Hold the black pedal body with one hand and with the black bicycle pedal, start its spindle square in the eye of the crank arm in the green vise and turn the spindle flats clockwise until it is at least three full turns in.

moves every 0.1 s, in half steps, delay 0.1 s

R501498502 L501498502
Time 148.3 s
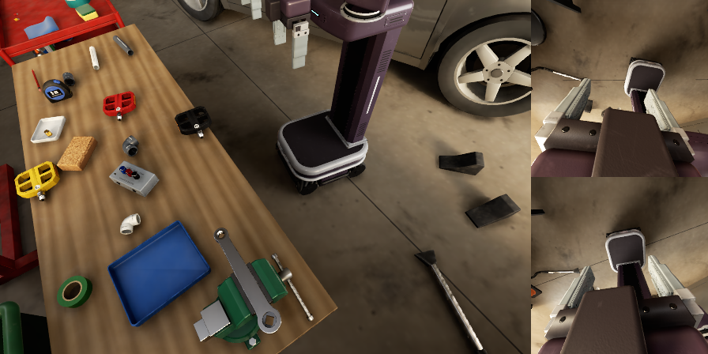C556 R483604470500600499464500593094e513506517 L508593391500600500464500593094e548502437

B502501502
B507505506
B513511513
B520516519
B527521525
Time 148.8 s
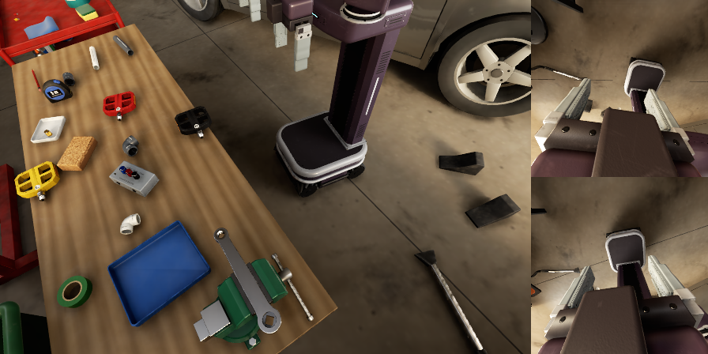C556 R481604464500600499462501592094e511506513 L509593386500600500461501592094e547502434

B532526531
B537530536
B542534541
B546537545
B548540547
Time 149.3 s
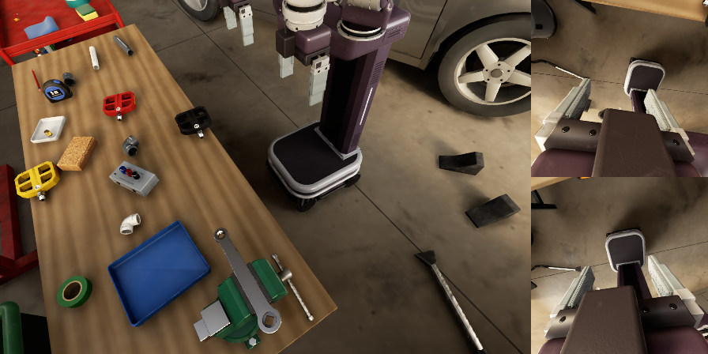C556 R475604430500600499449501586094e499506485 L513593357500600500449500586094e545502411

B551542549
B552543551
B553544552
B553544552
B552543551
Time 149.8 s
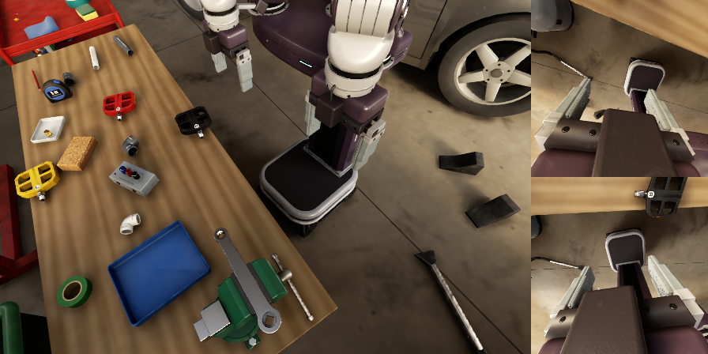C556 R475604381500600499434500575094e488506441 L526593317501600500434500575094e547502377

B550542549
B548540547
B544536543
B540533539
B535529535
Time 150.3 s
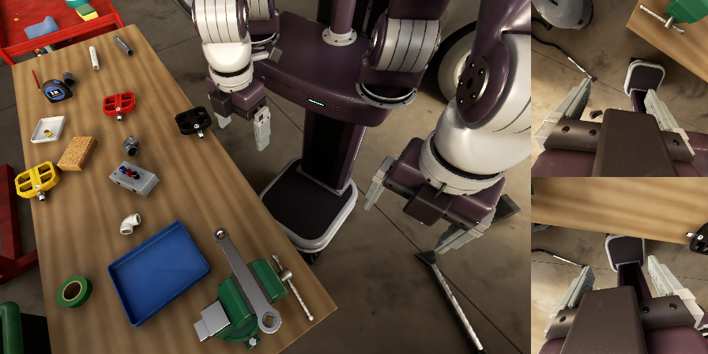C556 R484604337500600500421500562094e485506397 L546593282500600501421500562094e555502345

B530524529
B525519523
L499496507 B519514518
B511509511
B505504505
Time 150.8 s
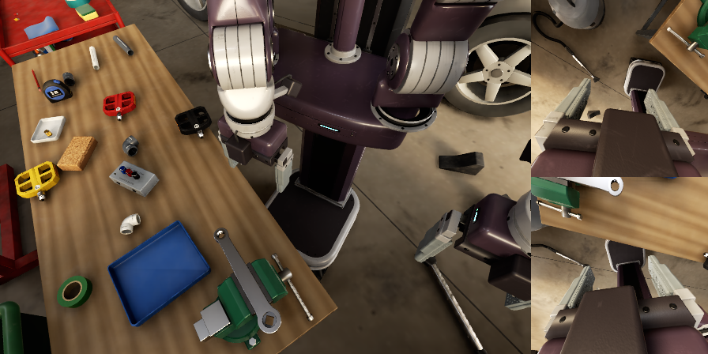C556 R491604316500600500416500554094e487506373 L557593267500600500416500554094e562502328

hold
hold
hold
hold
hold
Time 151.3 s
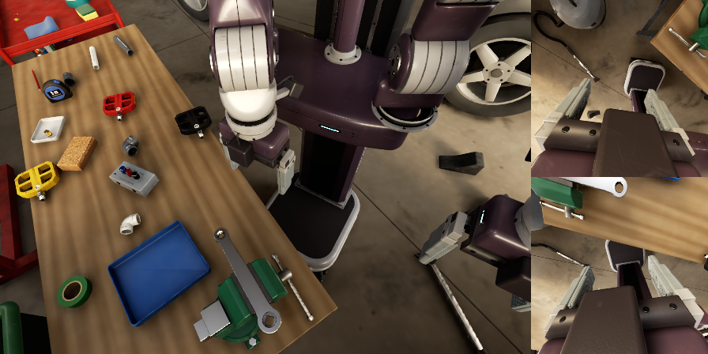C556 R491604314500600499416500554094e488506370 L559593266500600500416500554094e563502327

hold
hold
R494502511500506500500 L491496506499504503500
R487506520500516500500 L483496507497508503497
R476510536500528500500 L472494511496512506500
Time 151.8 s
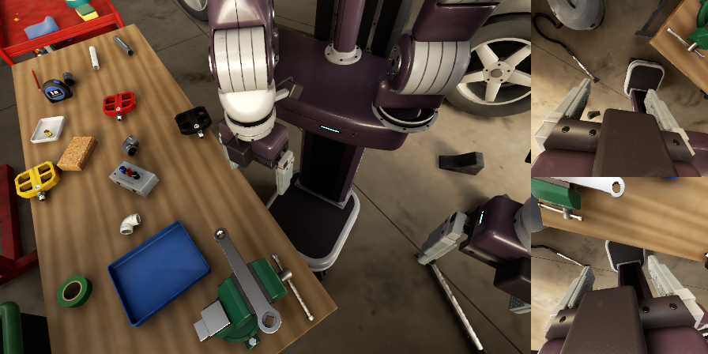C556 R491604315500600500417500555094e488506371 L558593266500600500416500555094e563502327

R467516552500540500500 L459490517497518510496
R459522564500550500500 L445488520494526513500
R452526573500556500500 L434486523493532516496
R449526577501560502500 L428486525492536518500
R449526577501562502500 L424484524493536520496
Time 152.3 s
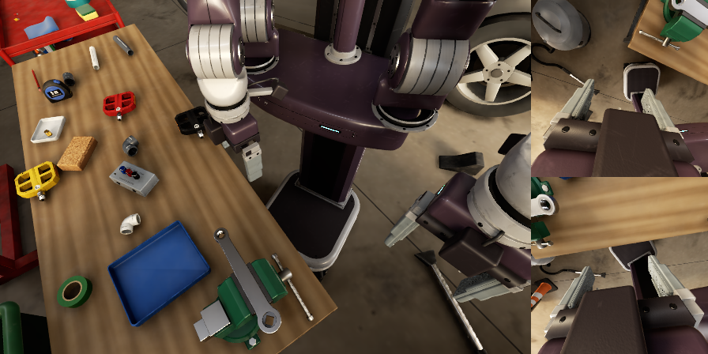C556 R480611331501600499450501587094e484504378 L543591271488599497432494573083e561501332

R451528576501562502500 L424484524493536520500
R451528576501560502500 L424484524493536520496
R450528574501560502500 L424484526494536522500
R450528574501562502500 L424484526492538523496
R450526574503562501500 L422484527491538521500
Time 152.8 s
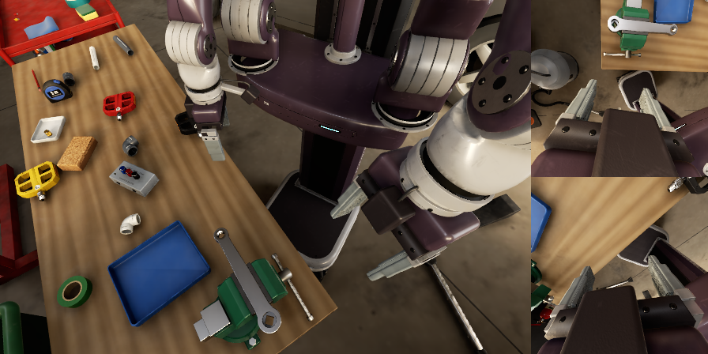C556 R467618349501600499501501600094e479503386 L524587276471596497459491591075e560500336

R448526575503560501500 L422484527493536520496
R448528575503560501500 L424484524493536520500
R448528573503562503500 L426484526493536520496
R448528573503560503500 L427484527493536520500
R449528572502558504500 L433484525493534520500
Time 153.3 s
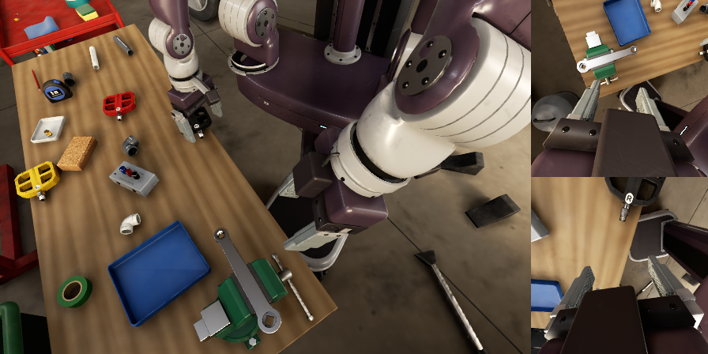C556 R451627371501600499562500579094e471505389 L501583284453588504498494600063e557500336

R455524566502554504500 L444488521494528517500
R465518557503546501500 L455490516497522514497
R477514544503532501500 L468492513497516510500
R487508527503518503500 L481494508499510507500
R494502513503508501500 L493496505
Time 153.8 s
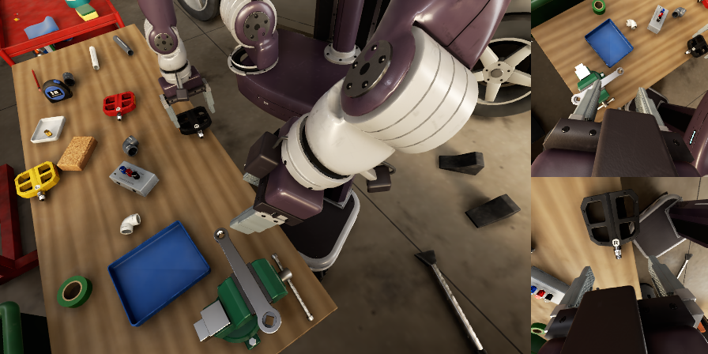C556 R441633386501600499588500547094e460509393 L488580288445583512520500598060e553502334

hold
R501498502501500502500
hold
hold
hold
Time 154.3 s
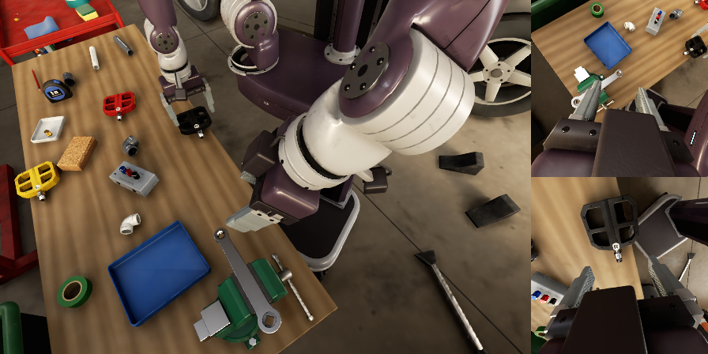C556 R441633387500600500590500545094e460509394 L487580289444582513521500598060e553502333

hold
hold
L503498501
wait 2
R500506500500500500491
R499512498500500500473
R501520497
R501526497500500500481
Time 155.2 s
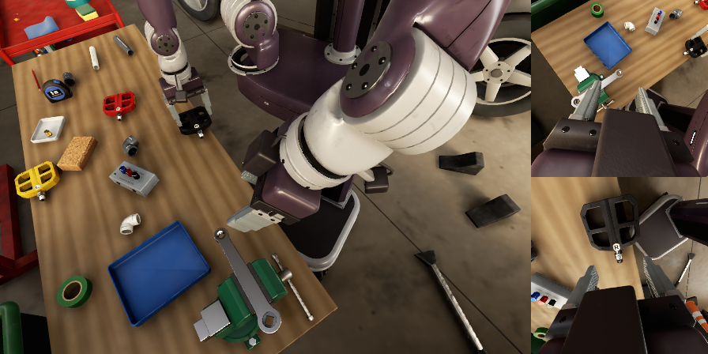C556 R441634386500600500589500545067e458510393 L488580289444582513521500598060e553502333

R500528496
R500528496500500500486e486526493 Le500498500
R501528497e494528496 Le500496500
R503528497498498501495e494528496 Le499496498
R502530499e492528497 Le499496498
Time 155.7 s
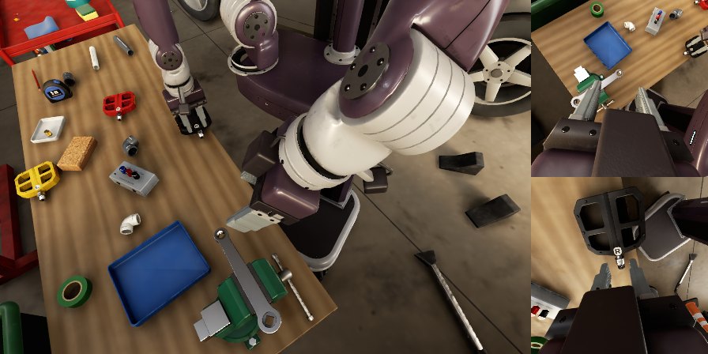C556 R441643385500600501589499545034e453517390 L488580289444582512521500598060e553502333

R501530502e490528496
R500524504e490522497 Le501502502
R498516505e488516498
R498508505e488508498
R500504506e492504501
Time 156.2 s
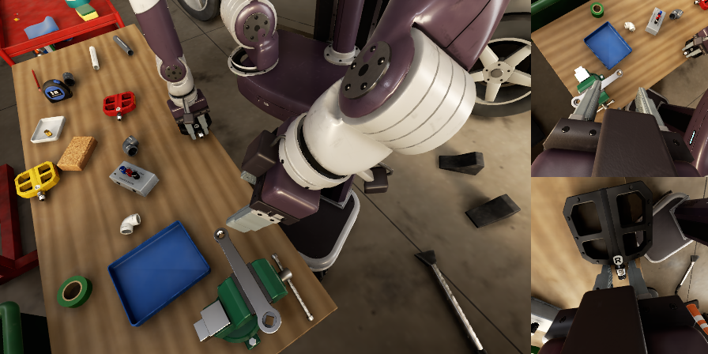C556 R440650385500600500589500546029e449524389 L487580289444582512521500598060e553501333

Re498502501
hold
hold
R500498500500500500471
hold
hold
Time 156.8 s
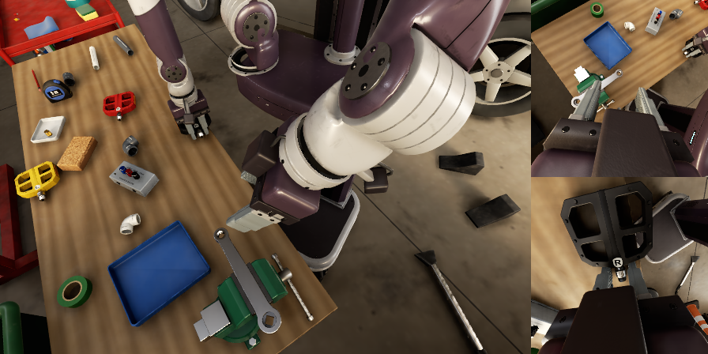C556 R440651386500600500589500546022e448524390 L488580289444582513521500598060e553501333

hold
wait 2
R503500501
R503498501e487498494 Le501500502
R503492501e492492497
R503484501e497484499 Le500500500
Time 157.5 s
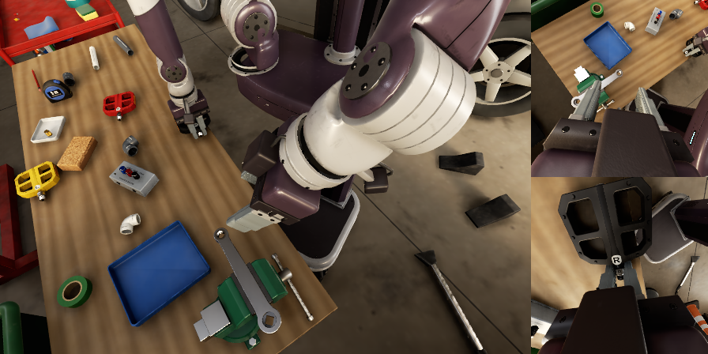C556 R440651386500600500589500546017e447524389 L488580289444582513521500598060e553501333

R503472497499498503500e506474498 Le500502500
R504460494500494504500e512464497 Le500504500
R507452484499488507500e523456493 Le500504500
R508450473496480512500e539456491 Le501504502
R510452461495468519500e560462493
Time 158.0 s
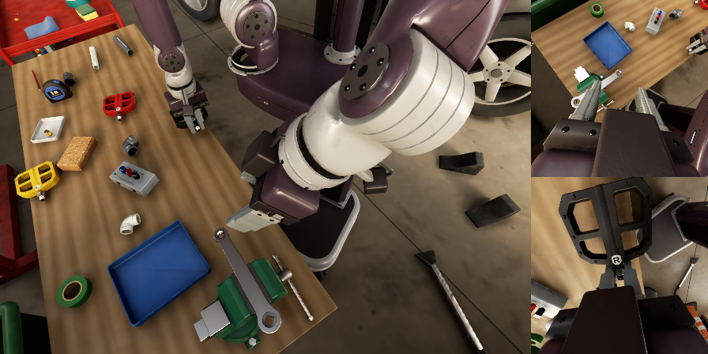C556 R440642384497600499587504550017e451516389 L487580289444582513521500598060e553502333

R512456450493460525500e574468496
R515460442492456527500e573476499
R516464438492454529500e570484502
R517464435490452530500e558488500
R516466433491452532500e550490501
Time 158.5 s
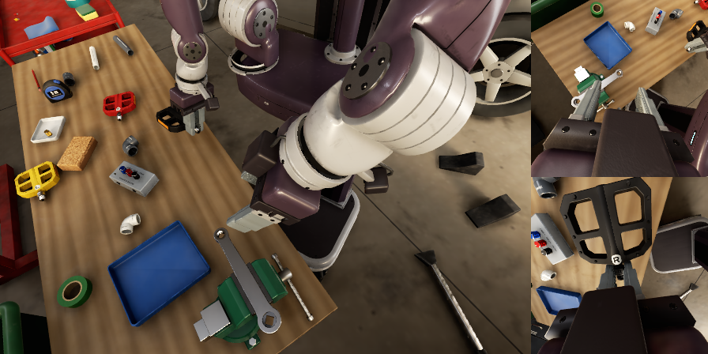C556 R444632372478597490563522574017e468508386 L488580289444582513521500598060e553502334

R517466430491452532500e546496501
R520468432490452534500e539500499
R520468432490454534500e530504490 Le499494498
R519470430490454534500
R521474429491454536500
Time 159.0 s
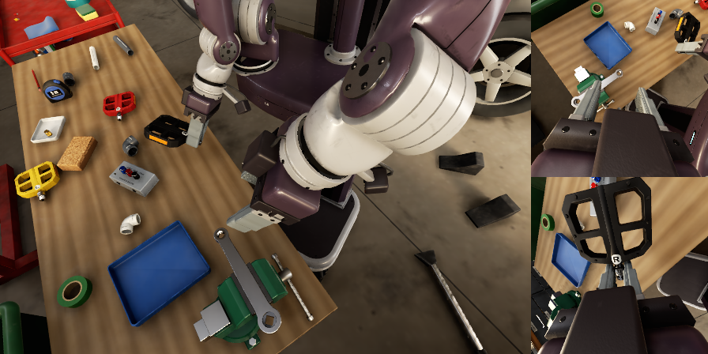C556 R449623352457583466510542590017e479507385 L488580289444582513521500598060e553502333

R522476431489456537500
R523476430490456539500
R525478427488456539500
R525480427486458540500
R525482429486460540500
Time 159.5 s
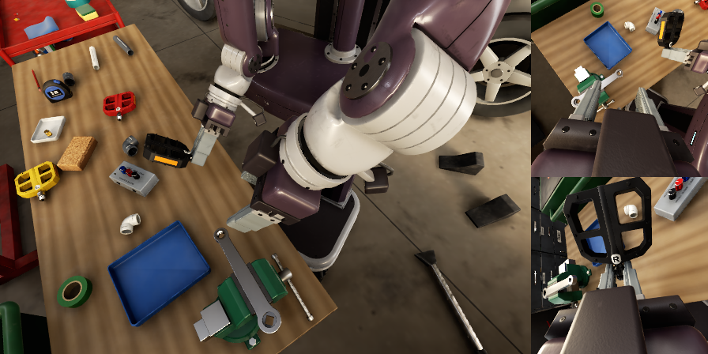C556 R455616332451562439458544579017e484512375 L488580289444582512521500598060e553502333

R527486429484460541500
R529486428482462542500 L501498502
R529488428482464542500
R531490427480466542500
R530492430479466543500
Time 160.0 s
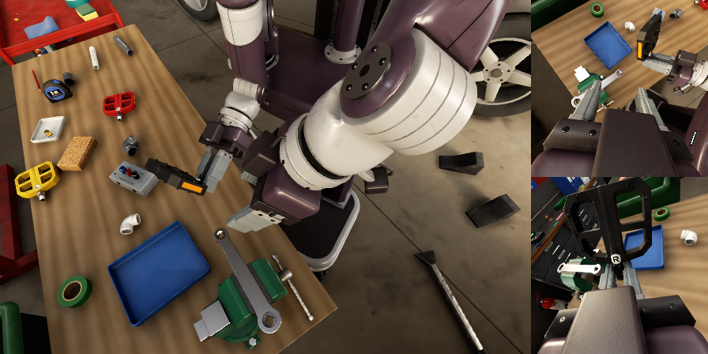C556 R462613314457536417422531554017e487525362 L488580289444582512521500598060e553502333

R530492436478470541500
R526494446479476534500
R522494459483480526500
R515496472488486518500
R508496484492492512500
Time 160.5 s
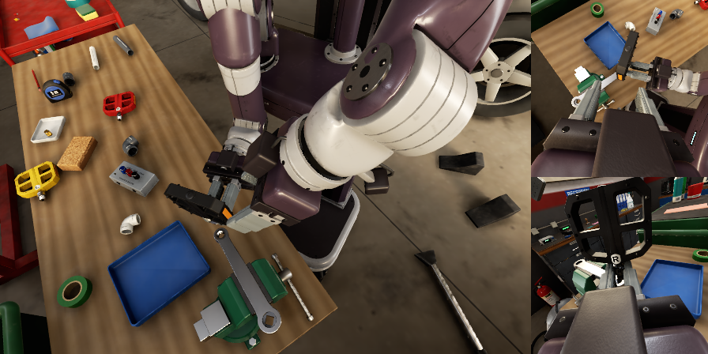C556 R470611295475505403403504526017e485540351 L488580288444582513521500598060e553502333

R504498494
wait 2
R501498502
hold
R501496502
hold
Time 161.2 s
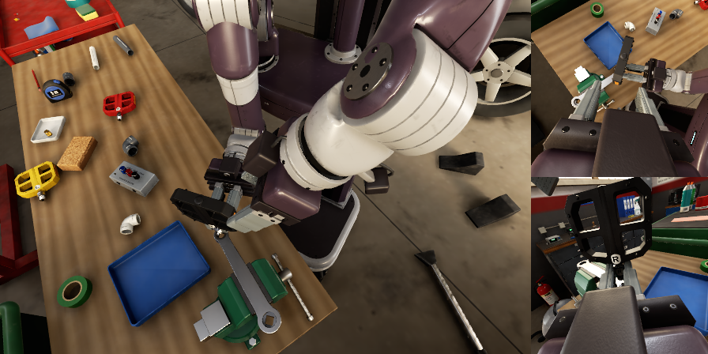C556 R471611292478500403403500522017e484543350 L488580288444582513521500598060e553502333

hold
hold
R501500502 L496506502
R501502502 L490516502498502501497
R500506500 L484530502
R500510500 L478540505500500500497
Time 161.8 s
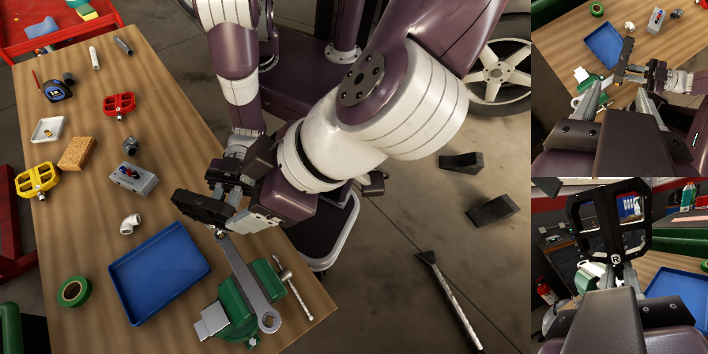C556 R471611292478500403403500522017e484543350 L487582288444582513522500598058e552502332

R501508502500498500500 L474544506
R501504502 L473544509500500500496
L474540511
L477536512498498501488
L482528514
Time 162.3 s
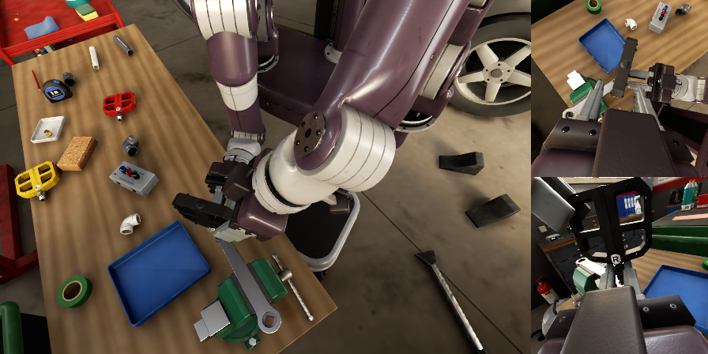C556 R471613292479500402402500521017e484545349 L479594290444582513523499597051e545506327

L490520517500500500492
L494510513
L499504509
L500500506
hold
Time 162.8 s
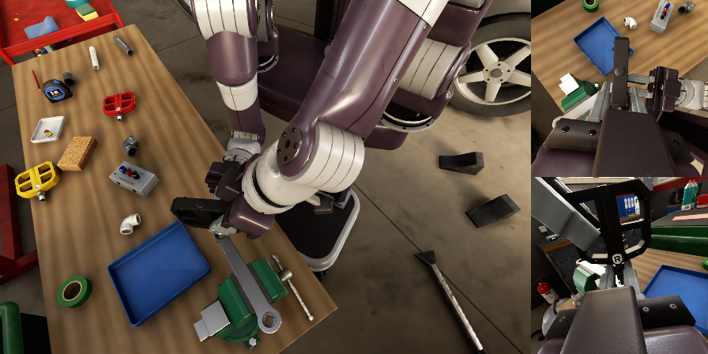C556 R471613292479500402402500521017e484545349 L476600292444582513522500598031e543508326

hold
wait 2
L501498502498500501469
hold
hold
L501498502500500500500
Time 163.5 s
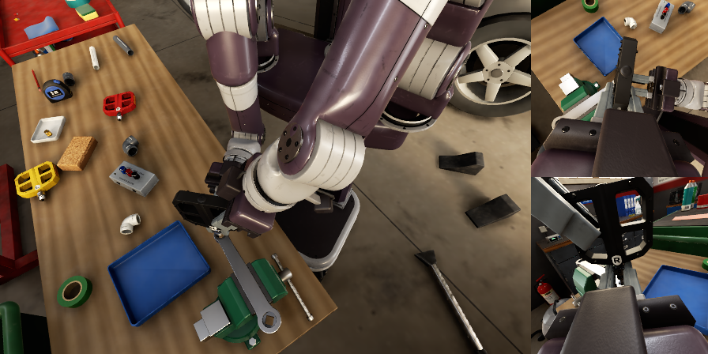C556 R471613292478500402402500522018e484545349 L476600293444582512522500598023e543508326

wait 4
L499496503
hold
hold
hold
R501500502500500500514
R501500502500500500513
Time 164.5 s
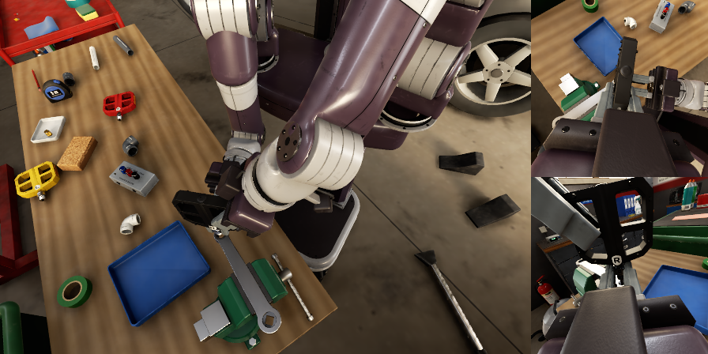C556 R471613292478500402402500522017e484545349 L476599293444582512522500598022e543508326

R501498502
hold
R501500502
R501502502
R501504502498496501500
R501502502498490501500
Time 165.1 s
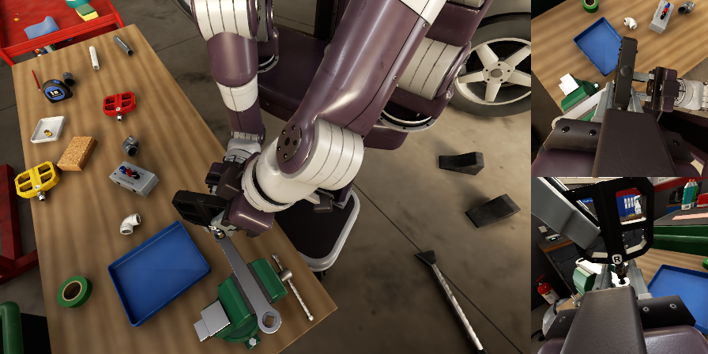C556 R471614292478500402402501522030e484546349 L476599293444582513522500598022e543508326

R501500502500482500500 L501498502
R503500501500470500500 L502500504
R503498501500458500500
R503496503500448500500
R503496503500444500500 L501500502
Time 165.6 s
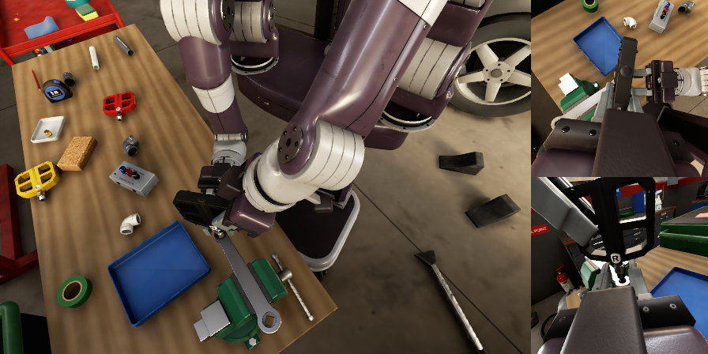C556 R471615292501500400400500499030e471547350 L476600293444582513522500598022e543508326

R504498505499444498500
R504498505500442500500
R503498503500442500500
R503500503500442500500 L501498502
R504500505500444500500
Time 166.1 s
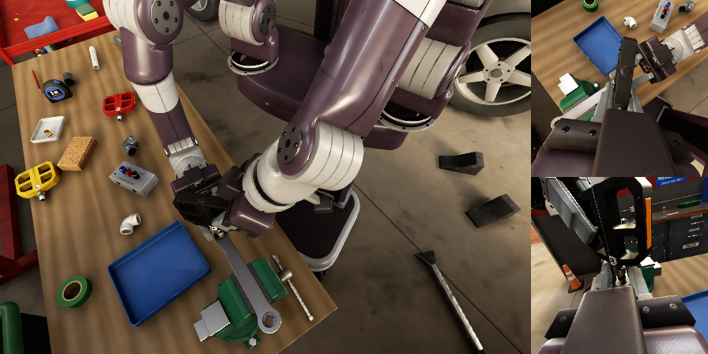C556 R472614292551499414414500449030e451548355 L476600293444582512522500598022e543508326

R502498506501444502500
R502498504501444502500
R503500503500448500500
R503500503500454500500
R503498503500464500500
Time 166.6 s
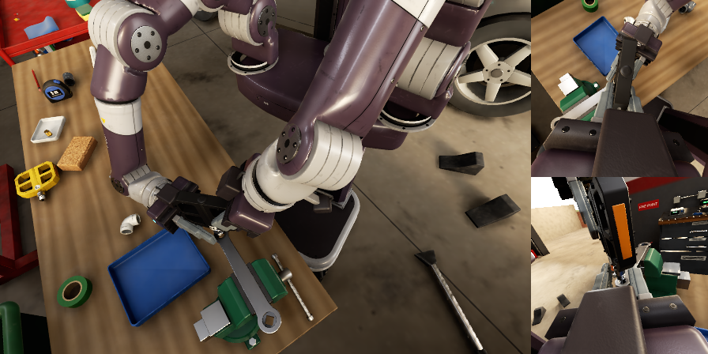C556 R473615293587500451451500413030e443556350 L476600293444582512522500598022e543508326

R503498503500478500500
R503498503500488500500
hold
hold
R501498502
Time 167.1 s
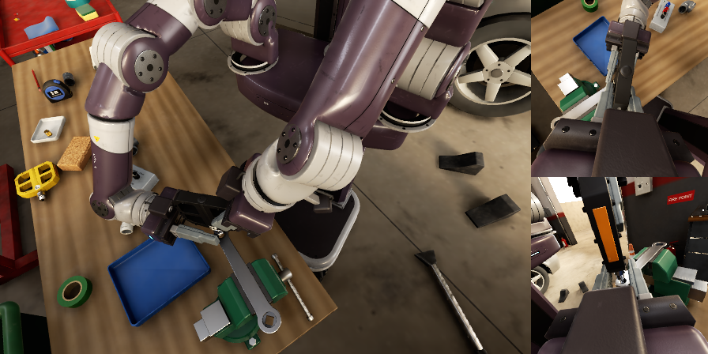C556 R473615293595500470470501405030e443562346 L476600293444582512522500598022e543508326

hold
R501498502498500501493
L502500499
R503502501 L502502499
R502504499 L502502499
R500504500 L502502499
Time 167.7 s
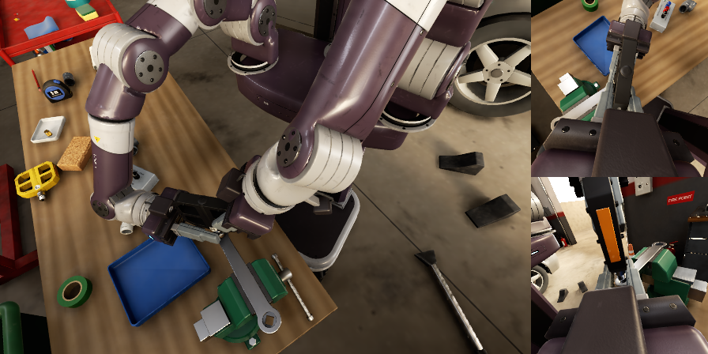C556 R473615293595500470470500405023e443562346 L476601293444582513522500598022e543508326

R501504502 L503504501
R501504502 L503504501
R503504501 L501504502
R503502501 L501502502
R501502502 L501500502
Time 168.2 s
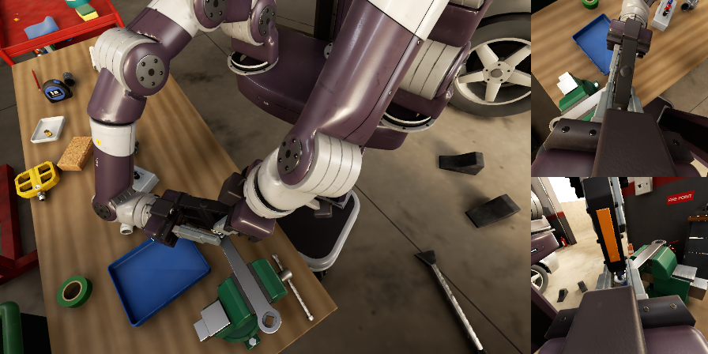C556 R473617293595500470470500405023e442564346 L477603292444582513522500598023e542509325

hold
hold
hold
R501500502500500500477 L499500503
hold
hold
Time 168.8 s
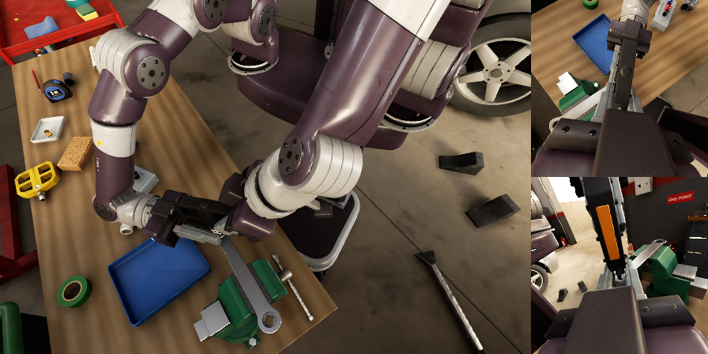C556 R473617293595500470470500405017e442564346 L477603292444582513522500598022e542509325

hold
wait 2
R500498500500506500500
R500498500500516500500
R500498500500528500500
R500498500500536500500
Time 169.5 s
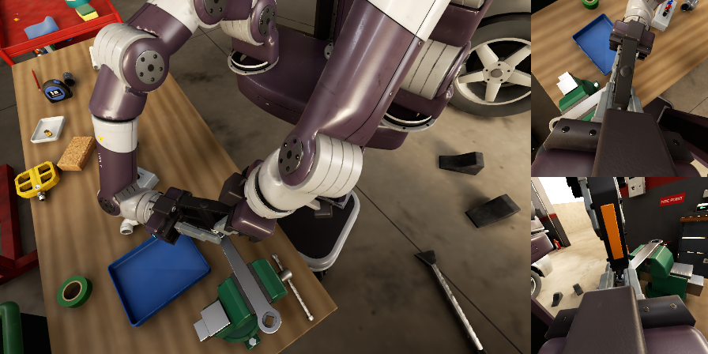C556 R473617293592500462462500408017e442562347 L477603292444582513522500598022e542509325

R499498498502544499500
R499496498502550499500
R499496498500554500500 L501500502
R499496498500554500500
R499496498500552500500
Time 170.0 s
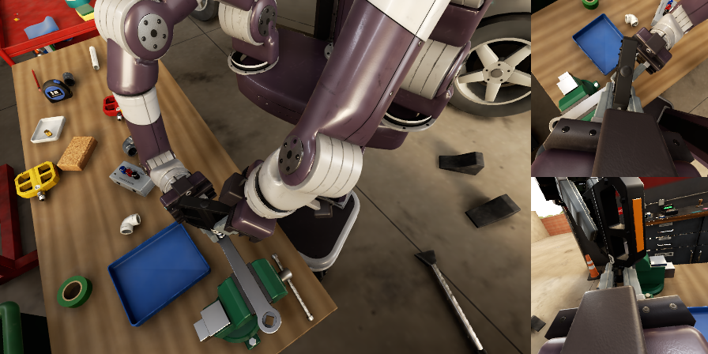C556 R472617292563500422422500437017e446553353 L477603292444582513522500598022e542509325

R499496498500552500500
R499498498499552498500
R499498498499552498500 L501502502
R497498499502552499500
R497498499502552499500
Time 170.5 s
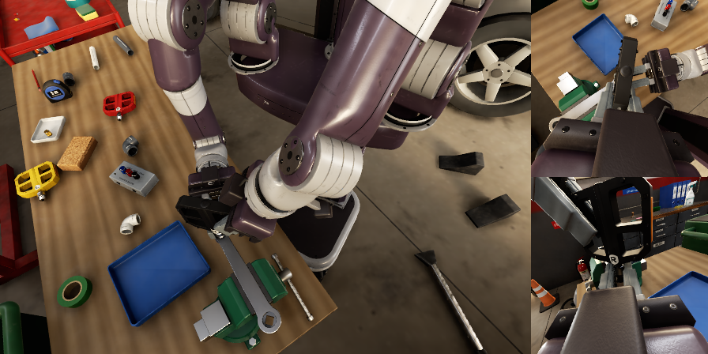C556 R472617292514500401401500486017e461549352 L477603292444582513522500598022e542509325

R497500499500554500500
R496500500498554501500
R496498500498552501500
R496498500498554501500
R494498500498554501500
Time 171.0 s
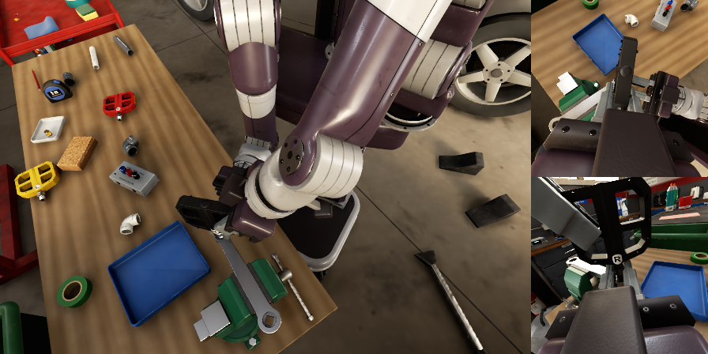C556 R471617292466500406406500534017e490549347 L477603292444582513522500598022e542510325

R494498500498552501500
R494498502500548500500
R496498502500540500500
R496498502498528501500
R496498502498518501500
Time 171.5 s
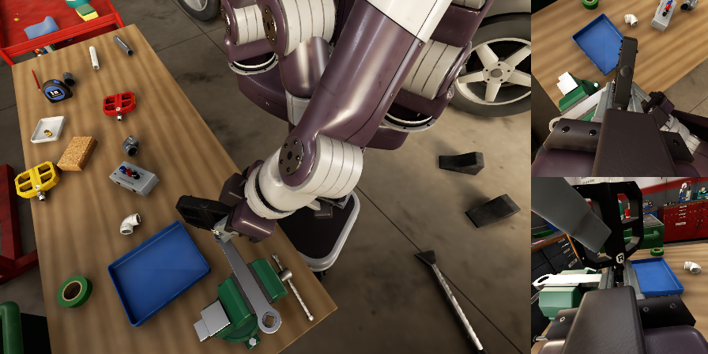C556 R470617292426500433433500574017e508551346 L477603292444582513522500598022e542509325

hold
hold
hold
R498498501500500500514
R498498501500500500511
hold
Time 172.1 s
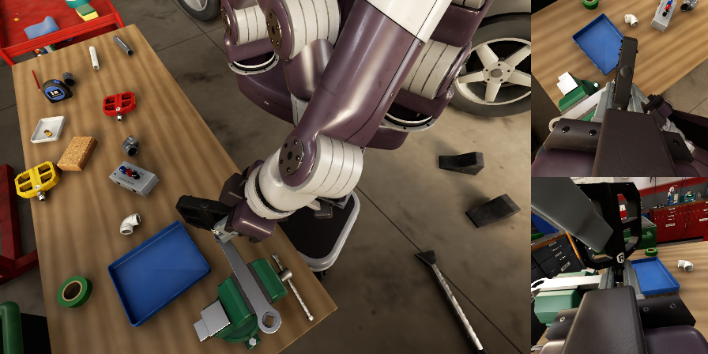C556 R470617293420500439439499580029e510552346 L477603292444582513522500598022e542509325

hold
R500496500500496500500
R500496500499490498500
R502496499497478499500
R502496499498464501500
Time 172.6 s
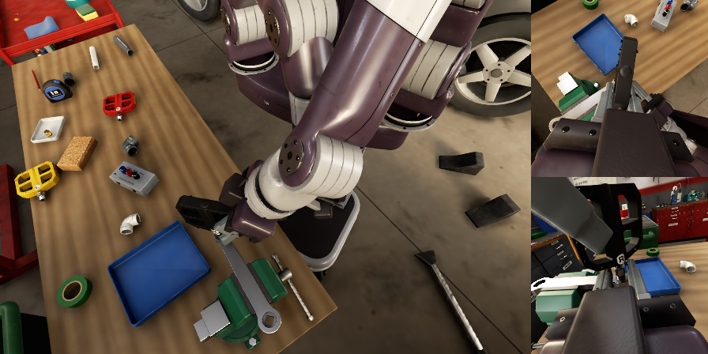C556 R470617292423500436436500577028e509551346 L477603292444582513522500598022e542509325

R502498499500452500500
R502500499500442500500
R504500500500438500500
R505500502500436500500
R505498502499434498500
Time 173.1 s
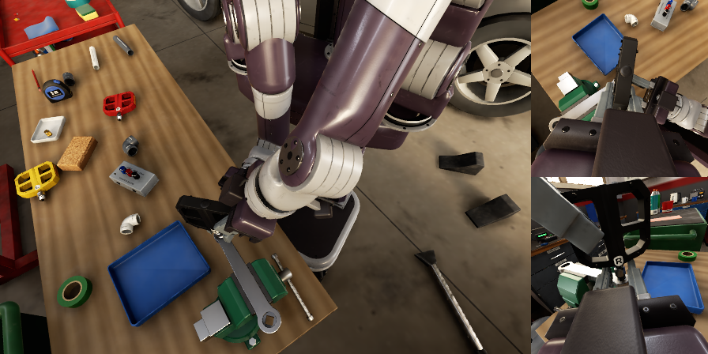C556 R471616291459500409409500541028e494549347 L477603292444582513522500598022e542509325

R505498502499434498500
R505496502499434498500
R505496502499434498500
R506496504498434501500
R504498505498434501500
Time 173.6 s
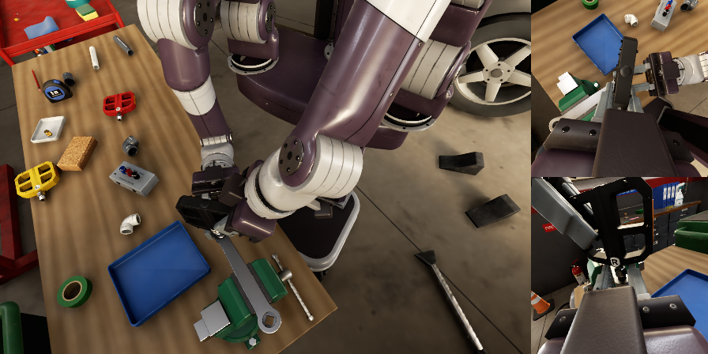C556 R472616291518500402402501482028e462548351 L477603292444582513522500598022e542509325

R502498504498434501500
R502498504501434502500
R502498506501434502500
R502500504500436500500
R502500504500440500500
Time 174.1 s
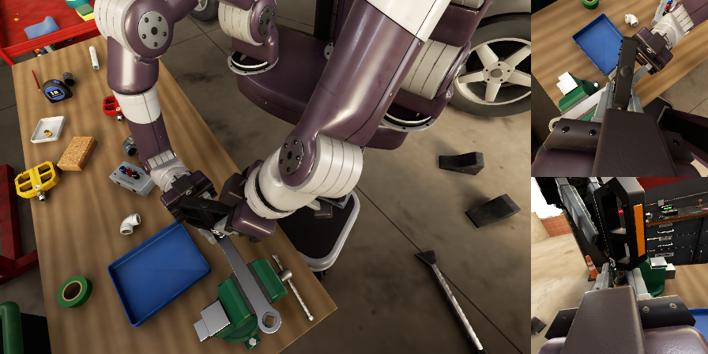C556 R473616292572499430430500428028e446553353 L477603292444582513522500598022e542509325

R502500504501448502500
R502500504501460502500
R502498504498472501500
R501498502497484499496
R503498501
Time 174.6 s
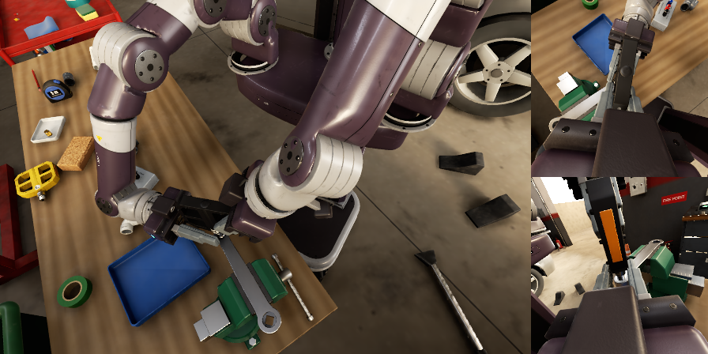C556 R473616293595500468468500405028e442563346 L477603292444582513522500598022e542509325

hold
hold
R501500502
R501502502
R501504502
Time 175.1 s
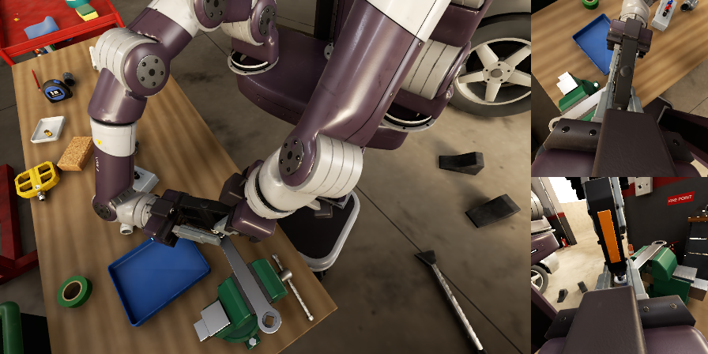C556 R473616293595500470470500405024e442564346 L477603292444582513522500598022e542509325

hold
R500498500500500500476
hold
hold
hold
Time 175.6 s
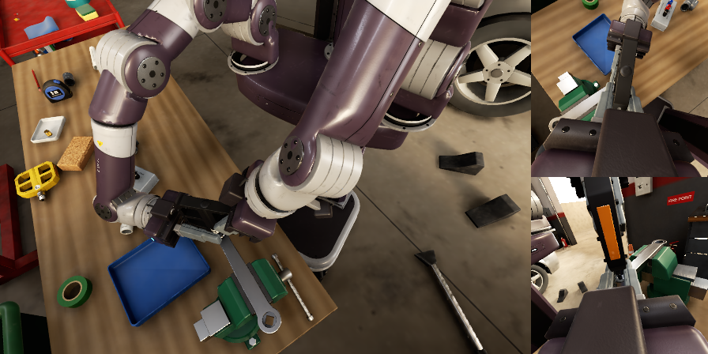C556 R473617293595499470470500405018e442564346 L477603292444582513522500598022e542509325

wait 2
R500498500501506502500
R500498500501516502500
R500498500500528500500
R500498500500536500500
R499498498502544499500
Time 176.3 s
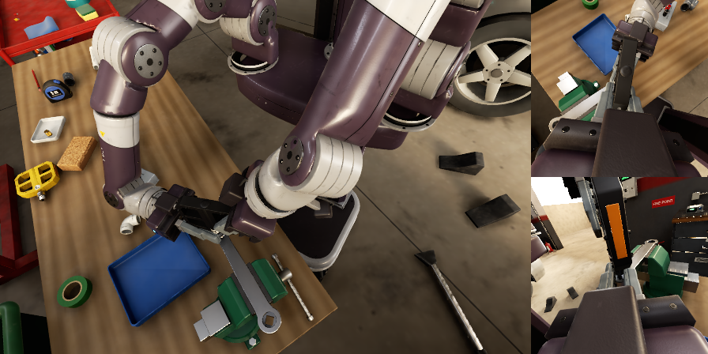C556 R473617293591500458458500409017e443561348 L477603292444582513522500598022e542509325

R501496497502552499500
R501496497502554499500
R501496497502552499500
R501496497500552500500
R501496497500552500500
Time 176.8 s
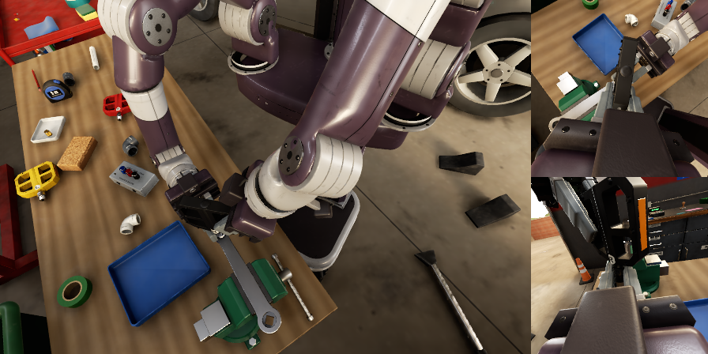C556 R472617292554500416416500446018e448551354 L477603292444582513522500598022e542509325

R501496497499552498500
R499498498499552498500
R499498498500552500500
R499498498500552500500
R497498499500552500500
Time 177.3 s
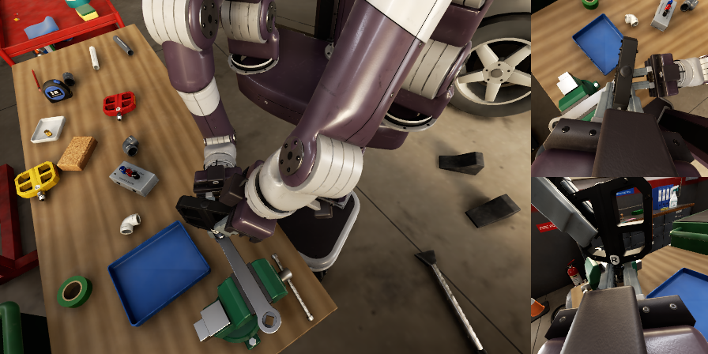C556 R471617292508500400400500492017e466549350 L477603292444582513522500598022e542510325

R497498499500552500500
R497498499500554500500
R496498500499554503500 L501502502
R496498500499554503500
R496496502498552501500
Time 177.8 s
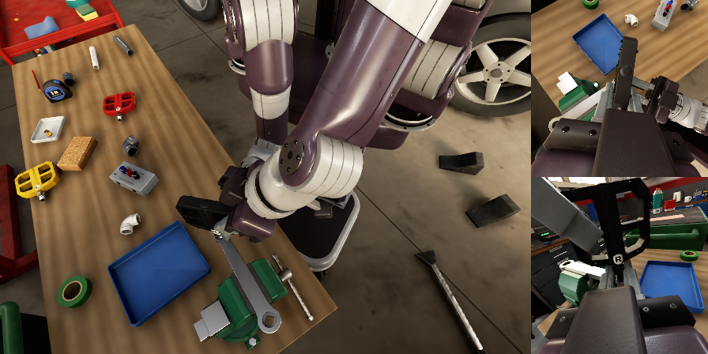C556 R471617292451500413413500549018e496549347 L477603292444582513522500598022e542510324

R496496502500546500500
R498496501498540501500
R498496501498528501500
R498498501498516501514
R498498501498508501511
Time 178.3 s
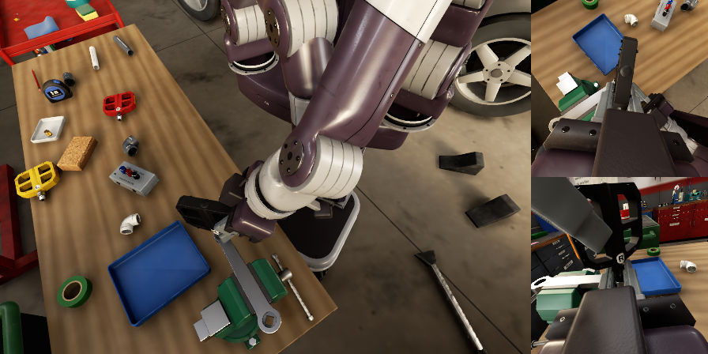C556 R470617293422500438438500578020e509551346 L477603292444582513522500598022e542510325

hold
hold
R500496500500498500500
R500496500500492500500
R501496502500484500500
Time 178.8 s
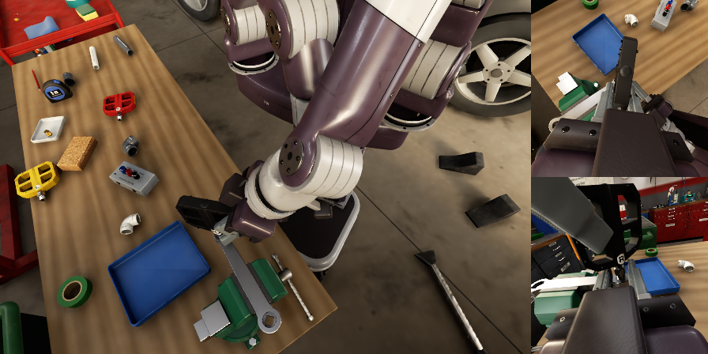C556 R470617292421500439439500579028e509552346 L477603292444582513522500598022e542510325

R501496502500470500500
R502496499500458500500
R502498499500448500500
R504500498499440498500
R504502500499436498500
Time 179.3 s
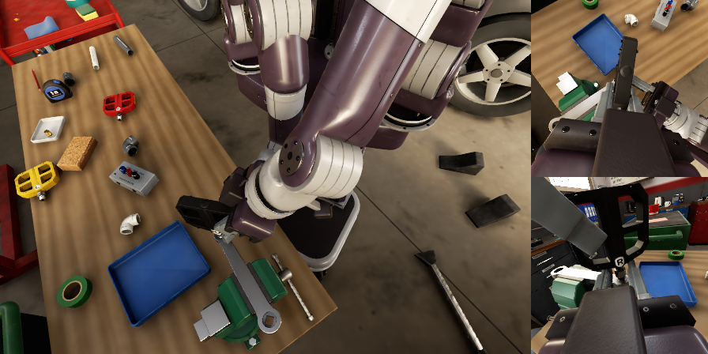C556 R470616292449500414414499551028e501549347 L477603292444582513522500598022e542510325

R505500502500434500500
R505500502499434498500
R505498502499434498500
R505496502500434500500
R506496504498434501500
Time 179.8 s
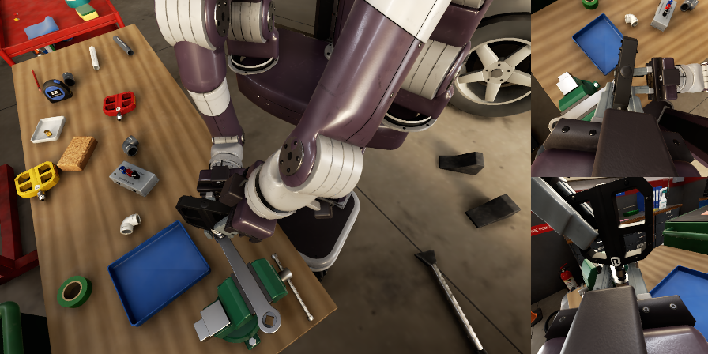C556 R472617291506500400400501494028e471548349 L477603292444582513522500598022e542509325

R504498505498434501500
R502496504500434500500
R502498504500434500500
R502498504500434500500
R502498504500436500500
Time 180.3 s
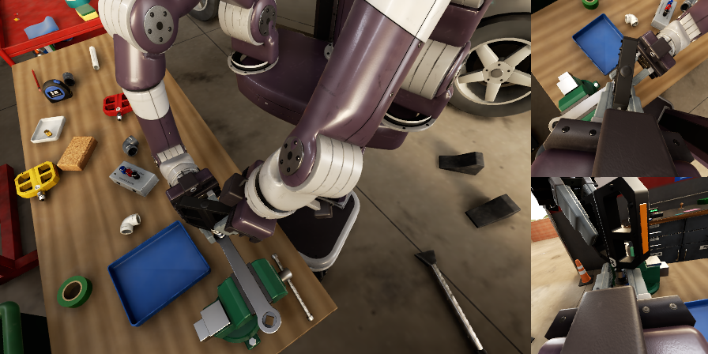C556 R473616292562499422422501438028e449551354 L477603292444582513522500598022e542509325

R502498504498438501500
R502500506498444501500
R502500506501452502500
R502500504501466502500
R501498502500480500495
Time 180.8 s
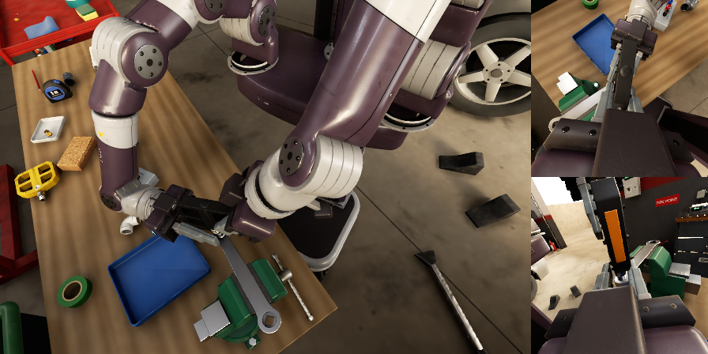C556 R473616293593500464464500407028e443561348 L477603292444582513522500598022e542509325

hold
R502498499500498500500
hold
hold
R501502502
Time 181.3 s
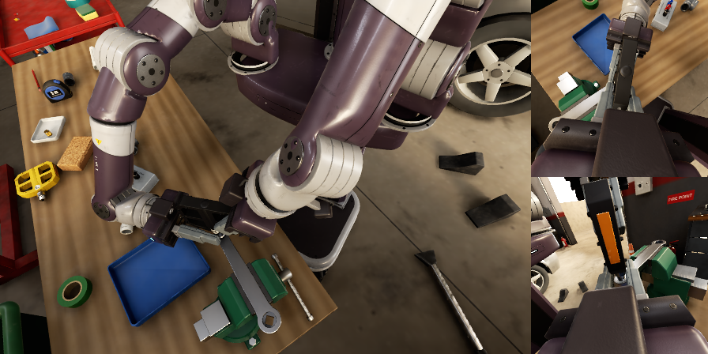C556 R473616293595500470470501405024e443563346 L477603292444582513522500598022e542509325

R501504502
hold
R503500501500500500477
hold
R501498502
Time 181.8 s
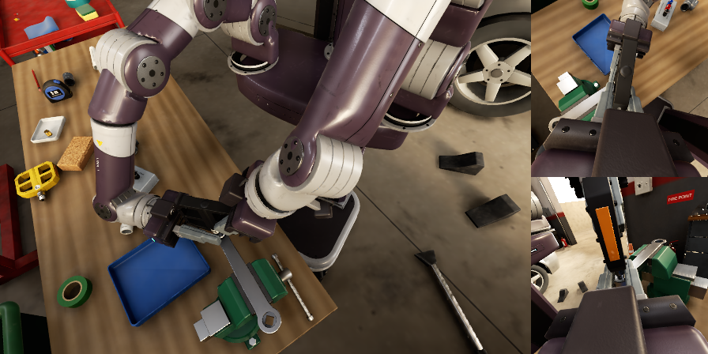C556 R473617293595500470470501405021e442564346 L477603292444582513522500598022e542509325

hold
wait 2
R500498500500506500500
R500498500500514500500
R500498500500526500500
R499498498500538500500
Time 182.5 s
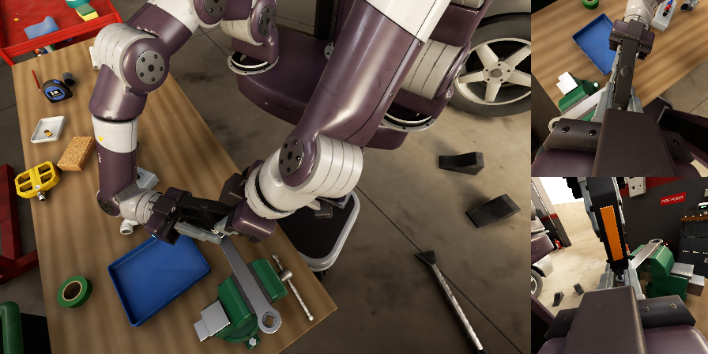C556 R473617293593500462462500407017e442563347 L477603292444582513522500598022e542509325

R499498498500546500500
R501496497500552500500
R501496497500554500500
R501496497502552499500
R501496497502552499500
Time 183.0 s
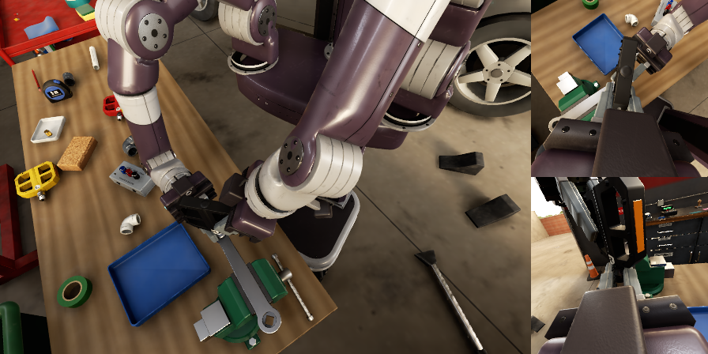C556 R472617292567499426426499433017e446553353 L477603292444582513522500598022e542510325

R501496497500552500500
R501496497499552498500
R499498498499552498500
R499498498500552500500
R499498498500552500500
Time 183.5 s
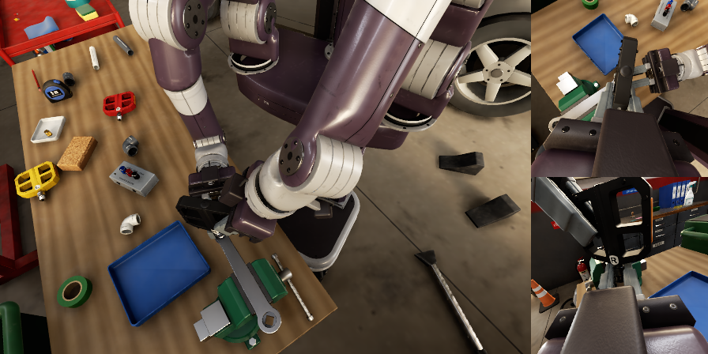C556 R472617292514500401401500486017e461549352 L477603292444582513522500598022e542510325

R497498499500552500500
R497498499500552500500
R497498499500554500500 L501502502
R496498500498554501500
R496496500499552503500
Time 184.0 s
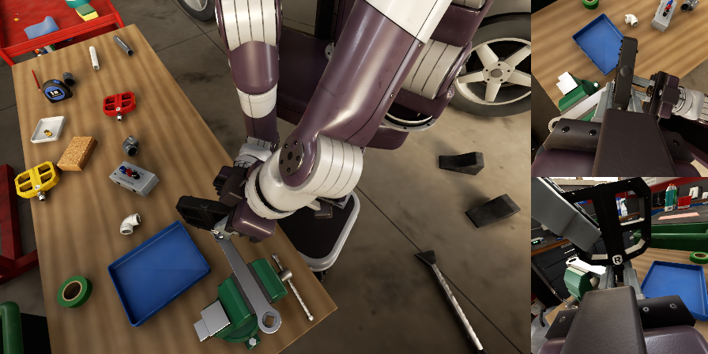C556 R471617292460500408408500540017e491549347 L477603292444582513522500598022e542510324

R496496502498552501500
R496496502498548501500
R498496501498540501500
R498496501498528501500
R498496501498516501514 L501502502
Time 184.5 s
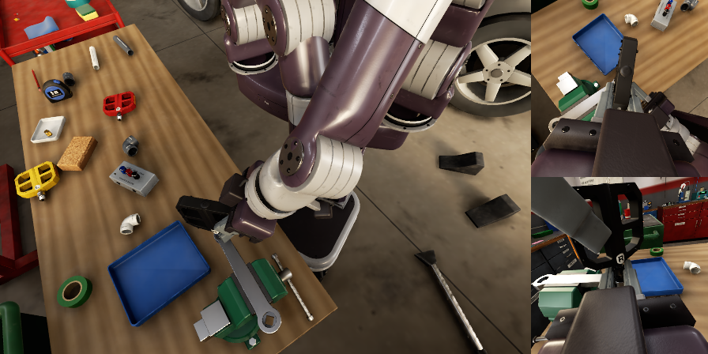C556 R470617292424500435435500576017e508551346 L477603292444582513522500598022e542510325

R498496501500506500511
R500498500
hold
hold
R500496500498492501500
R500496500498484501500
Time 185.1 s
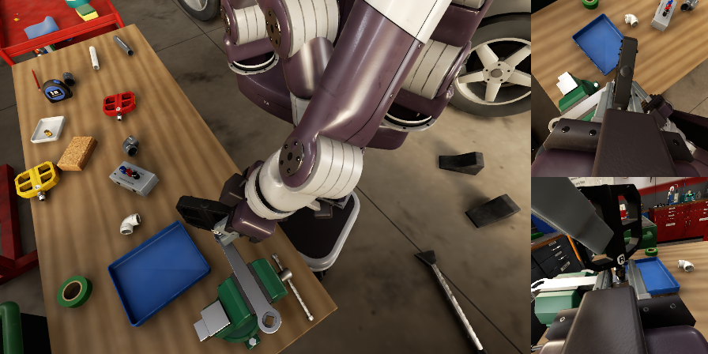C556 R470617292421500439439500579028e509551346 L477603292444582513522500598022e542510325

R501496502500472500500
R502498499500458500500
R502500499500446500500
R502500499499440498500
R504500500501436497500
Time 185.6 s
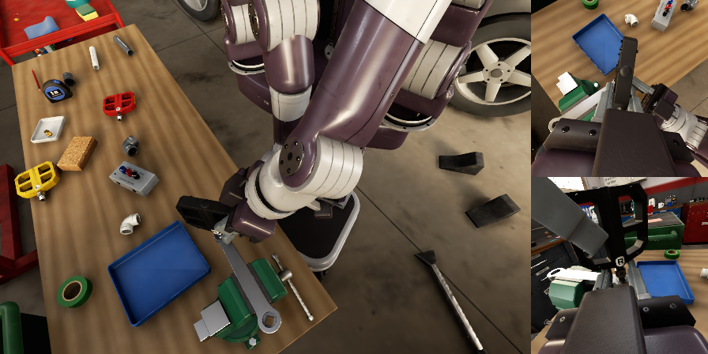C556 R470616292444499417417500556028e501549347 L477603292444582513522500598022e542510324

R507500501500436500500
R505498502499436498500
R505496502499434498500
R505496502497434499500
R505498502498434501500
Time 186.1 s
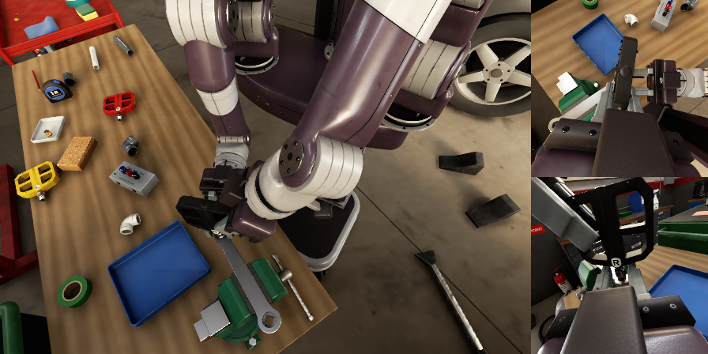C556 R472616291500500400400501500028e471548350 L477603292444582513522500598022e542510325

R503498503498434501500
R502498506500434500500
R502498506501434502500
R502498504499434503500
R501498502498436501500
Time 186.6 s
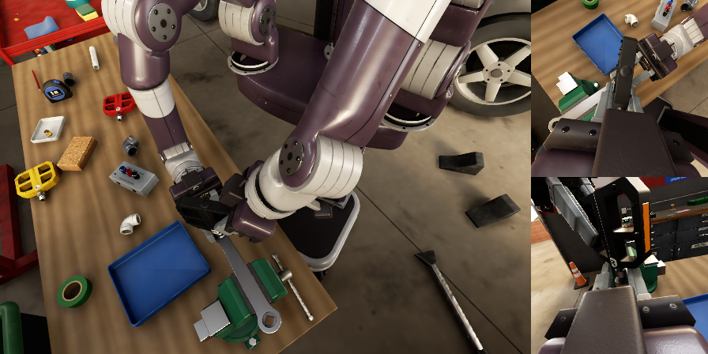C556 R473616292557499418418501443029e449551354 L477603292444582513522500598022e542510325

R501498502500438500500
R502498504500444500500
R502500504500452500500
R503500503500466500500
R503498501498480501495
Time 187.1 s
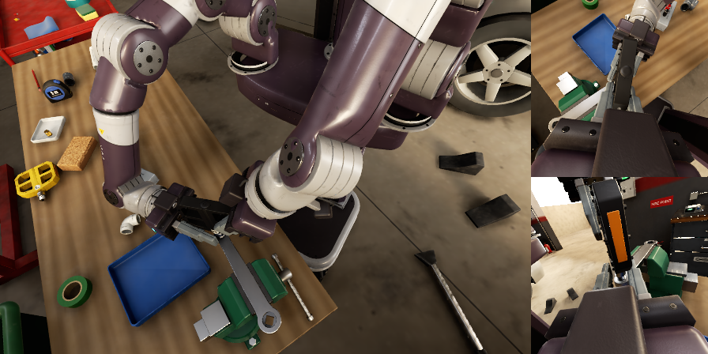C556 R473616293590500457457500410028e443561348 L477603292444582513522500598022e542509325

R501496502498492501500
R501498502500498500500
hold
hold
R502502499
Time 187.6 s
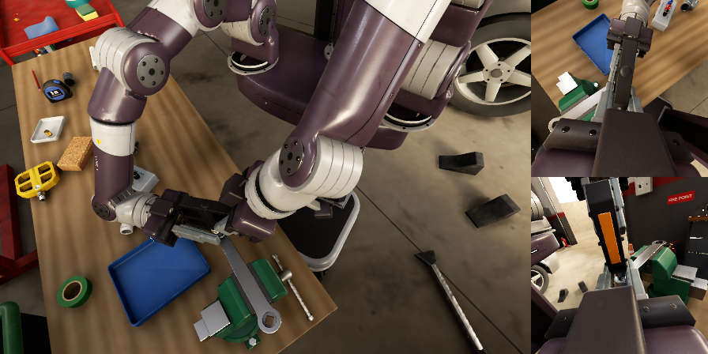C556 R473616293595500470470500405023e442564346 L477603292444582513522500598022e542509325

R502504499
hold
R501498502500500500477
R501498502
hold
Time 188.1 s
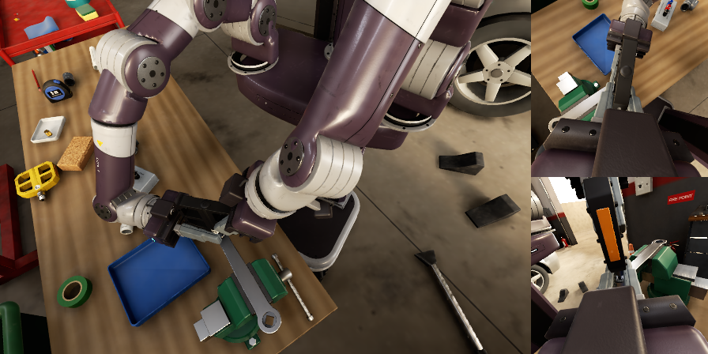C556 R473617293595500470470500405017e442564346 L477603292444582513522500598022e542509325

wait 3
R500498500500508500500
R500498500500516500500
R500498500500526500500
R499498498500536500500
R499498498500546500500
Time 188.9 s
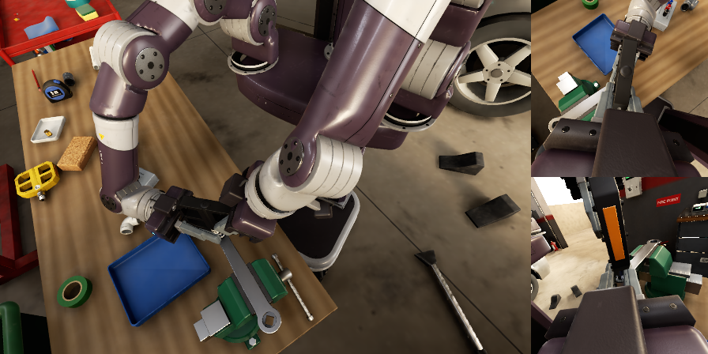C556 R473617293591500459459500409017e443561348 L477603292444582513522500598022e542510325

R501496497500552500500
R501496497500554500500
R501496497500552500500
R501496497502552499500
R501496497502552499500
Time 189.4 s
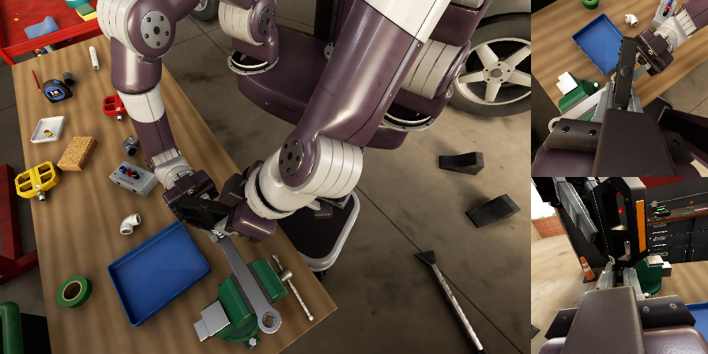C556 R472617292559500419419500441017e448551354 L477603292444582513522500598022e542510325

R499496498500552500500
R499498498499552498500
R499498498499552498500
R499498498500552500500
R497498499500552500500
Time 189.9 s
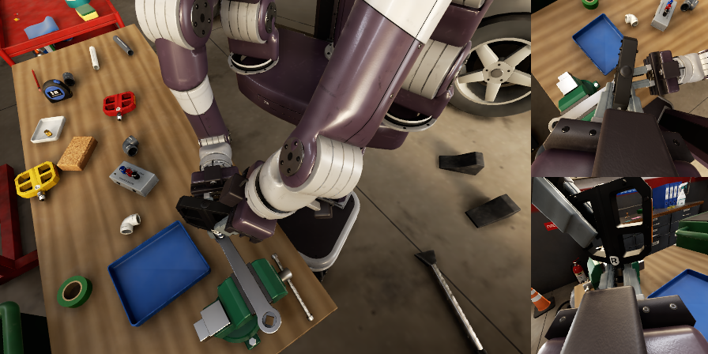C556 R472617292514500401401500486017e466549351 L477603292444582513522500598022e542510324

R497498499501552502500
R497498499499554503500 L501502502
R496498500498554501500
R496496500498554501500
R496496500498552501500
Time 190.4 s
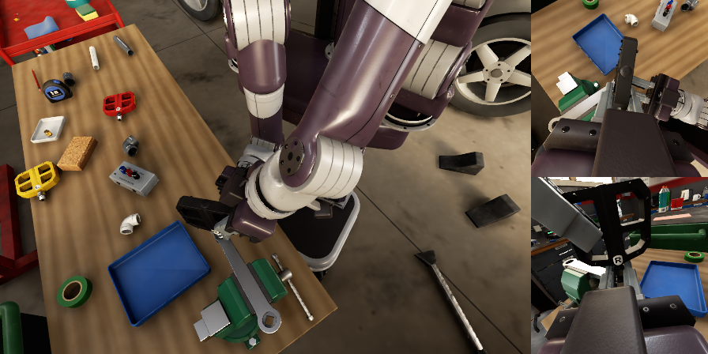C556 R471617292461500408408500539017e496549347 L477603292444582513522500598022e542510324

R496496502498546501500
R498496501498540501500
R498496501498528501500
R498496501497516499514 L501502502
R498496501497506499511
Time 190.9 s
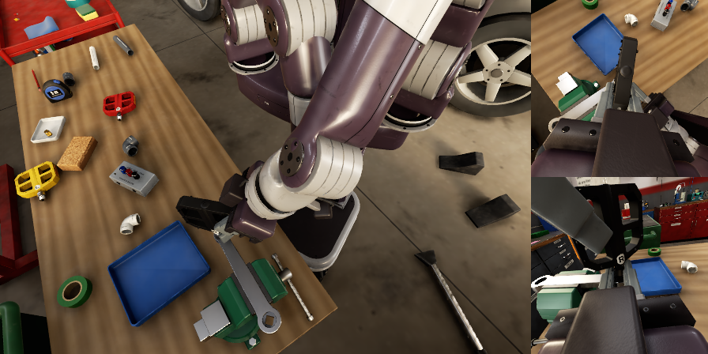C556 R470617292423500437437499577017e509551346 L477603292444582513522500598022e542510325

hold
hold
hold
R500498500500494500500
R502496499500484500500
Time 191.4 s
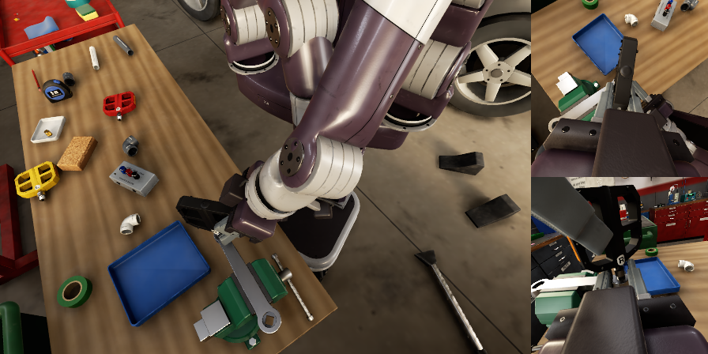C556 R470617292421500438438500579028e509551346 L477603292444582513522500598022e542510324

R501496502500470500500
R502496499498458501500
R502498499498448501500
R502498499500440500500
R504498498502436499500
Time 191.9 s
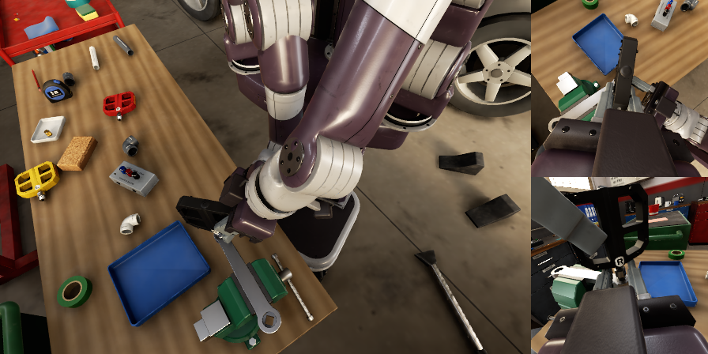C556 R471616292449499414414500551028e501549348 L477603292444582513522500598022e542510324

R506500500501436497500
R505500502499434498500
R505498502497434499500
R505498502497434499500
R506496504500434500500
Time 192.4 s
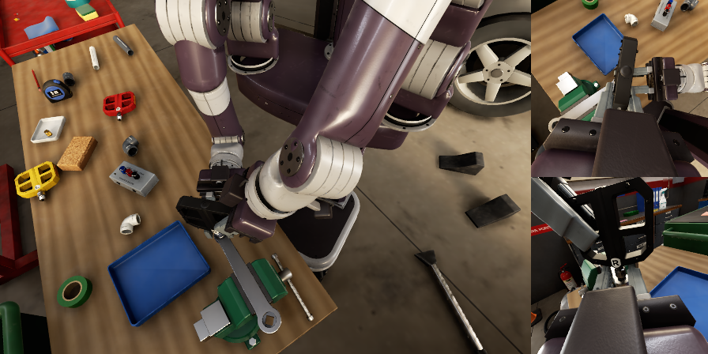C556 R471616291500500400400500500028e471548350 L477603292444582513522500598022e542510324

R504496505500434500500
R503496503498434501500
R503496503498434501500
R502496504498436501500
R501496502498436501500
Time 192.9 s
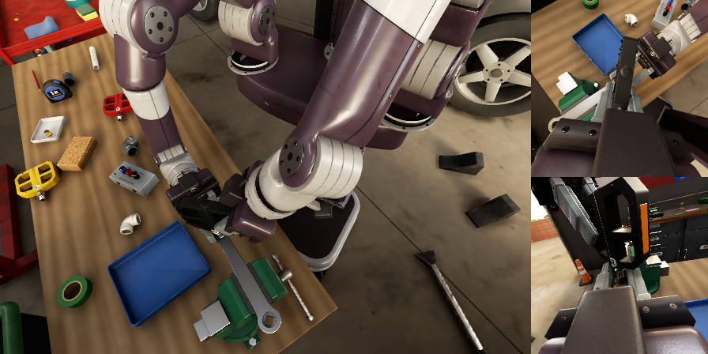C556 R473616292563499422422501437028e449551354 L477603292444582513522500598022e542510325

R501496502498438501500
R503498501500444500500
R503500503501452502500
R502500504500466500500
R501498502500480500496
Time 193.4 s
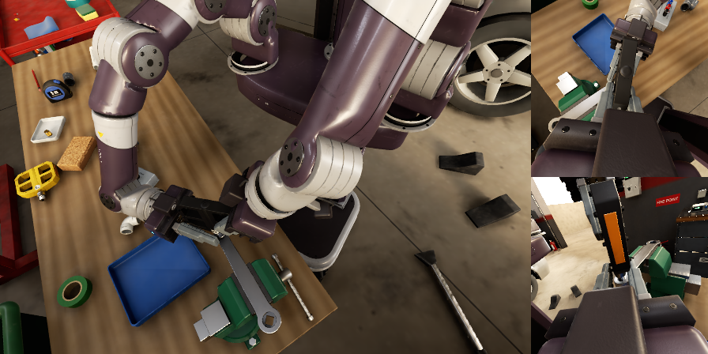C556 R473616293593500464464500407028e443561348 L477603292444582513522500598022e542509325

hold
hold
hold
hold
R501502502
R501504502
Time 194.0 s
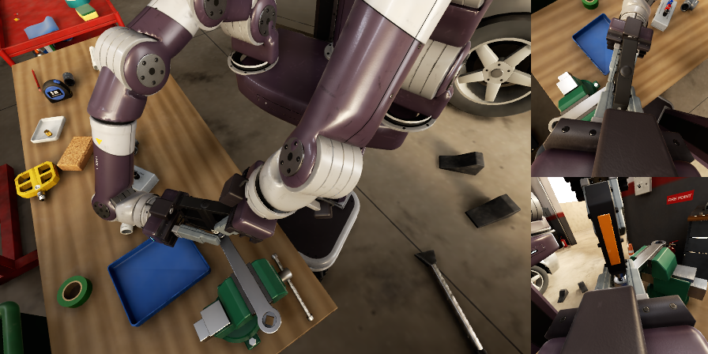C556 R473616293595500470470501405024e443563346 L477603292444582513522500598022e542510325

hold
R502500499500500500476
hold
R501498502
R500498500
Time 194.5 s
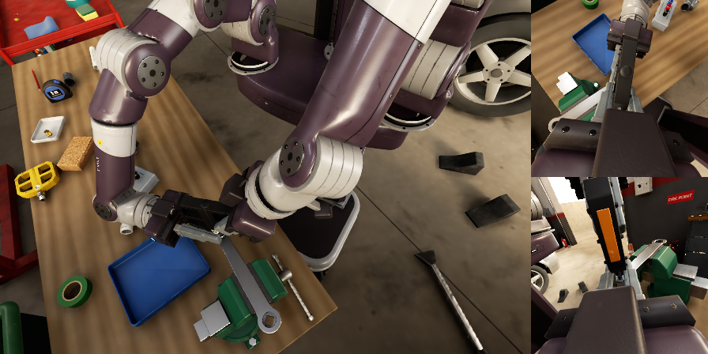C556 R473617293595500470470501405018e443564346 L477603292444582513522500598022e542510325

hold
hold
R500498500498506501500
R500498500498514501500
R499498498500526500500
R499498498500538500500
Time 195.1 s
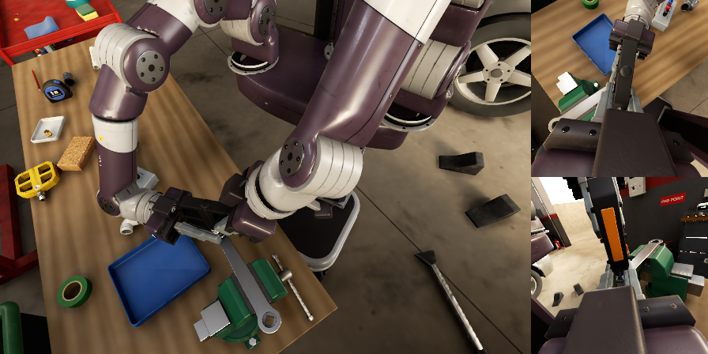C556 R473617293594500465465500406017e443563347 L477603292444582513522500598022e542510325

R499496498500546500500
R499496498500552500500
R501496497502554499500
R501496497502552499500
R501496497500552500500
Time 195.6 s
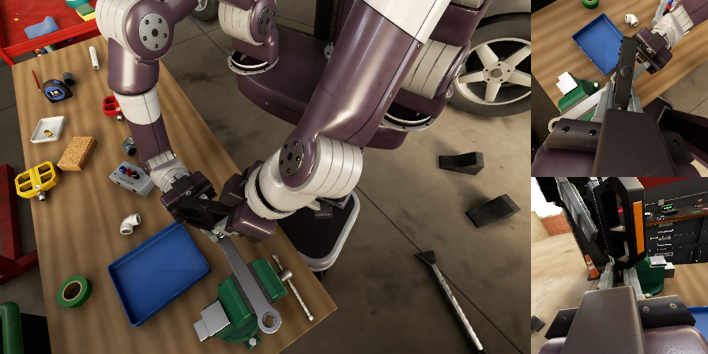C556 R472617292563500422422500437017e447553354 L477603292444582513522500598022e542510324

R499496498500552500500
R499496498501552497500
R499496498499552498500
R499498498500552500500
R499498498500552500500
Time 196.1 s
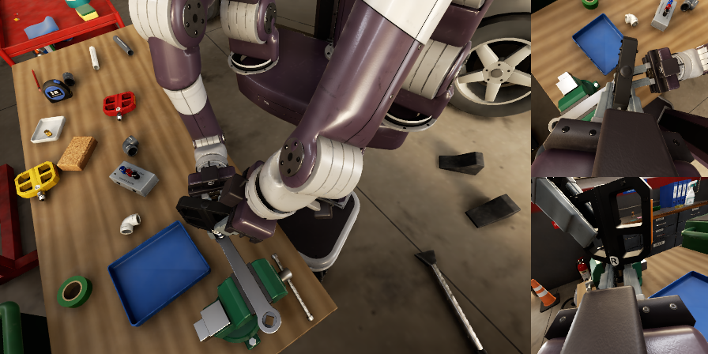C556 R472617292514500401401500486017e461549352 L477603292444582513522500598022e542510324

R497498499500554500500 L501504502
R497498499500554500500
R497498499499552503500
R496496500499552503500
R496496500498554501500
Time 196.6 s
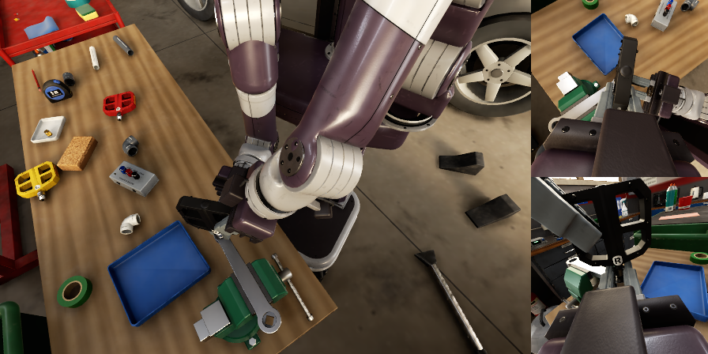C556 R471617292466500406406500534017e490549348 L477603292444582513522500598022e542510324

R496496500498554501500
R496496502498548501500
R498496501498538501500
R498496501498528501500
R498496501498516501500
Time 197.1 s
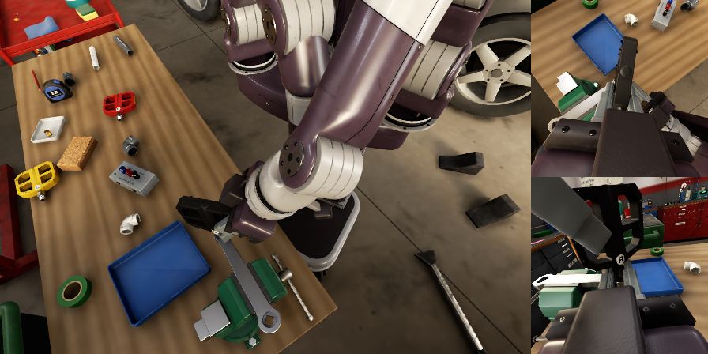C556 R470617292424500435435500576017e508551347 L477603292444582513522500598022e542510324

R498496501498506501500
hold
hold
R500496500498500501514
R500496500498500501511
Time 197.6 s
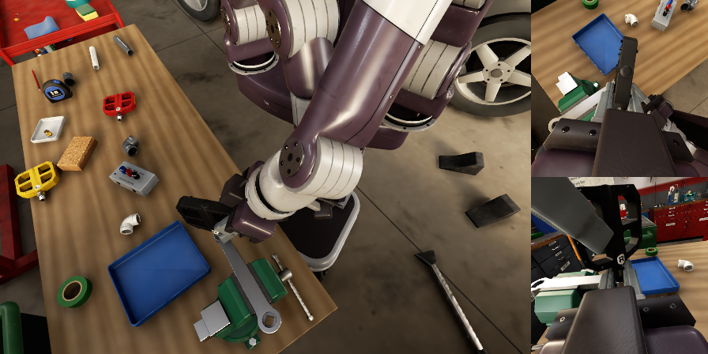C556 R470617292421500439439500579019e509551346 L477603292444582513522500598022e542510324

R498498501
hold
R501500502500498500500
R506498509500488500500
R511498517500474500500
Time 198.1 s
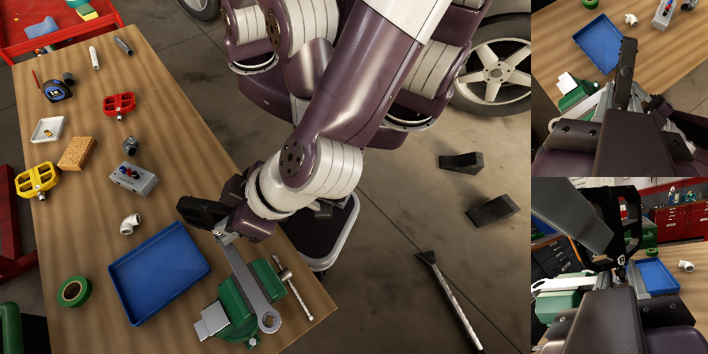C556 R470617292422500438438500578028e509552346 L477603292444582513522500598022e542510324

R517496526501460502500
R519496531505450507495
R512496525513456527500
R504498516523468551494
R499498507528478569500
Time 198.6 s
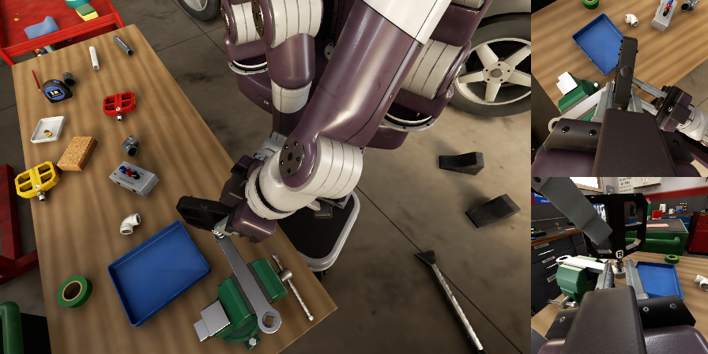C556 R474616298447498415416489553023e504549350 L477603292444582513522500598022e542510324

R495498504529482577494
R495500504530484580500
R495500504530484580496
R495500504530484580500e445498514 Le497500499
R494500502530484580495e443490530
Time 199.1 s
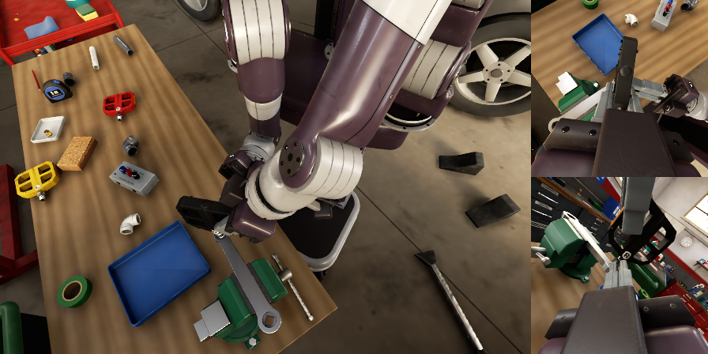C556 R473616299467494406442423526005e494553345 L477603292444582513522500598022e542510324

R493500503528484575500
R491502499524484564500
R490502491515484542500
R486500486506486519500
R488498486502490506500
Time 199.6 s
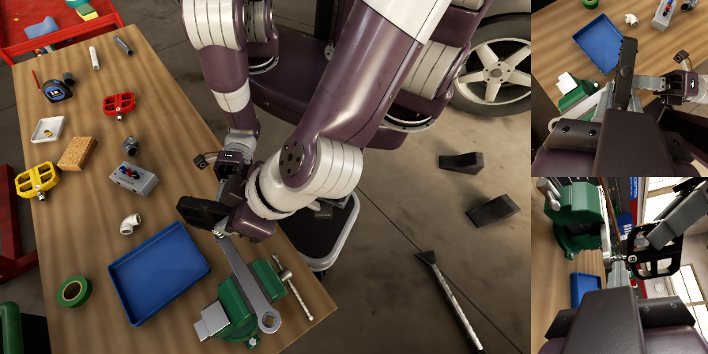C556 R470617298485500401499400500000e479549349 L477603292444582513522500598022e542510324

R492498486
R497498488
R501498493
hold
hold
R511498489500510500500
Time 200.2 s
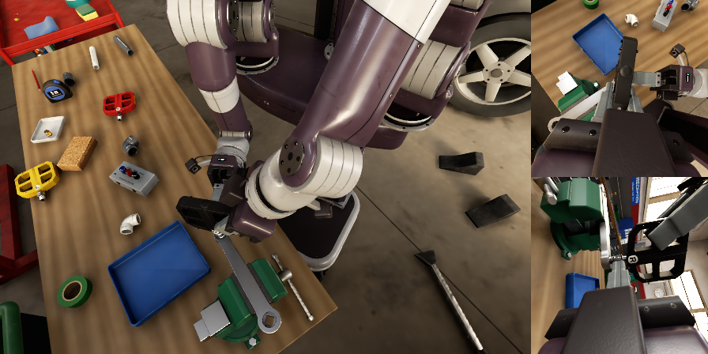C556 R469617296488501401500400499000e475549349 L477603292444582512522500598022e542510324

R521498489500522500500
R524498486500522500500
R520498485498518501500
R514498488498516501500 L501502502
R513498490499512498500
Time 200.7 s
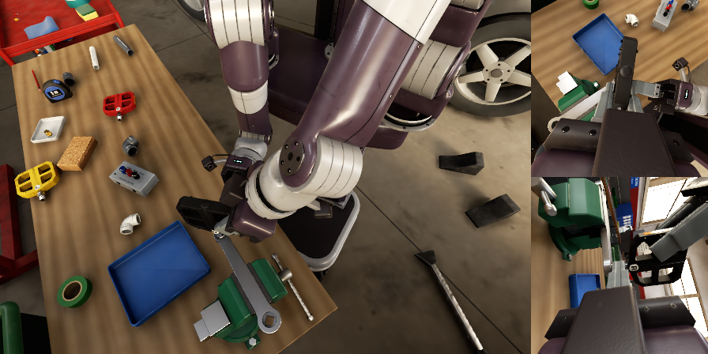C556 R473617295473500404501400499000e489549348 L477603292444582512521500598022e542510324

R512498497
R507498506500498500500
R492498512500488500500 L501502502
R478498515500476500500
R472500511500472500500
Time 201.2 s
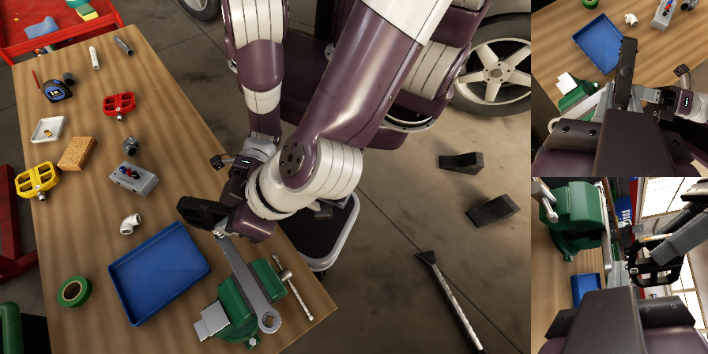C556 R474617296471501404500400499000e491548348 L477603292444582513522500598022e542510324

R473498502499474498500
R483498496499484498500
R494498491
R505498491498502501500
R510498492498508501500
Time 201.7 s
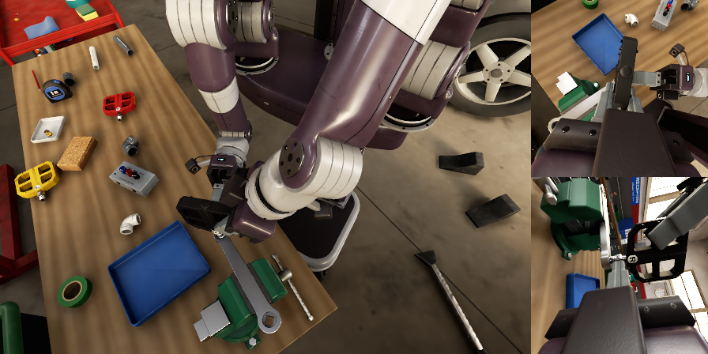C556 R469617296488501401500400499000e474549349 L477603292444582513522500598022e542510324

R513498490500514500500
R517498489500516500500
R518498486500516500500 L501504502
R518498486500516500500
R516498487500514500500
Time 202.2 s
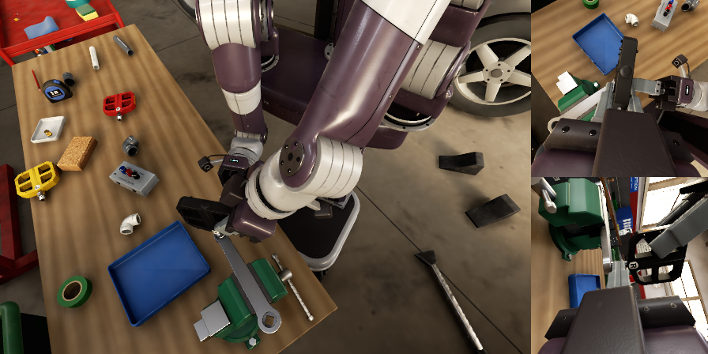C556 R472617296476500403500400500000e486549348 L477604292444582512521500598022e542510324

R513498490500512500500
R508496499
R505496507498498501500
R493498514498488501500
R480500515500478500500
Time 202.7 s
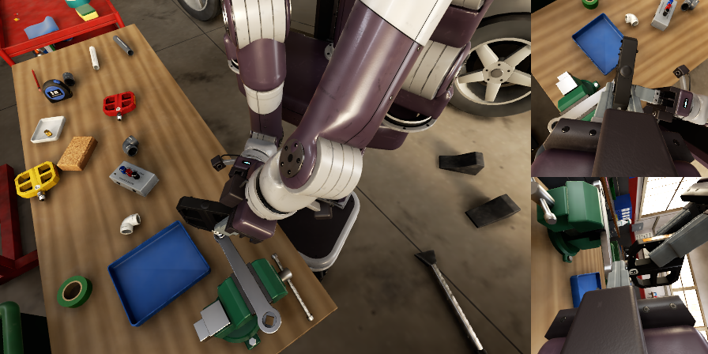C556 R475617295469500405500400500000e494549348 L477604292444582513522500598022e542510324

R471500509500474500500
R473498502500474500500
R483498496500484500500
R494498491
R503498492500502500500
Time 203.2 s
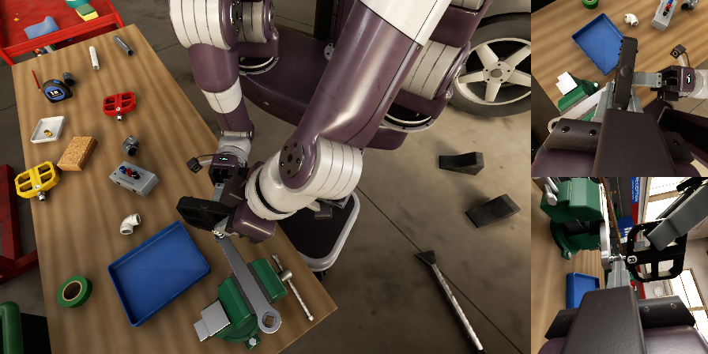C556 R469617296487500401500400500000e475549349 L477604292444582513522500598022e542510324

R507500491500508500500
R513500490500512500500
R517498489500514500500
R518498486500516500500
R518498486500518500500
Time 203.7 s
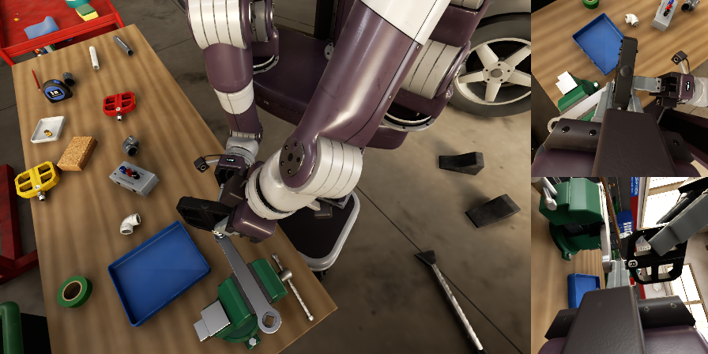C556 R471617296480500402500400500000e483549348 L477604292444582512521500598022e542510324

R516498487500516500500 L501504502
R513498490500510500500
R510498498
R505498507
R490498513500488500500
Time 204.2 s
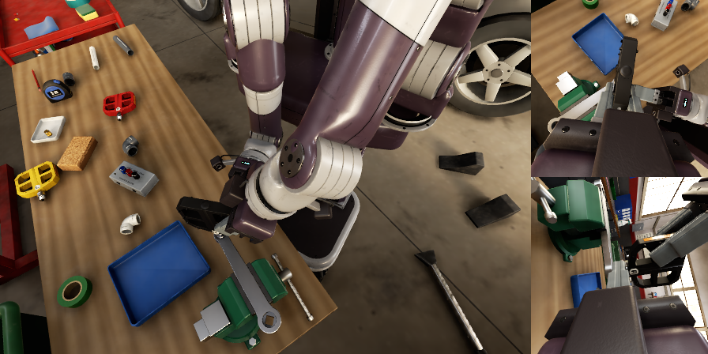C556 R475617295468501405500400499000e494549348 L477604292444582513522500598022e542510324

R478498515500478500500
R472500511500474500500
R475498502497474499500
R483498496497484499500
R494498491500494500500
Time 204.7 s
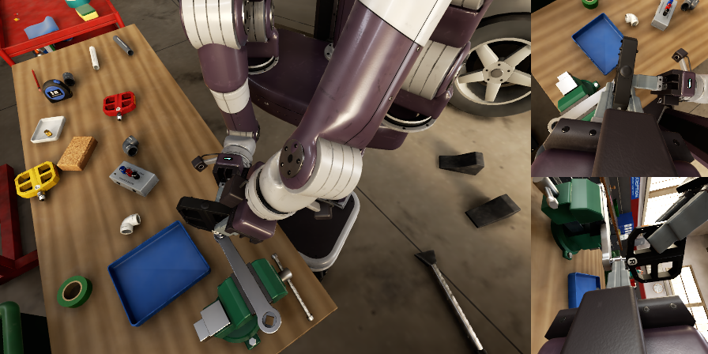C556 R470617296486500401500400500000e477549349 L477604292444582513522500598022e542510324

R503500492500502500500
R508498493500508500500
R513498490501512502500
R520498490501514502500
R521498487500516500500 L501504502
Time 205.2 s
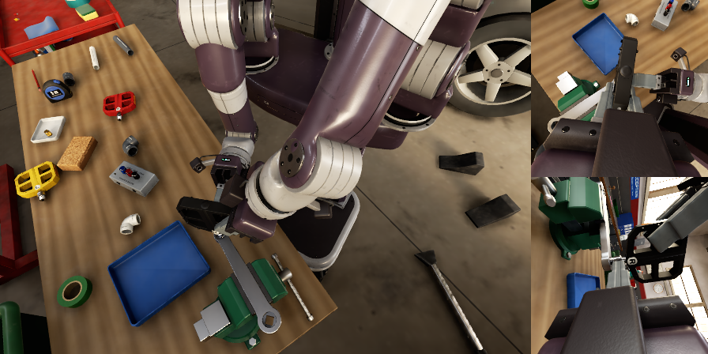C556 R470617296484500401500400500000e480549348 L477604292444582512522500598022e542510324

R518498486500516500500
R514498488498514501500
R513498490498512501500
R510498498500506500500
R505498507500498500500
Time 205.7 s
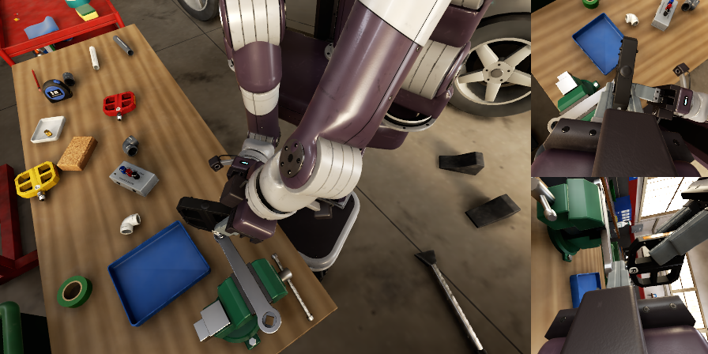C556 R474617295470500405500400500000e493549348 L477604292444582512522500598022e541510324

R491498515500488500500 L501504502
R478498515500478500500
R473500509499474498500
R475500502499474498500
R483498496500484500500
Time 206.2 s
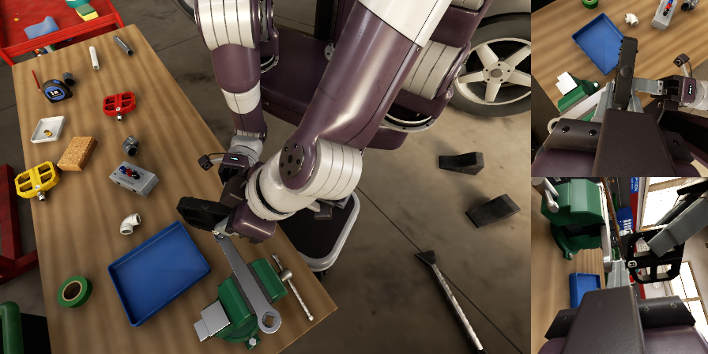C556 R471617297481500402500400500000e482549348 L477604292444582513522500598022e542510324

R494498491
R503498490500502500500
R508500493500506500500
R511500491500512500500
R518500491501516502500
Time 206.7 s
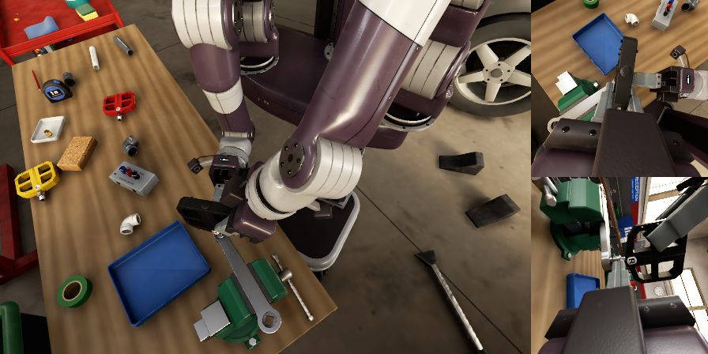C556 R469617296485500401500400500000e477549349 L477604292444582512522500598022e541510324

R519500488501518502500
R520498485500516500500
R516498487500514500500 L501504502
R513498490500510500500
R510498498
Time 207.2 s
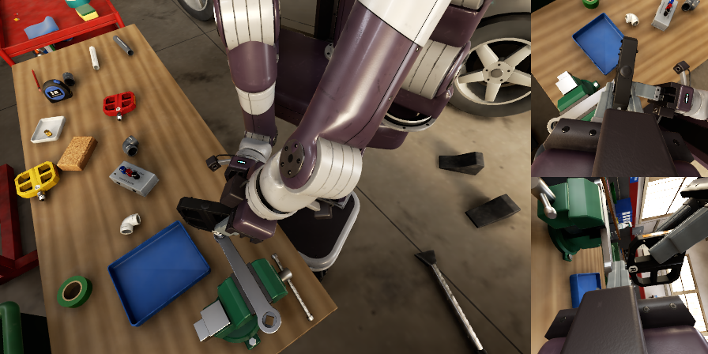C556 R474617295471501404500400499000e491549348 L477604292444582512521500598022e541510324

R507498506
R503498507
hold
hold
L501500502
L501496502
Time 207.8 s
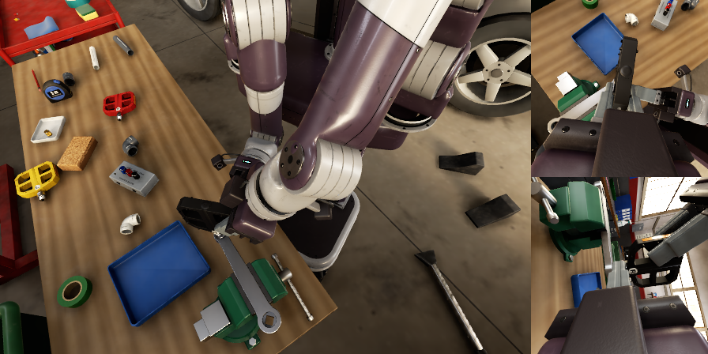C556 R475617295469501405500400499000e494549348 L477604292444582513522500598022e541510324

hold
R502498504
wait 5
L501494502
hold
hold
R497498508498496501500 L503496501
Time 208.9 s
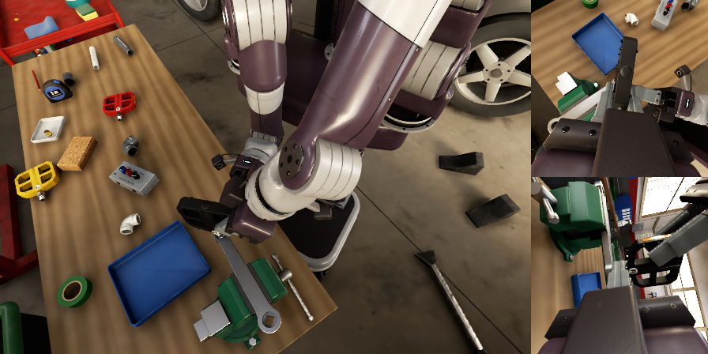C556 R475617295469501405500400499000e494549348 L477604292444582513522500598022e542510324

R491498515500490500514 L503498501500500500527
R482498525500482500507 L501500502
R472496533500474500520 L503498503499500498523
R463492541499470498500e378498530 L505494502
R454488547499468498528e363492556 L511484500500500500506
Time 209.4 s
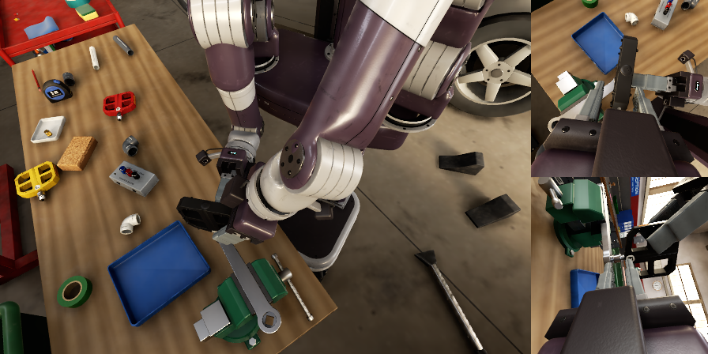C556 R470616301484501401500400499024e482549349 L477604292444582513522500597051e542510324

R449484549499468498500e360486576 L521468498
R449482549497468499510 L531454496498500501506
R462486539498476501500 L538446493
R476490525499484503500 L542442492500500500505
R487494512 L540442492
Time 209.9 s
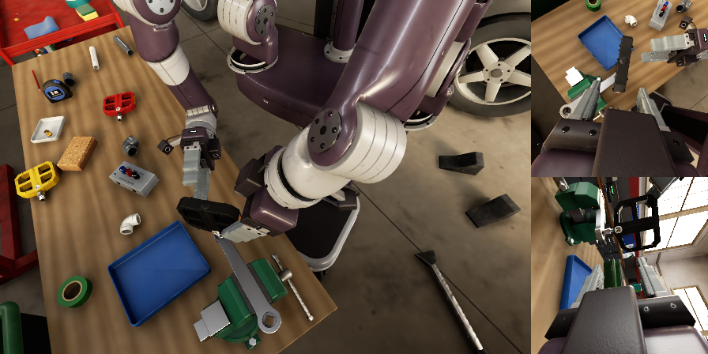C556 R458613313509500400499400500060e450545366 L484593291444582512522501598068e548505328

L534450493
L526464494
L516476498
L508488499
hold
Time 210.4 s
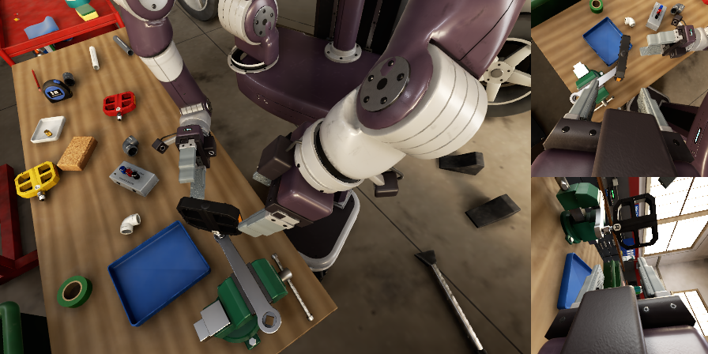C556 R457613313511500401500400500060e447545369 L491583289444582512522501598068e554501334

hold
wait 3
L503500503
hold
R503498501500498500500 L501500502
hold
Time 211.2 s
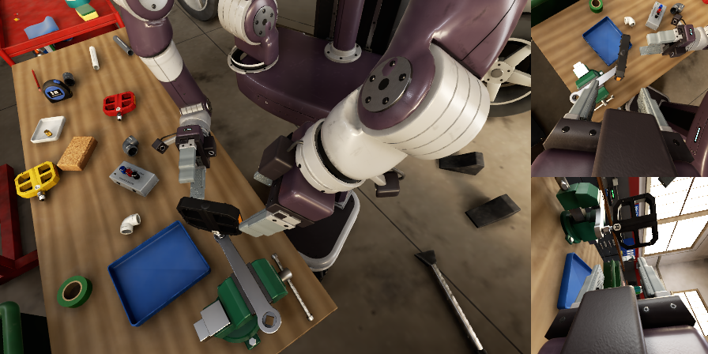C556 R457613313511500401500400500060e447545369 L491583289444582512522500598068e554501334

R501498502500500500500
hold
hold
hold
hold
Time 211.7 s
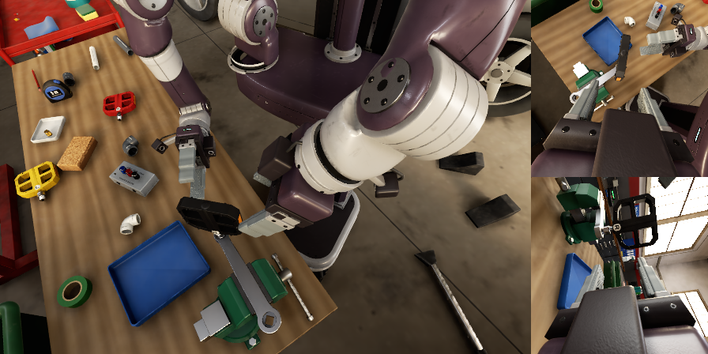C556 R457613313511500401500400500060e447545369 L491583289444582512522500598068e554501333

hold
hold
hold
hold
hold
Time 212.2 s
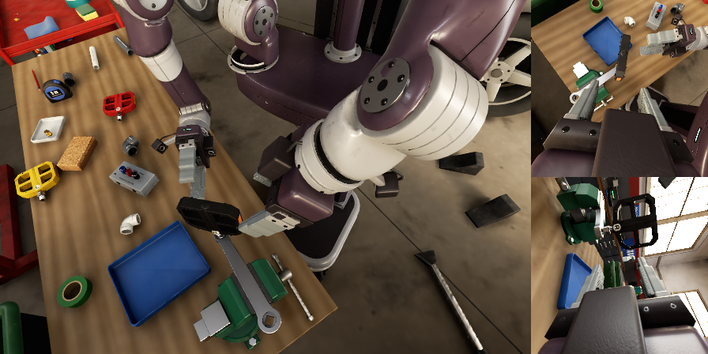C556 R457613313511500401500400500060e447545369 L491583289444582512522500598068e554501333

done
